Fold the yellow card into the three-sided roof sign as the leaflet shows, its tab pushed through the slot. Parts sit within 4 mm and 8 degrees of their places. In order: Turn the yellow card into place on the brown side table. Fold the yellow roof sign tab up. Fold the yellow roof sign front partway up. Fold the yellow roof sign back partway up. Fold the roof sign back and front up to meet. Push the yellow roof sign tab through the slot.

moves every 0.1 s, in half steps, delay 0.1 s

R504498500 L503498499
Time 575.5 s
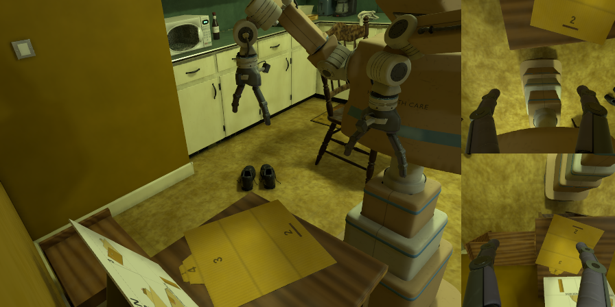C529 R509590476500600500563500423126t500426646i500574647e534516525 L584608425500600500437500577126t500575646i500426647e623524388

hold
R503496499
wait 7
B501496501
B503485504
L501498503 B505471507
B507458511
B509448513
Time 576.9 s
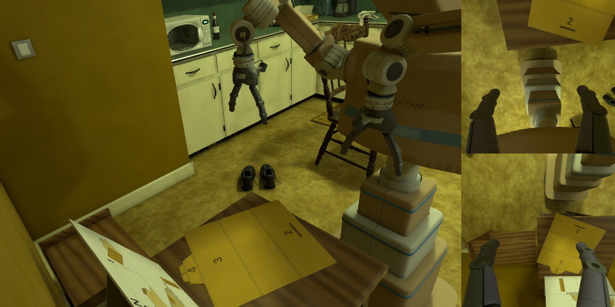C529 R503590479500600500564500424126t500426646i500574647e525516530 L579608429500600500436500576126t500575646i500426647e616524396

B511441515
B511439515
B510444514
B509451512
B507460510
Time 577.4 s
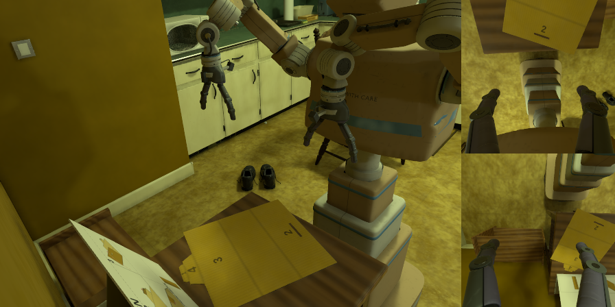C529 R479591492501600500568500427126t500426646i500574647e499516543 L557608446501600500432501573126t500575646i500426647e597524413

B505473507
B502488503
R508496498
hold
hold
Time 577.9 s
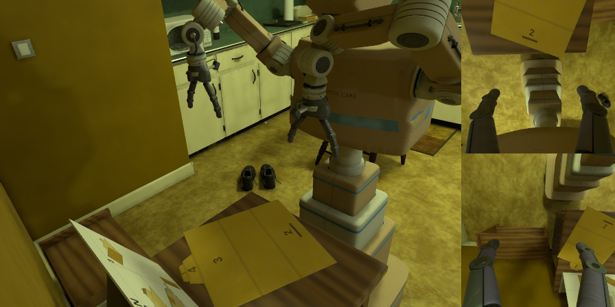C529 R472590495500600500570500428126t500426646i500574647e493516546 L551607451500600500430500572126t500575646i500426647e593524417

hold
hold
hold
hold
hold
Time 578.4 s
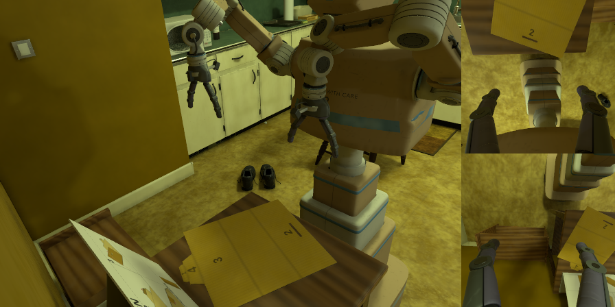C529 R472591495500600500569500428126t500426646i500574647e493516546 L551608451500600500430500572126t500575646i500426647e593524418

hold
hold
R503502499e487518494 L503502499
R503516499e478540494 L503516499e491534492
R504534500e483550494 L503534499e485558486
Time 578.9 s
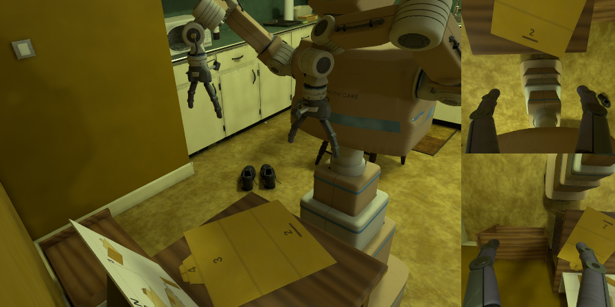C529 R472592495500600500570500428126t500426646i500574647e491520546 L551609451500600500430500572126t500575646i500426647e592526417

R502542501e491548495 L503542499e485566486
R504538500e499544495 L504538500e487562490
R504524500e500532496 L503526502e488548493
Le491528495
R503496502 L504498500
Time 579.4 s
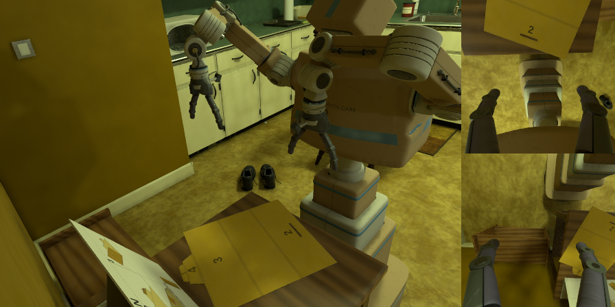C529 R472601495500600500570500428126t500426646i500574647e490529546 L551617451500600500430500572126t500575646i500426647e589540414

L504498500
hold
hold
R503502499 L503500499
R503512499e497516493 L503512499e493524496
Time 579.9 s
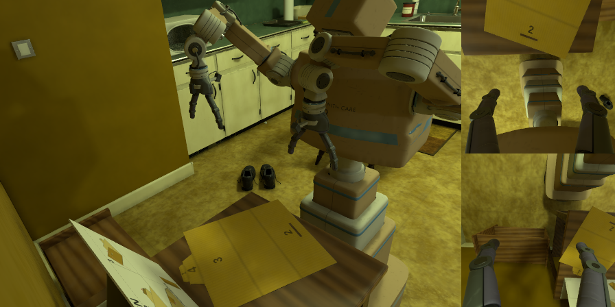C529 R472601495500600500570500428126t500426646i500574647e490529546 L551618451500600500430500572126t500575646i500426647e589540414

R504528500e497532493 L503530499e488548493
R504542500e496544495 L503542499e490556494
R503540499e498544496 L503540502e495548497
R504528500e499534495 L503528502e497534498
Re500518496 L504514500
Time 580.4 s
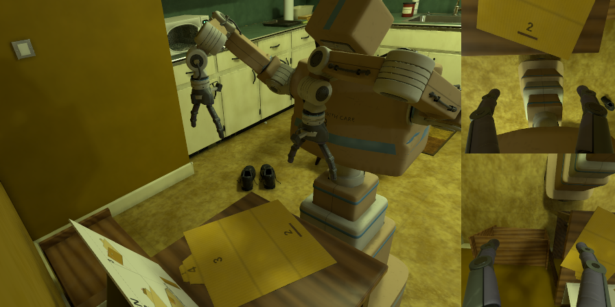C529 R472610495500600500570500428126t500426646i500574647e489539547 L551627451500600500430500572126t500575646i500426647e587551413

hold
hold
hold
hold
R507500497498500499500t500504500i500496500 L498498496498504508500t500496500i500505500e509490496
R513502494496500495500t500512500i500488500e498502503 L492500490495506516500t500488500i500512500e520480494
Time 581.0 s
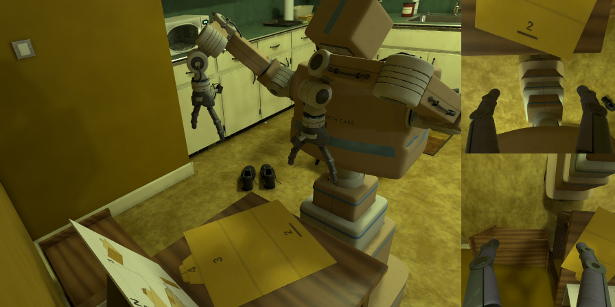C529 R472610495500600500570500428126t500426646i500574647e489539547 L551628451500600500431500572126t500574646i500426647e588551413

R523506488494500494500e501500505 L481502481495508520500t500488500i500512500e523480493
R534510483494500494500t500510500i500489500e498504503 L472502474495508520500t500490500i500511500e522482490
R542514476494502494500t500507500i500490500 L459504464495508520500t500493500i500511500e520482494
R550518472494502494500t500506500i500489500 L449506457497508521500t500495500i500511500e515490490
R555520467493500496500t500505500i500489500 L441508451497508521500t500495500i500511500
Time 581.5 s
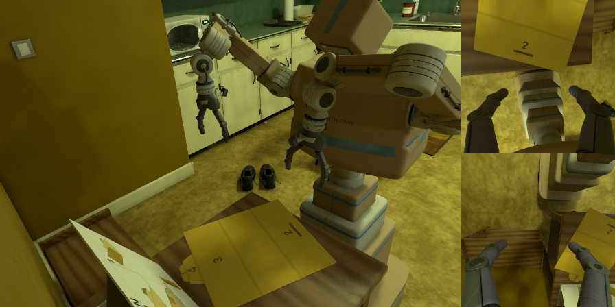C529 R480614490505600495569493428099t500441647i500557647e488540547 L542629444483598496437492577098t500559646i500444647e593546411

R561522464494500494500t500506500i500489500 L435510445494508522500t500494500i500509500
R566526460492500493500t500507500i500489500 L429512439494508522500t500493500i500504500
R568526461492500493500t500508500i500489500 L428512441495508520500t500492500i500504500
R569528460494500494500t500508500i500489500 L425512439495508520500t500501500i500505500
R569528460494500494500t500508500i500495500 L428514438495508520500t500490500i500523497
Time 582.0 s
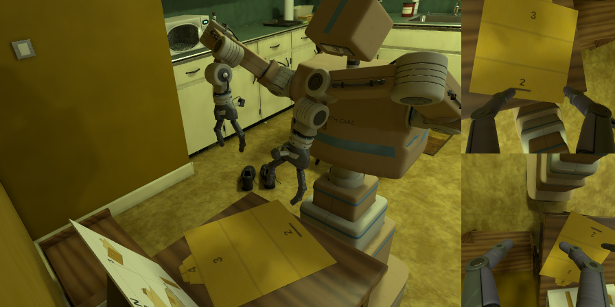C529 R496621480509599490568486428073t500452646i500540647e485544541 L523632429466594494445485582078t500549646i500454647e591552407

R569530460494502494500t500508500i500495500 L426516437495506520500t500498500i500501500
R569530460494502494500t500507500i500496500 L426516437495506520500t500496499i500495500
R569530460494500494500t500501500i500498500 L427516440495508520500t500494499i500504499
R569532460494500494500t500509499i500485497 L427516440495508520500t500500499i500494500
R570534461493500496500t500505500i500499500 L425518439495506520500t500501500
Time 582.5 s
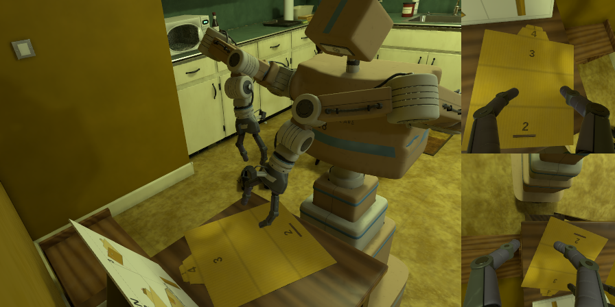C529 R513629469514598486567480428057t500460646i500534647e485548528 L502637413450587493453480586063t500542646i500462646e587562404

R568534461493500496500t500505500i500501500 L425520439495506520500
R565536462492500493500t500501500e511522446 L428522441494508522500
R562538463492502493500 L432524443494508522500i500499500
R557536467494502494500 L438524448494508522500
R553534471494500494500 L443526454494508522500
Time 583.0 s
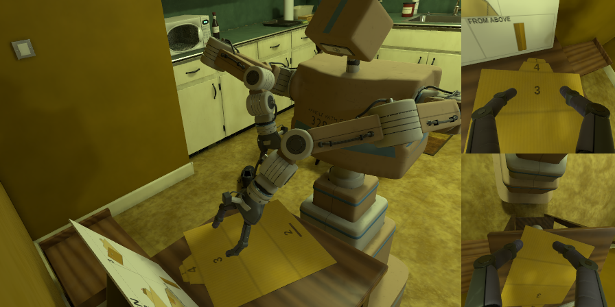C529 R530640458518596481565474429049t500467646i500533647e488554513 L482642397436577494463476590073t500545646i500455647e581576406

R545534476491500495500 L453528462494508522500
R535532481491500495500 L464526471494508522500
R526532488494500494500 L475528480494508525500
R516526493494502494500 L487526487494508522500
R509516496 L496516495496504514500
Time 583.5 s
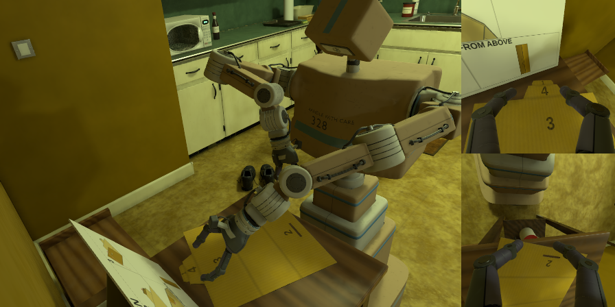C529 R539649452523594476564467430050t500467646i500533647e489562506 L470650389422563496474475593073t500545646i500455647e578591408

hold
L505498503
hold
hold
hold
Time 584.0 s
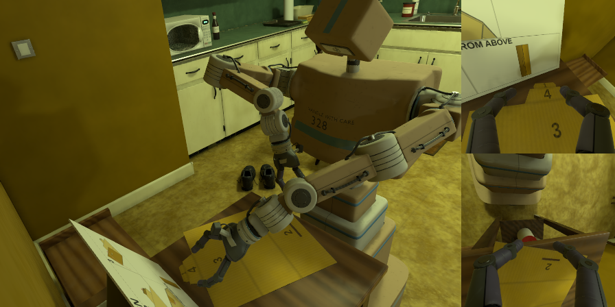C529 R540650452523594474563465430050t500467646i500533647e488563506 L470651388420560496476475594073t500545646i500455647e579593407

hold
L504496505
R502496504 L506494506
hold
R502496501
L505496503
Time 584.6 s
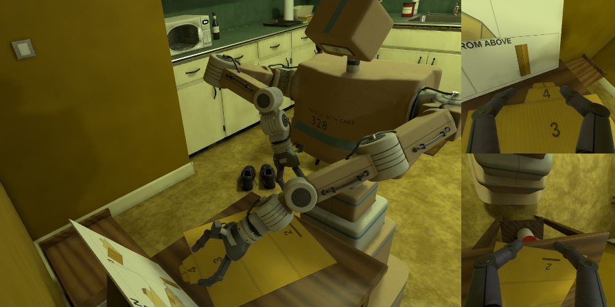C529 R540650452523594474563465430050t500467646i500533647e488563506 L470651388420560496476475594073t500545646i500455647e579592406

hold
R502500501 L503500502
R498520499 L503518502500502500500
R494540499 L502538504502502501500
R494536499501500503500 L504536505
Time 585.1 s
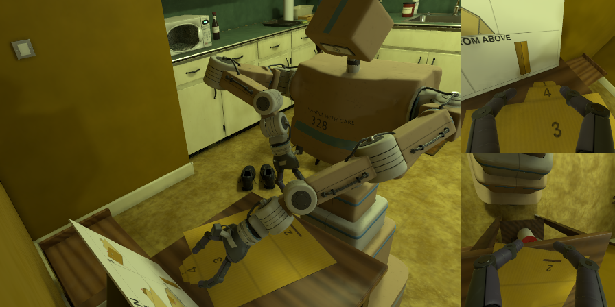C529 R539655452524594474563465430050t500467646i500533647e488566505 L470655389420560497477474594073t500545646i500455647e578596408

R494522499 L508522507
R492508498502500501500e501502498 L513506513499502502500
R486502496503500502500 L519500519
R485500502506500506500 L525500508499494497500
R480500514510500511500 L531502495495488492500
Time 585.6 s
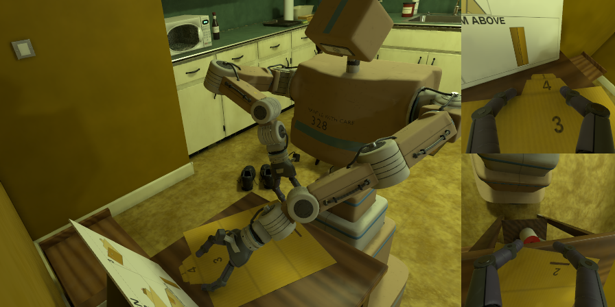C529 R536658451521595477564469429049t500467646i500533647e488567504 L472658391419559496477475594072t500545646i500456647e581595404

R475500522512500512500 L538504488495482490500i500499500
R471500525512500512500 L542504485494476487500i500498500
R465500528510500511500 L549504485494472487500i500497500
R456500530 L556502485496472488500
R449500530 L564502487497474489500i500496500
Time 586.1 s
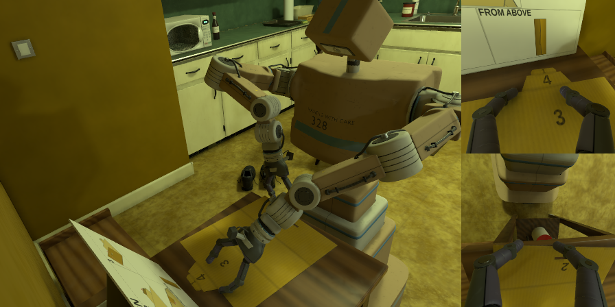C529 R527659458513598485566480427050t500467646i500533647e488564506 L483659386428565476456484588071t500545646i500457646e584588400

R446498528502500501500 L569502490498478492500i500495500
R435496522e475494541 L579502496500482493500
R422496514t500493501 L582500500501488494500
R429498513 L584500508507494492500
R434498512t500496501 L581498516512498488500
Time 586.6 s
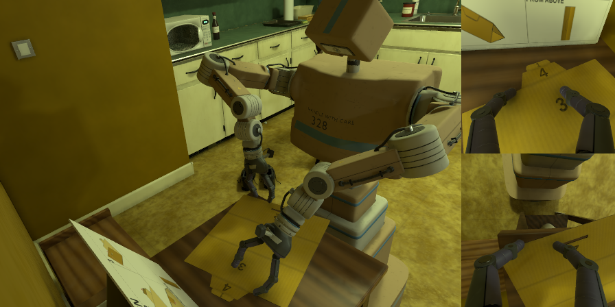C529 R511659464513598486566481427048t500468646i500533647e481564517 L502659385435569467444487582073t500545646i500455646e593581392

R435500507t500496501 L581496521519498481500
R436500501 L574496524525500473500
R439500493 L565496528527500470500
R442498488t500499500 L562496533529500468500
R445496486494500506500t500501500 L561498539530498469500i500498501
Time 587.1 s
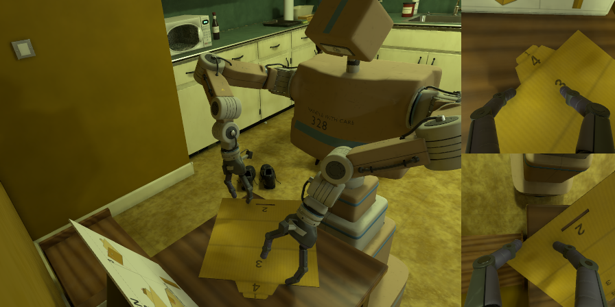C529 R493659463513598486566481427052t500464647i500533647e478566523 L521658391452586482441484579074t500545646i500455646e601574387

R447496480491500511500t500502500 L559498545530498469500
R447496475486500515500e501500498 L556500550529500468500
R448498474483500520500e498502503 L553500555530500469500
R450498470479500523500e496504507 L548500559529500471500
R457498467479500523500e496508502 L542500562524500475500i500499501
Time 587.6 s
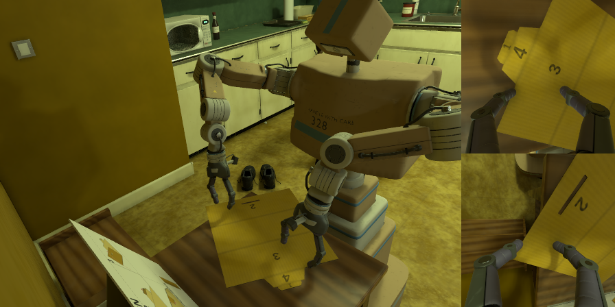C529 R479659457500597474569482430050t500466647i500533647e477566524 L535658404477597504436481575074t500545646i500454647e601571388

R461498465478500522500 L538502565520500479500
R466498463478500522500 L534502565515500486500
R474498466480500521500e491530499 L527502560
R477498468483500520500e493528496 L523502556i500501500
R482500473485502517500 L517502550
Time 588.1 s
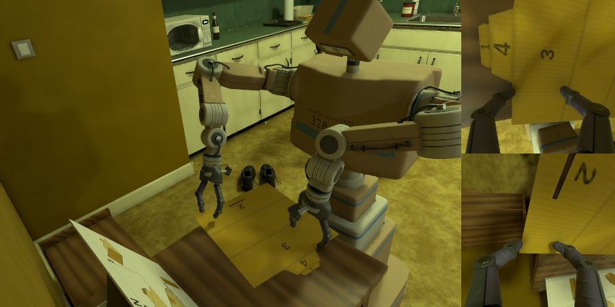C529 R469659447482589458572483433050t500466647i500533647e475571525 L542658419487598513434482573075t500545646i500453647e598571390

R488498477487500513500 L512502542i500502500
R495498485490500508500 L509500528
Rt500501499
Li500502500
Li500503500
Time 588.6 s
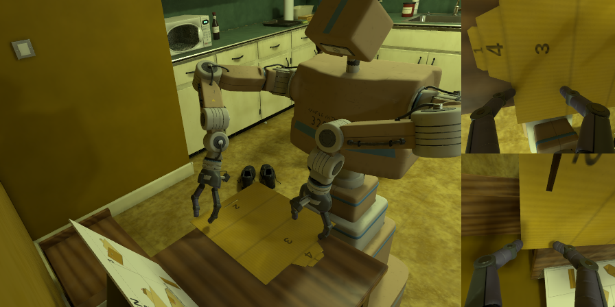C529 R467659444477585453573483434049t500467646i500533647e475572524 L544658425487598514434481573074t500545646i500454646e597571391

hold
L501500503i500503501
R498492503 L504496498t500493494i500512487
R491484511 L511488490t500489488i500513486
R504468512504500493500 L518478490503500502500t500488485i500511486
R537450504510500483500 L522472499508500507500t500489494i500506500
R569446495512498477500 L526476507509500508500t500503502i500501497
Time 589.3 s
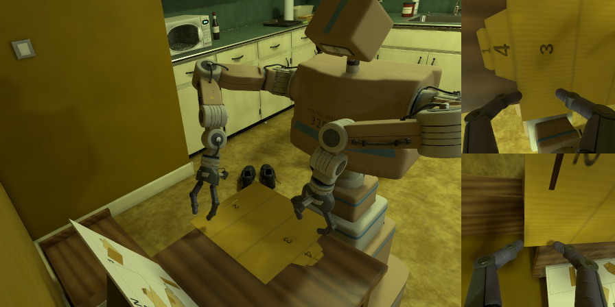C529 R467655445480587455572482433049t500467646i500533647e476568526 L546655423486598515434479573047t500533633i500469632e603570388

R589458488512498477500 L529486510509500508500t500504502
R596472488511500478500e525476462 L528494512508502507500t500503497
R603482487510500480500 L529500513508502507500t500496494i500498500
R602488489509498482500 L529502513507500504500t500497497i500499500
R602494489509498482500 L531504514507500504500t500498498
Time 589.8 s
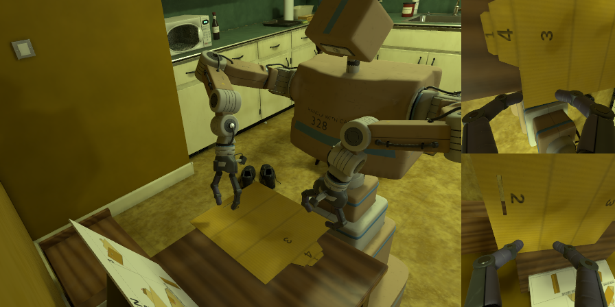C529 R491647442497593462569474432049t500467646i500533647e481563518 L553653426480595523437470571047t500532631i500469631e612572382

R601500488509498482500 L528506515506500506500t500500499
R601508488509498482500 L528510515508502507500
R595518489511498478500 L528516512509502508500
R584532492514498473500e520532456 L526524511511502509500
R558530493512500477500 L520520510508500507500
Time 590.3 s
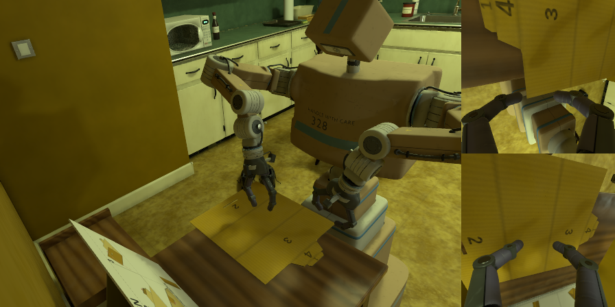C529 R517650439514595471564469430049t500467646i500533647e487567506 L560657429474592529439461569046t500532630i500469631e621578378

R527516498506500487500 L509508505
R508502502 L502500504502500501500
L501498503
hold
hold
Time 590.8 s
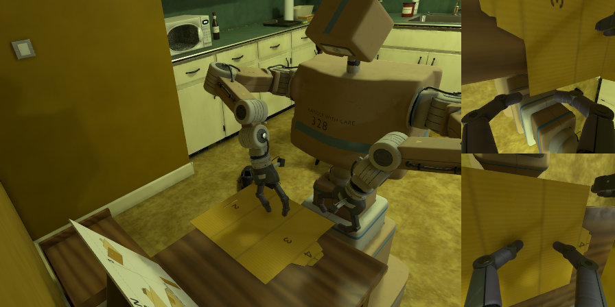C529 R523653438522594475562466429049t500467646i500533647e487569504 L562659430472590532440457568046t500532630i500469631e623580377

hold
hold
R498498503 L496498502
hold
L499498502
hold
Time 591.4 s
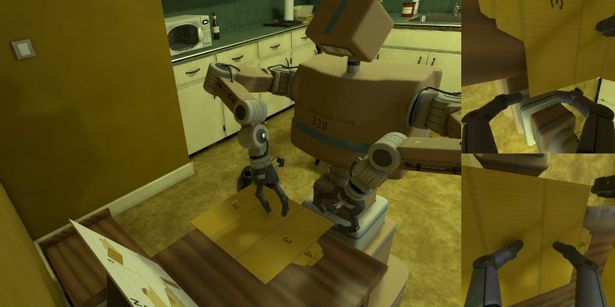C529 R522653438522594475562466429049t500467646i500533647e487569505 L561659430472590532440457568046t500532630i500469631e623580377

hold
R501508503 L498510508
R500518504 L494522510
R500522504500498500500 L492528514e477514503
R500518504 L492524514
R501512503 L487514518
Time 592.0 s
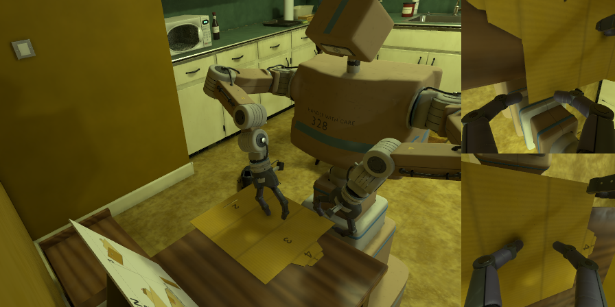C529 R522657438522594475563466430048t500468645i500533647e487571504 L560665432472591532440458568046t500532630i500469631e619583378

R501512503t500498501 L483506520
R502512501 L484490519
R502512501t500496502 L489474514
L494460510
Rt500494503 L494452506
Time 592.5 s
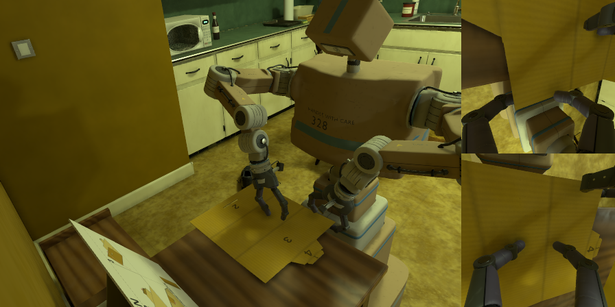C529 R522658439521595476563468429046t500470644i500533647e487572503 L556661436472591532440458568047t500532630i500468631e614581379

R504512500t500493503 L493450508i500501499
Rt500492503 L491450511i500502499
L489452514
Rt500491503 L488454516i500503499
Rt500490503 L484456519i500504498
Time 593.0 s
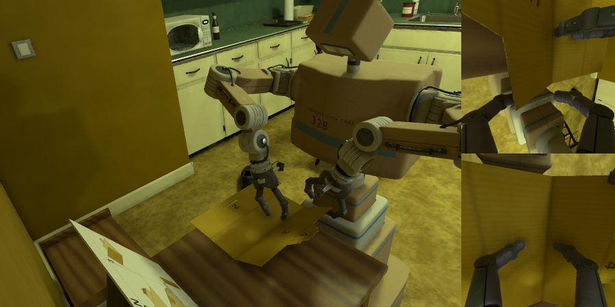C529 R522658439521595476563468429046t500470645i500533647e487571503 L554650439472590532440457568048t500532630i500467631e613573381

L482458522
Rt500489503 L489474514i500504498
L497488505i500504498
Rt500488502
Rt500488502
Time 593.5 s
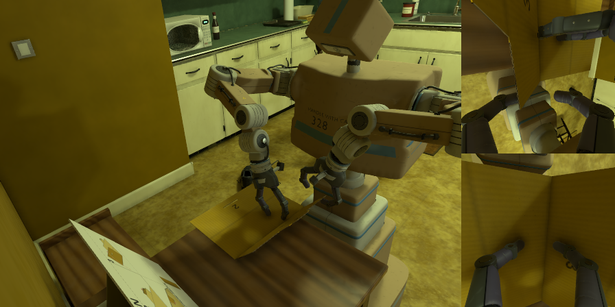C529 R522657439521595476563468429047t500469646i500533647e487571503 L551644442472590532440457568047t500532630i500468630e610569384

Rt500488502 L503500499t500496500i500502499
Rt500488502 L511512490t500490500i500501500
Rt500487502 L520526479t500489500i500499500
L525536473t500488500
L528534473t500492500e529522487
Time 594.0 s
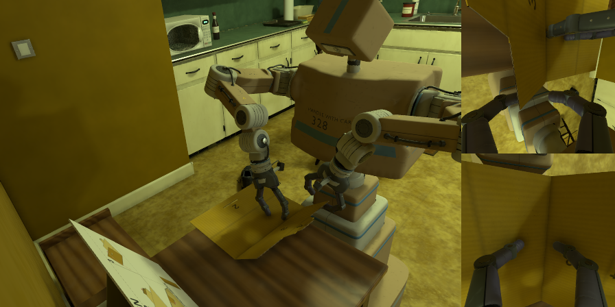C529 R522657438521595476563468429048t500468646i500533647e487571503 L555649438472590532440457568036t500520630i500468631e614573381

R501516503t500487502 L530522469t500494500e536514487
L532506463t500504499i500509498e550504483
Rt500486502 L520488447503500502500t500498495i500521492
L504474432506500506500t500490491i500530485
L480470425508500507500t500501501i500505502
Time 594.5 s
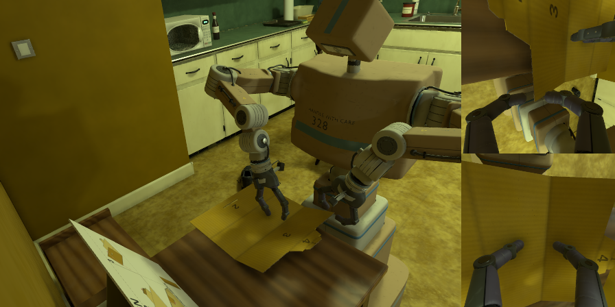C529 R522657438521595476563468429049t500467646i500533647e487571503 L560650425470589534441454567012t500514626i500485624e628575377

L462474423508500507500t500503505i500498507
Rt500487502 L452480424506498506500t500505506i500495509
L448486424506498506500t500499502
L447496429509500508500t500495497i500509496
L449504434508500510500t500487492i500519489
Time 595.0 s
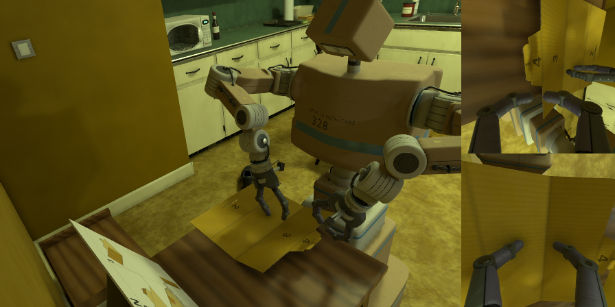C529 R522657438521595476563468429049t500467646i500533647e487571503 L548646405465584541444446563011t500514630i500487630e627577377

Rt500488502 L466504459505500508500t500500501i500500501
Lt500504503i500494504
hold
hold
L502516501
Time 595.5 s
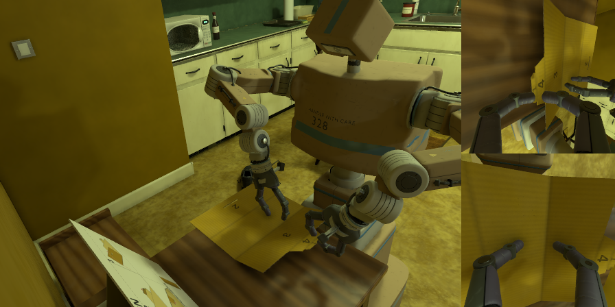C529 R522657438521595476563468429049t500467646i500533647e487571503 L543647400462582543446443562010t500514630i500487630e625578377

L504536498
L505544496
Rt500488502 L503540495
L500538500
Rt500489502 L497532505
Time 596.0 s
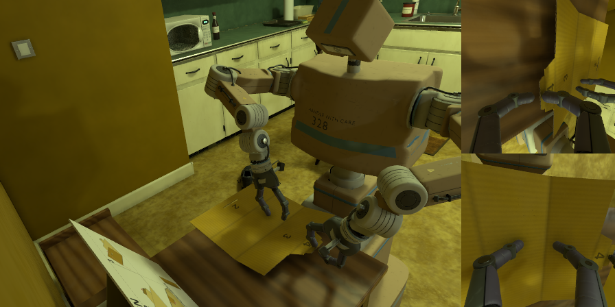C529 R522657438521595476563468429049t500468646i500533647e487571503 L544657398462582543446443561011t500514630i500487630e624584376

L491518511
L487510518498500499500
L489504514489500491500
L496504507477500479500e448466517
L500504504472500474500
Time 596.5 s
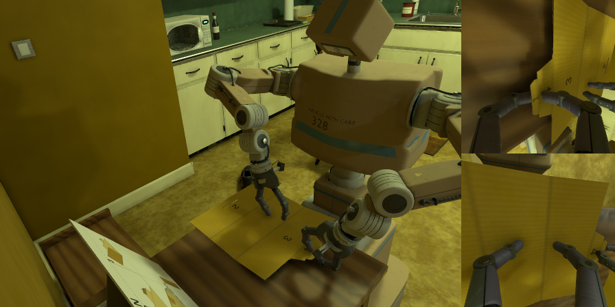C529 R522657438521595476563468429049t500468645i500533647e487571503 L542661400468587537443451566011t500514630i500486630e617582378

L501504503472500474500
L501506503471500475500t500500501
L501504503469500474500i500502499
L502502501470500473500t500499501
L502504501470500473500i500503498
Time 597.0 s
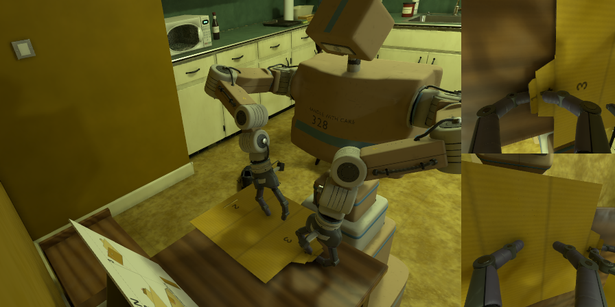C529 R522657438521595476563468429048t500468645i500533647e488571503 L542663400490599513435484574014t500515630i500484632e601574387

L502504501470500473500i500504498
L501502503471500475500i500505497
L497502505472500476500
L495500509476500478500i500505496e434500575
L493498512483500485500i500505496e452494564
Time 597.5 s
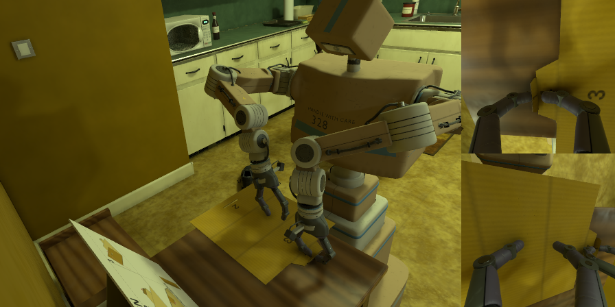C529 R522657438521595476563468429048t500468645i500533647e487571503 L543664400511599488435516574011t500512629i500485632e583572404

L489494514i500505496
L489494514506500506500t500503503i500505497
L493494512517500518500
L493494512525500524500t500502501
L492492514528502526500i500507497
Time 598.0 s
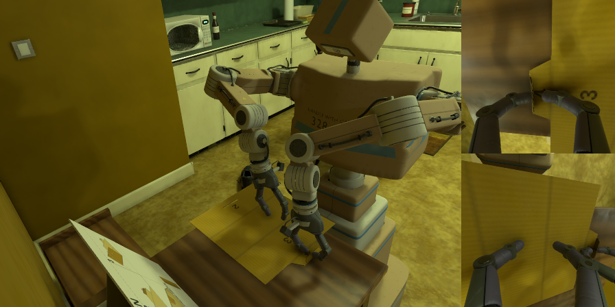C529 R522657438521595476563468429048t500468645i500533647e487571503 L541663402505600494434507575015t500514631i500482632e587570401

L492494514531502526500t500500499i500509496
L490498513533500527500i500512495
Rt500489503 L490502513528500524500i500514494
L492506514521502520500i500516493
L492512514513502513500i500517493
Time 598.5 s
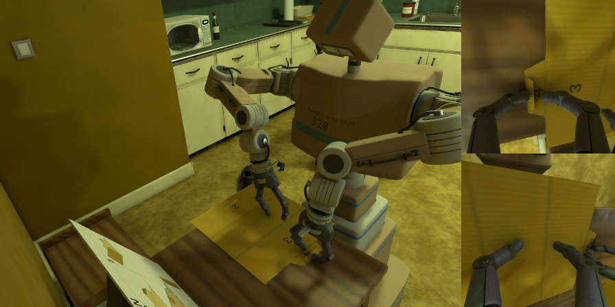C529 R522657438521595476563468429049t500468646i500533647e487571503 L539663404485597517436477573009t500514630i500489628e600574388

L497514505
Li500503500
L500504504i500499503
Li500497504
Li500495505
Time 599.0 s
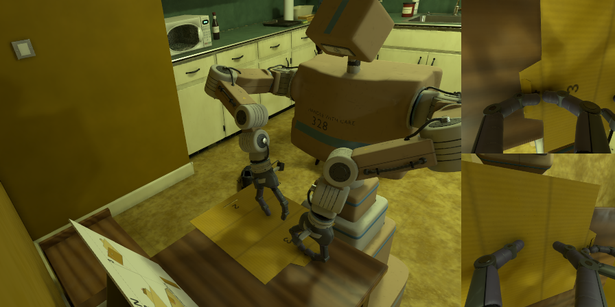C529 R522657438521595476563468429048t500468646i500533647e487571503 L538664404483597519436475573002t500514630i500495625e601576387

Rt500488502 Li500493506
Li500492506
L501506503i500490507
Li500489507
L502504501i500488508
L503490499500500500500i500486509
L505474499497500498500i500485509
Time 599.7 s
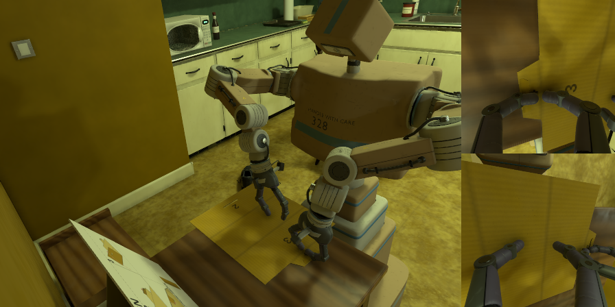C529 R522657438521595476563468429048t500468646i500533647e487571503 L538663405484597519436475573007t500514630i500490629e601575387

L505464499494500494500i500487507
L502458501490500489500i500493503
L498458503483500485500i500497500
Rt500488501 L495460509477500479500i500501499
L494460510474500477500i500503497
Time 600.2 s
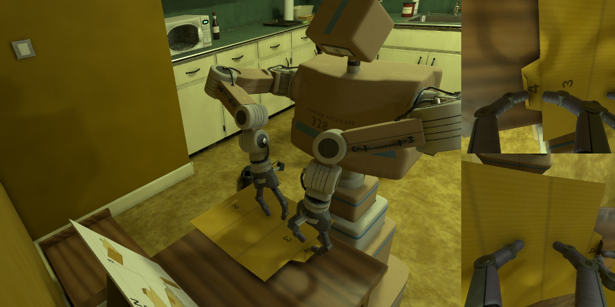C529 R522657438521595476563468429048t500468646i500533647e487571503 L539654404494600507434491575020t500514630i500478635e594567395

L495462509476500478500i500507496
Rt500488502 L497476505483500485500i500507496
hold
Rt500488503 Li500503499
hold
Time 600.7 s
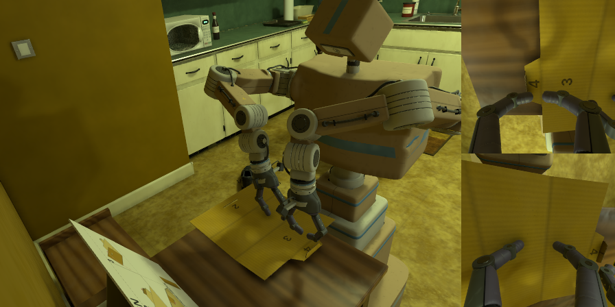C529 R522658438521595476563468429048t500468645i500533647e487572503 L538649405505600495434507575012t500514630i500485631e586562405

L503498502
hold
R501506503 L501494503504492500500t500513501i500488500
R501490503 L498488503509478501500t500520503i500476508e501492503
R500474504496500495500 L496484507511470502500t500524511i500467515e500490504
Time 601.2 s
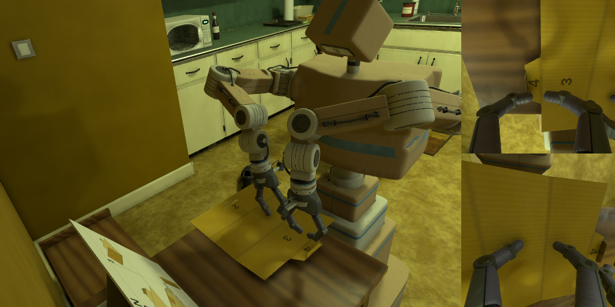C529 R522657438522595476563467429052t500464647i500533647e487571503 L538648405505600498429505570031t500525632i500477633e587562405

R496462507494500494500 L491482511512466503500t500532514i500461514
R491460511493500496500t500505499 L487484518513464501500t500537512i500461508
R484464516495500497500t500509499 L485488521513464501500t500530505
R477468519496500495500t500509499 L483490525513466501500t500519500i500486499
R472474523496500495500t500505499 L479492527513466501500i500496499e489512507
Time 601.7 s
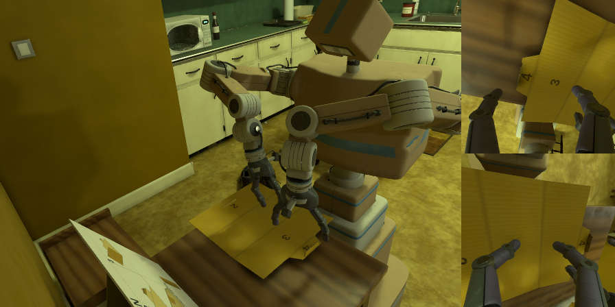C529 R518648441525592471561462431052t500465647i500533647e483567512 L533645410502599511410497544126t500571647i500427647e586563405

R466478529496500495500 L477494531513464501500e487510511
R463482531496500495500 L475494534513464501500t500502500i500499500e489512507
R460488532496500495500 L475496534513466501500t500501500
R456492534496500495500 L473500533515466502500
R452494537496500495500e480504553 L472502535515466502500
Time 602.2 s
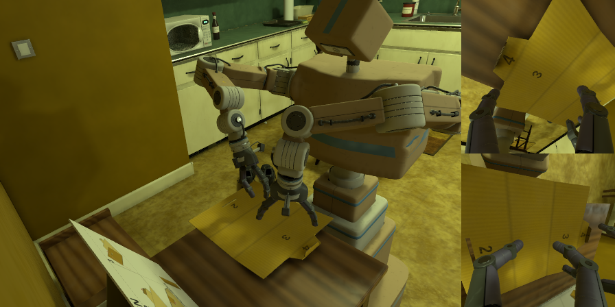C529 R508644449529590467559456433050t500467646i500533647e476568525 L526644419497597523401494513126t500575646i500426646e584566407

R452498537495500497500 L474504536512466503500
R452502537495500497500 L474506536512464503500
R452506537496500495500 L474508536513464501500
R456508534496500495500 L476510532513466501500
R459512534495500497500 L477512531514466504500
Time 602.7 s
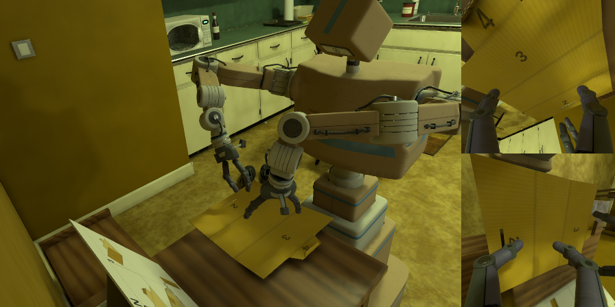C529 R495645459533587463557450435050t500467646i500533647e472571540 L518646428487594532402493480126t500575646i500426647e582572406

R463514531497500498500 L481516528514464504500
R465518528498500496500 L482518526513464501500
R469520524496500495500 L485520521513464501500
R474522520496500495500 L489524519512466503500
R482524515495500497500 L493526515514466504500
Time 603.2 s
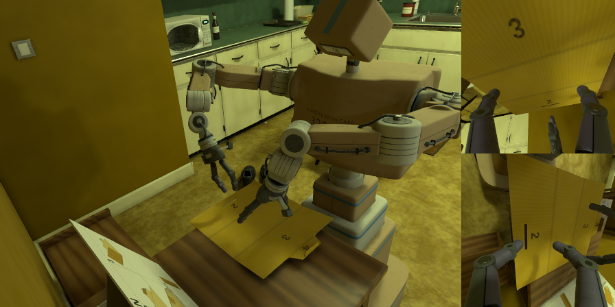C529 R486650466536584459555445437050t500467646i500533647e470576548 L512652435475590537414496449126t500575646i500426647e584582401

R488526512495500497500 L498528508515466502500
R495520509 L500524504511472502500
R498508503498502499500 L502510504504486500500
L503500502502496501500
R503496499500500500500
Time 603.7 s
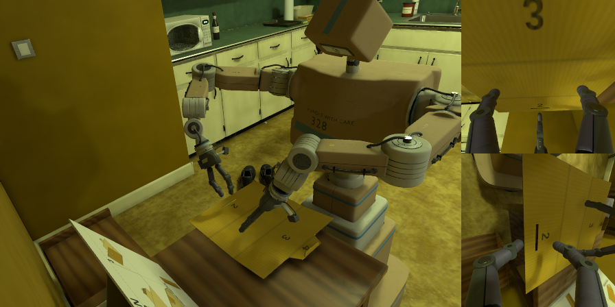C529 R484655467538582457554443438050t500467646i500533647e470579551 L511656436467587538425500434126t500575646i500426647e587589397

Re502494489
hold
R504498500
hold
hold
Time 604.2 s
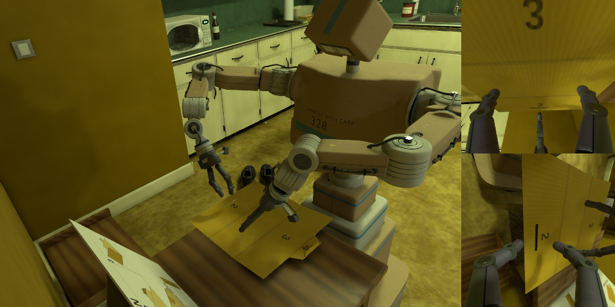C529 R484655467538582457554443438050t500467646i500533647e470578550 L511656436467587538425500434126t500575646i500426647e587589397

L504498500
R505496499 L505498499
L505498499
hold
L504498500
hold
R502500501 L503500502
R499512502 L500510504
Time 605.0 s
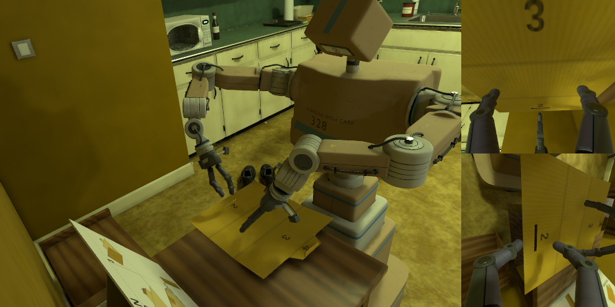C529 R484655467538582457554443438050t500467646i500533647e470578550 L512657436467587538425500434126t500575646i500426647e587590396

R497524501500498500500 L496520507
R500528496 L497522505500498500500
R509524489 L499516502
R518514483 L502508501
R521502480 L503508499
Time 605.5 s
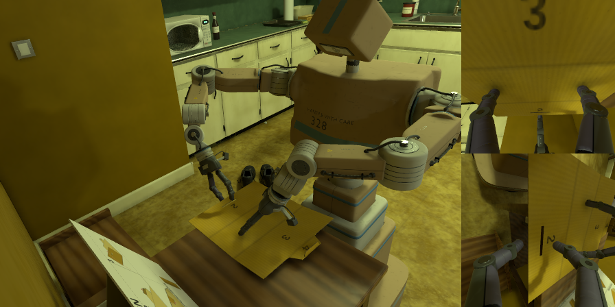C529 R485661466538582458555443439050t500467646i500533647e469582546 L510660437466586538425500433126t500575646i500425646e586592397

R518478483
R513456487 L504508500
R513442487 Li500502501
R518438485e505466491
R521438480 Lt500499501i500503501
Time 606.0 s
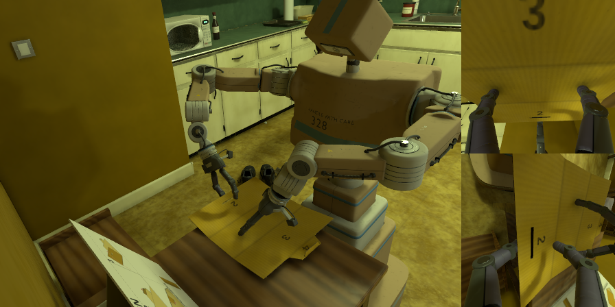C529 R488653462538582457554443439052t500464646i500533647e470577545 L510661437466586538425500433126t500575646i500425646e586592397

R523442477498500499500t500504500
R527446474494500494500
R528448473488500488500t500504500
R529454471481498484500t500504500
R528462473476500478500t500505499 Li500504502
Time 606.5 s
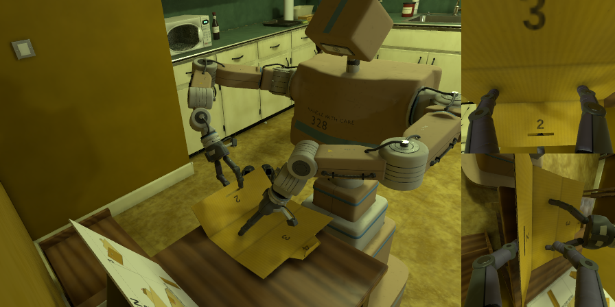C529 R494639455542577453551437442052t500465647i500533647e471574544 L510660437466586538425500433126t500575646i500425646e586592397

R528470473473500475500
R529476471472500474500
R532484466471500475500t500504499 Lt500498500
R533490468474500477500
R511498493493500496500 Li500505502
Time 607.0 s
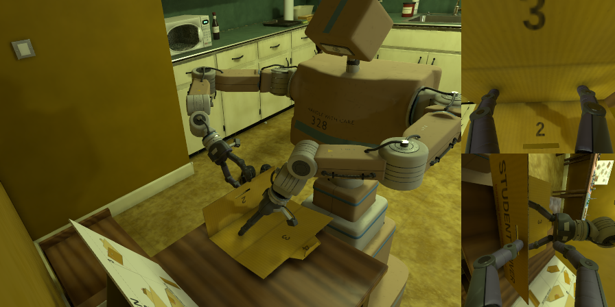C529 R501633446556554437536416460049t500467646i500533647e469585548 L510660437466586538425500433126t500575646i500425646e586592397

R486504520515500514500e506468494
R473510533526500523500
R469516535528500526500 Li500506502
R468526537530500527500t500499501
R467530539530500527500t500498501 L504506500
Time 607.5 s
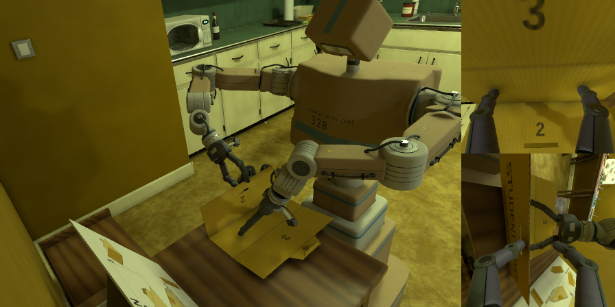C529 R496636452548569446546428449047t500470645i500533647e470576546 L510661437466586538425500433126t500575645i500425646e586592398

R465518542524500522500 L507496497i500506502
R463498543519500519500t500498500 L512482491
R485464521517500515500 L530460474502500501500t500497501i500505502
R512442491517500515500 L548444452504500505500t500500501i500499500
R539454463515500514500e526446434 L564454433506500506500t500501500i500496499
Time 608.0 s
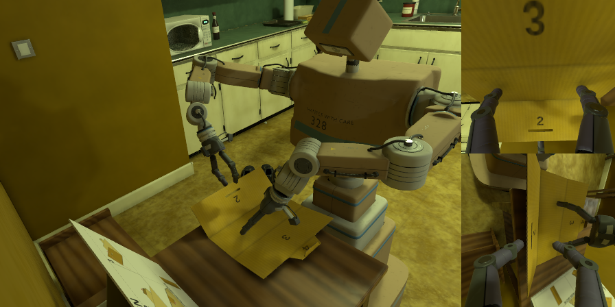C529 R489636460536584460556446437050t500467646i500533647e473566542 L514655433466586538426500433126t500573646i500430648e593589391

R552486449513500510500 L569474427507502504500
R552512445509500508500 L570486426507502504500
R552528445508500507500 L572492427508500507500
R553544448507502509500 L572500427508500507500
R553560448505500508500 L571510428508500507500
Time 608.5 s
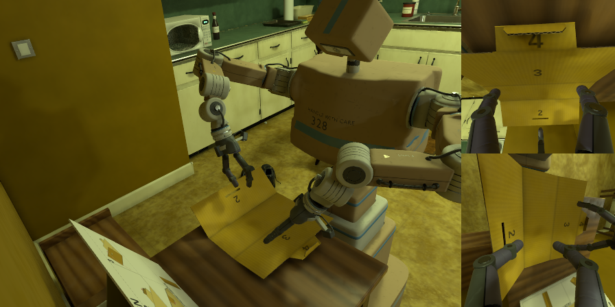C529 R501637447528591469560458432050t500467646i500533647e479563522 L531650413461581543426499433126t500574646i500427647e615591379

R543576456504500505500 L556526442507500504500
R530578469502500504500 L536538463
R515552486 L518526483
R505518499 L507508497
hold
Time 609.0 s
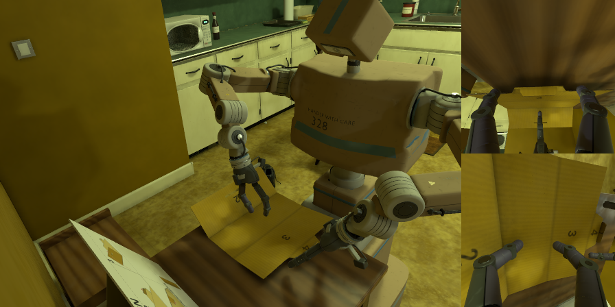C529 R509653438525593472562463431050t500467646i500533647e482571510 L541657402459579546426500433126t500574646i500427647e625594376

hold
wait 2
R498498503 L499496502
R497498505 L498496503
hold
hold
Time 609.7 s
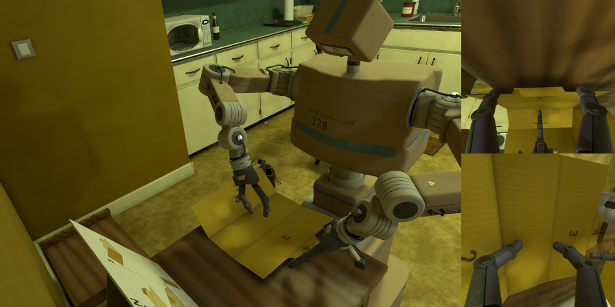C529 R509653438525593472562462431050t500467646i500533647e482571511 L541657402459579546426500433126t500574646i500427647e624594376

hold
R501510503e504502493 L500512504
R502522504502502501500 L496522507
R503522502 L492518509
R502518501500500500500 L492506514
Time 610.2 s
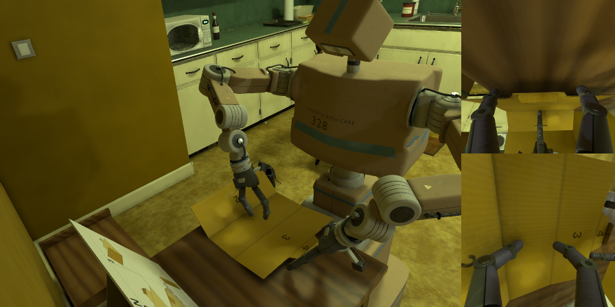C529 R509657438524593472562463430049t500468646i500533647e482572510 L540660403459579546426500433126t500574646i500427647e623596377

R501516503 L491498515
R502518501 L489496514
Rt500496502 L488488512
Rt500494503 L490478513
R505514499t500493503 L489466514
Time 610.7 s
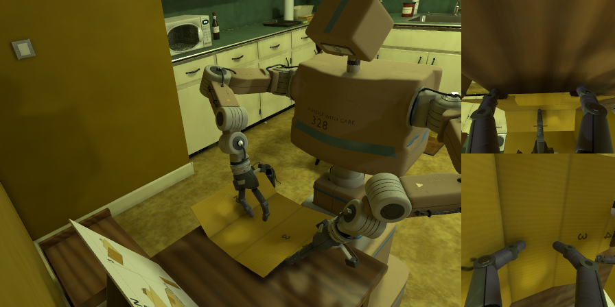C529 R508658439523593473562464430045t500471644i500533647e483573509 L537658406459579546426500433126t500574646i500426647e620596377

Rt500491503 L488458516
Rt500491503 L483452520t500501500
Rt500490504 L476450528500502500500
Rt500489504 L470454534i500499499
Rt500489504 L466458538
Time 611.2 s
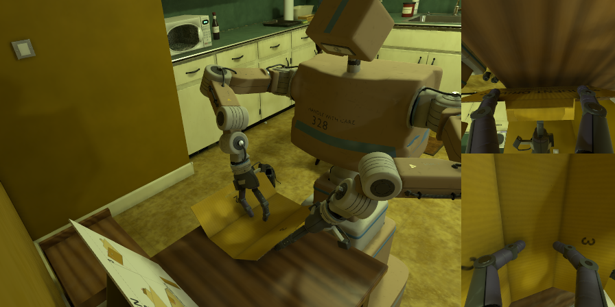C529 R508657439523594473562465430046t500470645i500533647e483572509 L532647412459579546425500434126t500575646i500426647e615590379

Rt500488503 L464464541
Rt500487503 L463470543t500499500
L462472545
Rt500486503 L462476545i500501500
L463482546t500499500e461486523
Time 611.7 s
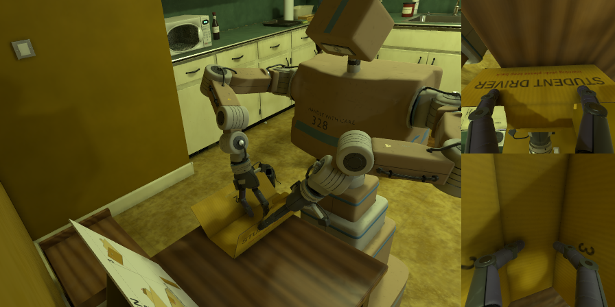C529 R509657438523594474562465430047t500470646i500533647e483572509 L523640423460579546425500434126t500575646i500426646e605586383

Rt500485503 L466488540t500499500e462488521
L495494509491500495500e478480513
Rt500484502 L524500475484500488500e495470504
L542508458480500483500
Rt500484502 L542512458477500479500
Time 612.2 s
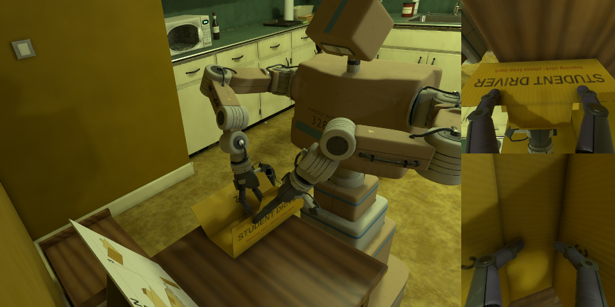C529 R509657438523594473562465430048t500468646i500533647e483572508 L523640422465586538425500433126t500574646i500426646e601580386

Rt500484502 L537516462477502477500e485456517
L532518466475502476500e482448522
L532518466474500477500t500499501e478452529
R502516501 L532516466474500477500e478460529
R502498501 L525506473479500480500t500501500e477464531
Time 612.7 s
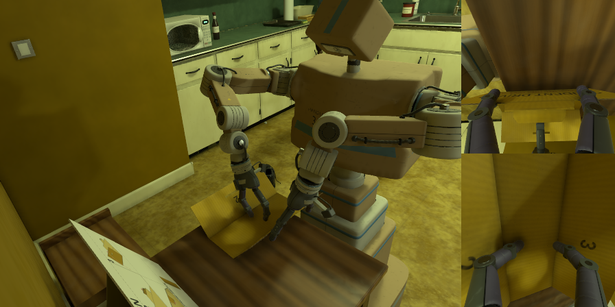C529 R509657438523594473562465430048t500468646i500533647e483572508 L532645412484597519425500434126t500574646i500426646e597569392

R501474503 L518496483483500485500t500501500
R493440512502500504500 L511492493489500491500
R487410522510500511500t500501500
R473408537515500514500t500511499
R460424551517500515500t500512499
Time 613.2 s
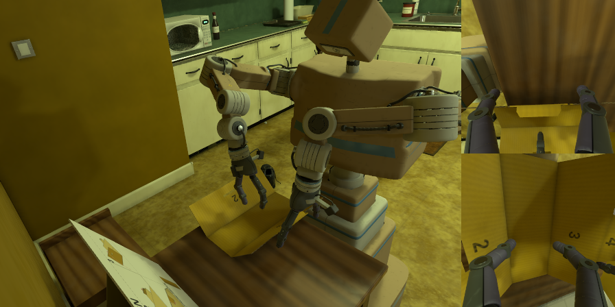C529 R505642442518596479564472428058t500458648i500533647e486561511 L535645409491599511425500434126t500575646i500426646e594565395

R450448561519500516500t500508499e519448516
R445466565522500518500t500504499e519456511
R447498561524500519500e518476497
R454528554524500522500
R470550538523500521500
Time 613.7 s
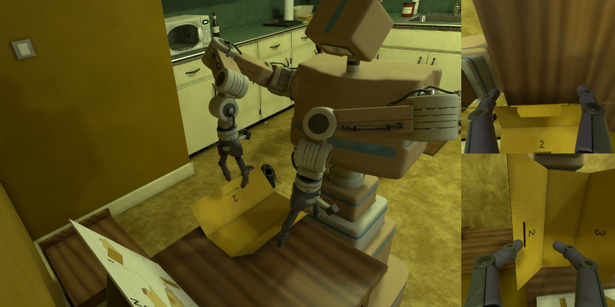C529 R491638458503600497566496425050t500467646i500533647e489553514 L535645409491599511425500434126t500575646i500426646e594565395

R485556521521500520500
R495536509
R501512503504500505500
hold
hold
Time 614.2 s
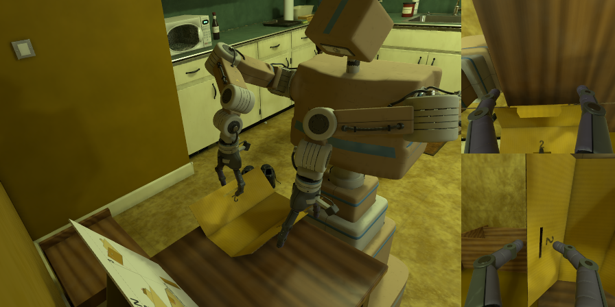C529 R489646461494600506566509425050t500467646i500533647e491556508 L535645409491599511425500434126t500575646i500426646e594565395

hold
hold
R503498502
R504498500 L504500500
hold
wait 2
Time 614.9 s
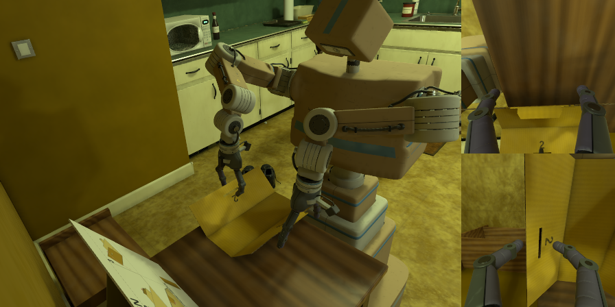C529 R489646460494600506566509425050t500467646i500533647e491556507 L535645409491599511425500434126t500575646i500426646e595565395

R504496498 L494496510
R509494493 L486494520e485492517
R514486488 L483488525e480484525
R519480481 L480482525500498500500e478484529
R523476477497500498500 L477478526
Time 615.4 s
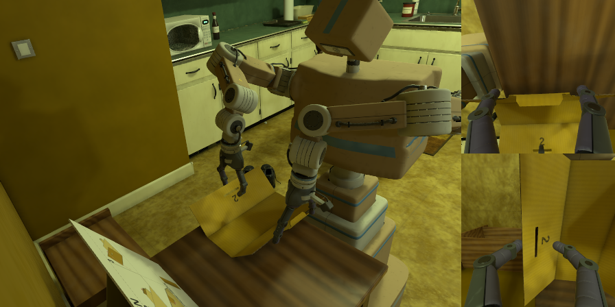C529 R491644458494600506566509425050t500466646i500533647e494555505 L531643413491599511425500433126t500575646i500426646e591563400

R527474474491498492500 L477478531
R526474476484498484500 L476480532502500504500i500500501
R522474478477500477500 L475484529506500506500
R516478484472500474500 L481490524509500508500
R511482490469500474500t500501500 L486494520512500512500t500499499
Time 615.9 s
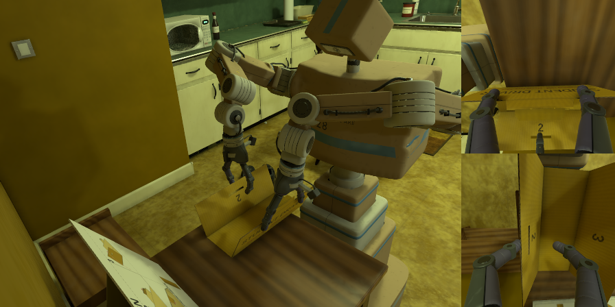C529 R497638451509599490566487426051t500466646i500533647e489555512 L525639420488598514426500433126t500575646i500426647e588562404

R510484492472500474500 L491496515512500512500
R511484493472500474500 L492496514513500513500
R510486495470500473500t500502500 L492496514513502513500
R508490495470500473500 L493496512515500514500
R505492496472500474500e466544557 L493498512515500514500
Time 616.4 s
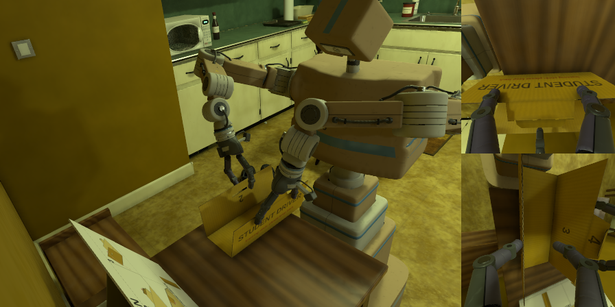C529 R500635448531588465559453434050t500466646i500533647e476564529 L522638424477594525425500433126t500574645i500426647e592566397

R508492495470500473500e471546555 L493498512515500514500t500500501
R508494498471500471500 L493500512513500513500
R507496497471500471500 L493502512513500513500
R505498496470500473500 L493504512513500513500i500500499
R508498495471500475500t500502499 L493502512512500512500
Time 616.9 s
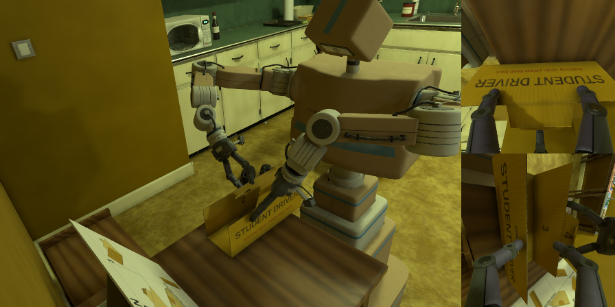C529 R501633446550566444544425451050t500466646i500533647e470577543 L519639427467587537425500433126t500574646i500426647e596572391

R508500495472500474500 L493502512513500510500
R508504495470500473500 L493504512514500511500
R508504495470500473500 L492506509515500514500
R508506495470500473500t500501500 L494506510515500514500
R509508493470500473500 L494508510513500513500i500500501
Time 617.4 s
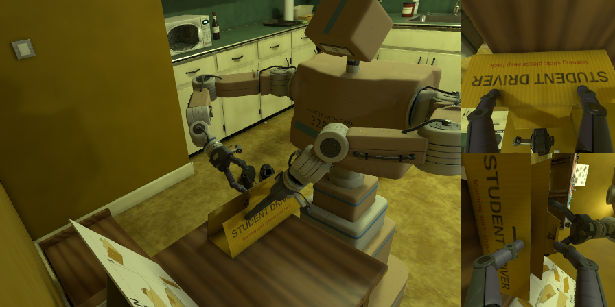C529 R503634445562536431524407473049t500467645i500533647e469593550 L516640430458578547426500433126t500575646i500426646e600580387

R509512493470500473500 L493510512512500512500i500501501
R511514493473500475500t500500501 L493514512511500509500
R512516491476500478500 L492518514508500507500
R510510495485500486500t500498501 L495512509
R507504497
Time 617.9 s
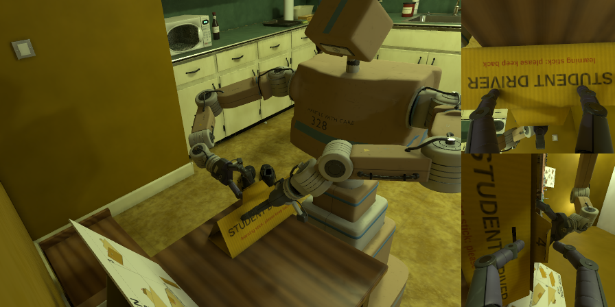C529 R504636443567508426506400494048t500469646i500533647e471608550 L513644433453571553425500433126t500575646i500425646e601586385

hold
Rt500497500
R505498499502500501500 Li500502501
R508498495511500509500t500496500 L504500500
R511498493521502520500 L505500499
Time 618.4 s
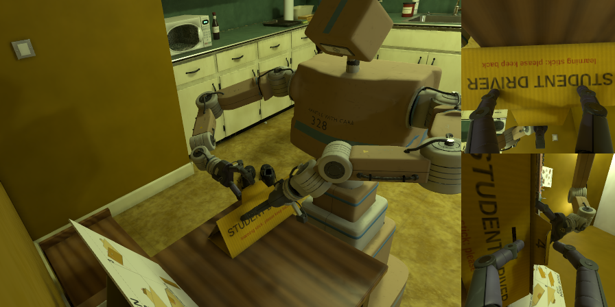C529 R505637442566511426507401492049t500467646i500533647e471607550 L513644433453571553425500433126t500575646i500426647e601587385

R512496491525502524500e489442484 L507500497502502501500
R509500493524500522500 L505500496
R503506499517500515500t500498501 L505502496
R497512505510500511500 Li500499500
R493516512500500500500 L505504499
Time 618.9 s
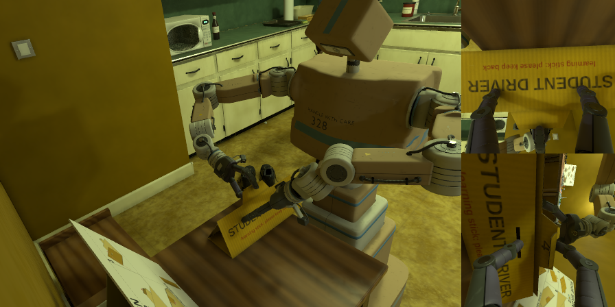C529 R506639442562533429522406475048t500469646i500533647e469597547 L514645432453570553425500434126t500575646i500427647e602587385

R489518514491500492500 L505508499
R491518515488500488500 L507510497
R490516513491500492500t500497500 L508508495
R493518512498500499500i500496499 L508506495
R493518512506500506500t500499500i500496499 L504504498
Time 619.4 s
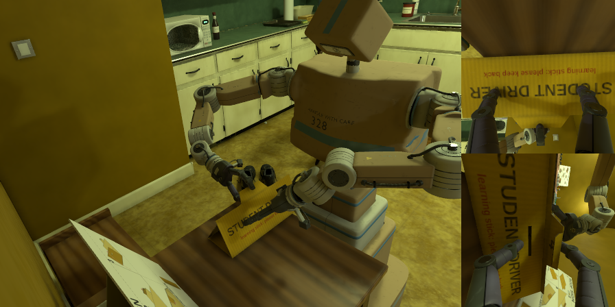C529 R503643445564526428517403481056t500467646i500539647e470602550 L515647431453570553425500434126t500574646i500426647e603589384

R496512507515500514500t500507499i500487498 L503502499
R500504504521500520500t500515497i500476495
R502502501526500523500t500521494i500465490
R502502501526500523500t500493501i500497500
R501504503519500516500
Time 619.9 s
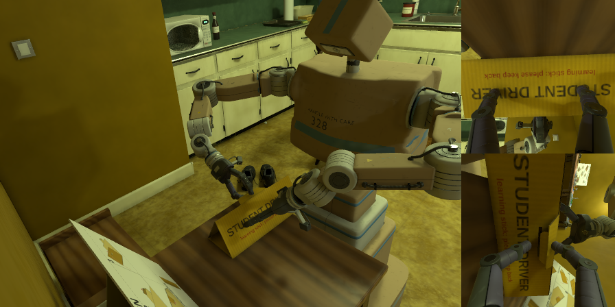C529 R502646446558548434532412464022t500483642i500521644e469593548 L515648431453570554425500434126t500574646i500425647e603589384

Ri500513504
Ri500510502 Li500501500
Ri500506501
hold
Li500501500
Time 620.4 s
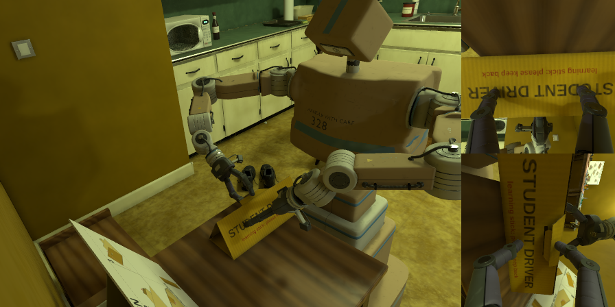C529 R502646446557552436534414461053t500467646i500536647e469592547 L515648431453571553425500434126t500574646i500426647e603589384

Ri500500501
Ri500499500
Ri500498500 Lt500501500
Ri500497500 Li500501500
R505496499i500496500 L503498499
R507496497501500503500 L505496499
R508494495i500496500 Lt500500499
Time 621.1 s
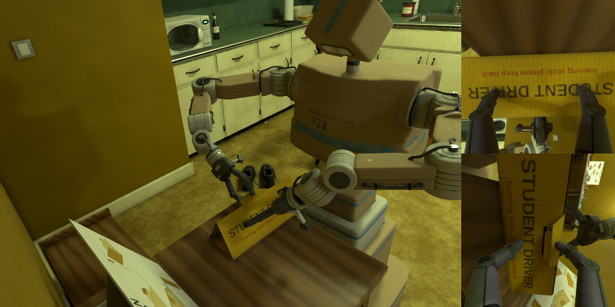C529 R502646446557552436534414461053t500466646i500535647e469591546 L515648431453570553425500434126t500575646i500426646e603589384

R508494495503500502500i500496500 L505496499
R507496497i500495500 Lt500499500i500499500
R504502498
R504504498 L503498499
R504506498i500495499
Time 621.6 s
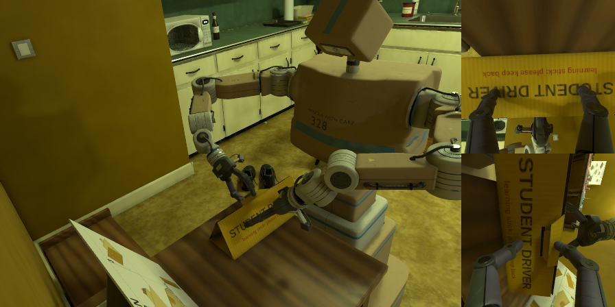C529 R503645445556553436535415460052t500466646i500535647e469591545 L516648430453570553425500434126t500575646i500426646e604589384

R504506498
R504506498i500494499
hold
Ri500492499
Li500501500
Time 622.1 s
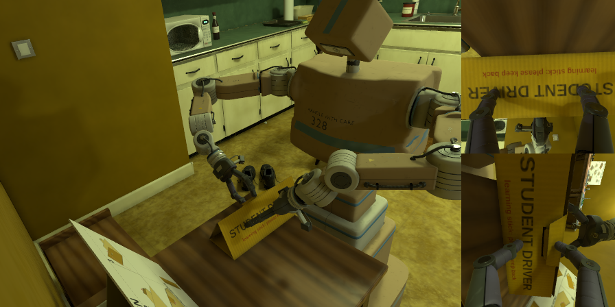C529 R503646445557552436535415461053t500466646i500536647e469591545 L516648430453570553425500434126t500575646i500425646e604589384

hold
Ri500491499
hold
R504504498i500491500
R504506498i500490500
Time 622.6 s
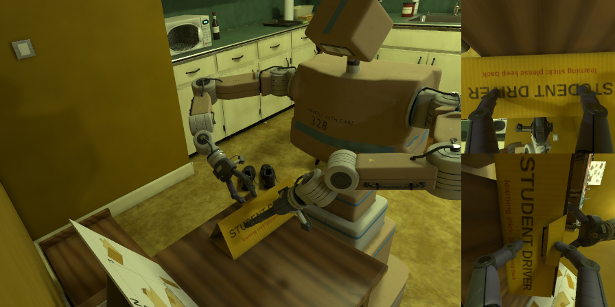C529 R503646445557552436535415461052t500466646i500534646e469592545 L516648430453570553425500434126t500575646i500426646e604589384

R504506498
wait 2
Ri500496499
R503502502i500497499
R502502504 Lt500500501i500500501
R501500505502502504500i500499500 L504500500
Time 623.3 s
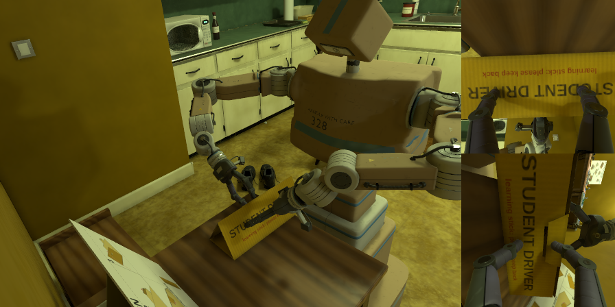C529 R503647445556553436535415460045t500466646i500528646e469592545 L516648430453570553425500434126t500575646i500426646e604589384

R500498507i500501500
R499498506i500503501 L502502501500502500500
Ri500505501 Lt500499500
R501498503 L500500504
R501498503 L499500506t500500499
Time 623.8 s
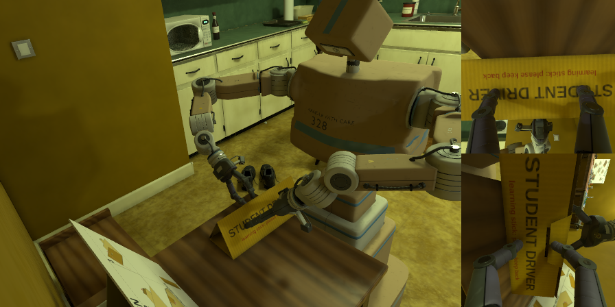C529 R502648446555554436536416459048t500466646i500531647e469592546 L516648430454570554424500435126t500575647i500426647e603589384

R502500501502500501500i500502500
R504502498503500502500i500502500 L503498502i500500499
R507504497504500505500i500502500 L505496499
R508504495504500505500 L505496499t500499500i500500499
R509504493
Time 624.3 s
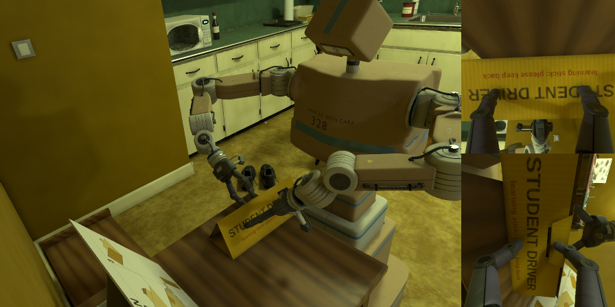C529 R502648446554556437537417458051t500466646i500534646e469591545 L516648430454571554424500435126t500575645i500426646e603589384

R509504493
Ri500499501 Lt500498501
R505502499 Li500501501
R502498504 L502496501
R498494508i500498501e499486497 L503496499
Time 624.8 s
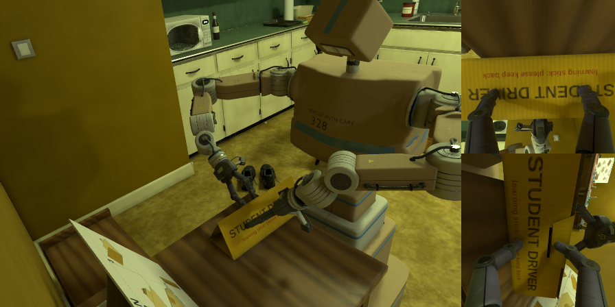C529 R503649445554556437537417458052t500466646i500535646e469591545 L516648430454571554424500434126t500575645i500426646e604589384

R494488510e498484499 L505496499t500498501
R494486510e500492504
R498490508 Lt500501500
L503496499
Li500499500
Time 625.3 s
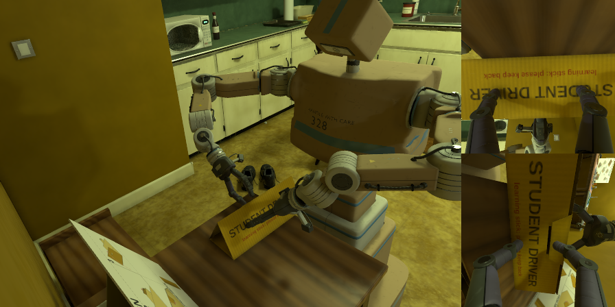C529 R501647447554557438538418457050t500466646i500533647e469589546 L516648430454570554424500435126t500574646i500427647e604589384

hold
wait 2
R489478514t500489500i500512500 L513478489
R475460529t500477500i500524500 L523458477
R470452538t500467500i500534500 L528448473
R471452536t500469500i500532499 L527448474
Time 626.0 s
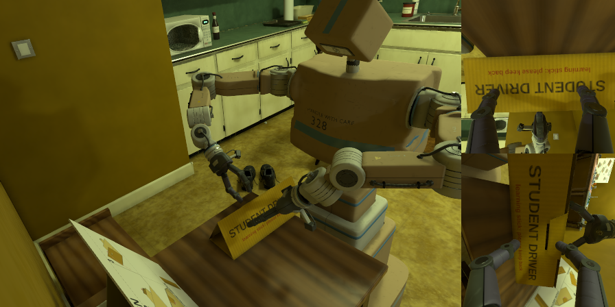C529 R497642451553557438538418457080t500451647i500547648e469586552 L519643426454570554425500434126t500575646i500425647e608585381

R471450536t500480499 L525450473
R471452536t500492499 L527448474
R471452536 L528448473
R473456533 L525454473
R483470520 L516468484
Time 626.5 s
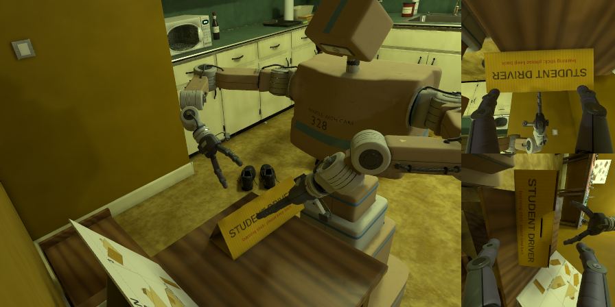C529 R489630461553557438538418457126t500426646i500574646e471581561 L526630419454570554425500434126t500575646i500425647e616578379

hold
hold
hold
hold
hold
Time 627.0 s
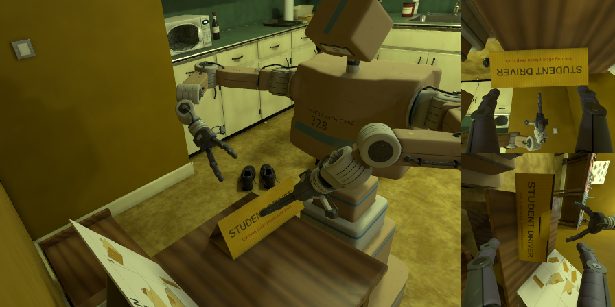C529 R487628463554557438538418457126t500426646i500574646e471580562 L527627418454571554424500435126t500575646i500425647e616577379

hold
R504496500
hold
hold
hold
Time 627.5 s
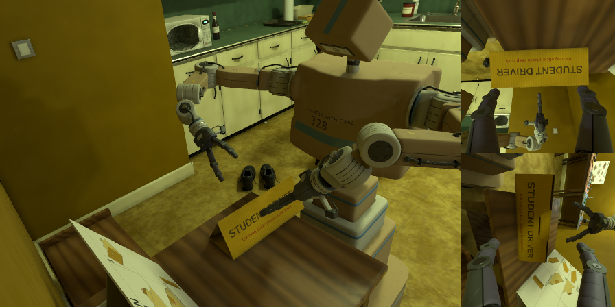C529 R488628463554557438538418457126t500426646i500574646e471580562 L527627418454570554424500435126t500575646i500425647e616577379

hold
hold
hold
hold
hold
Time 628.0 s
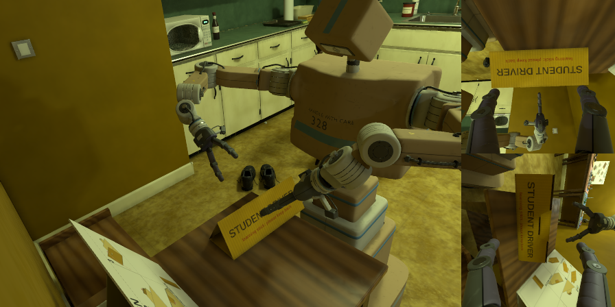C529 R488628463554557438538418457126t500426646i500574646e471580562 L527627418454570554424500435126t500575646i500425647e616577379

done
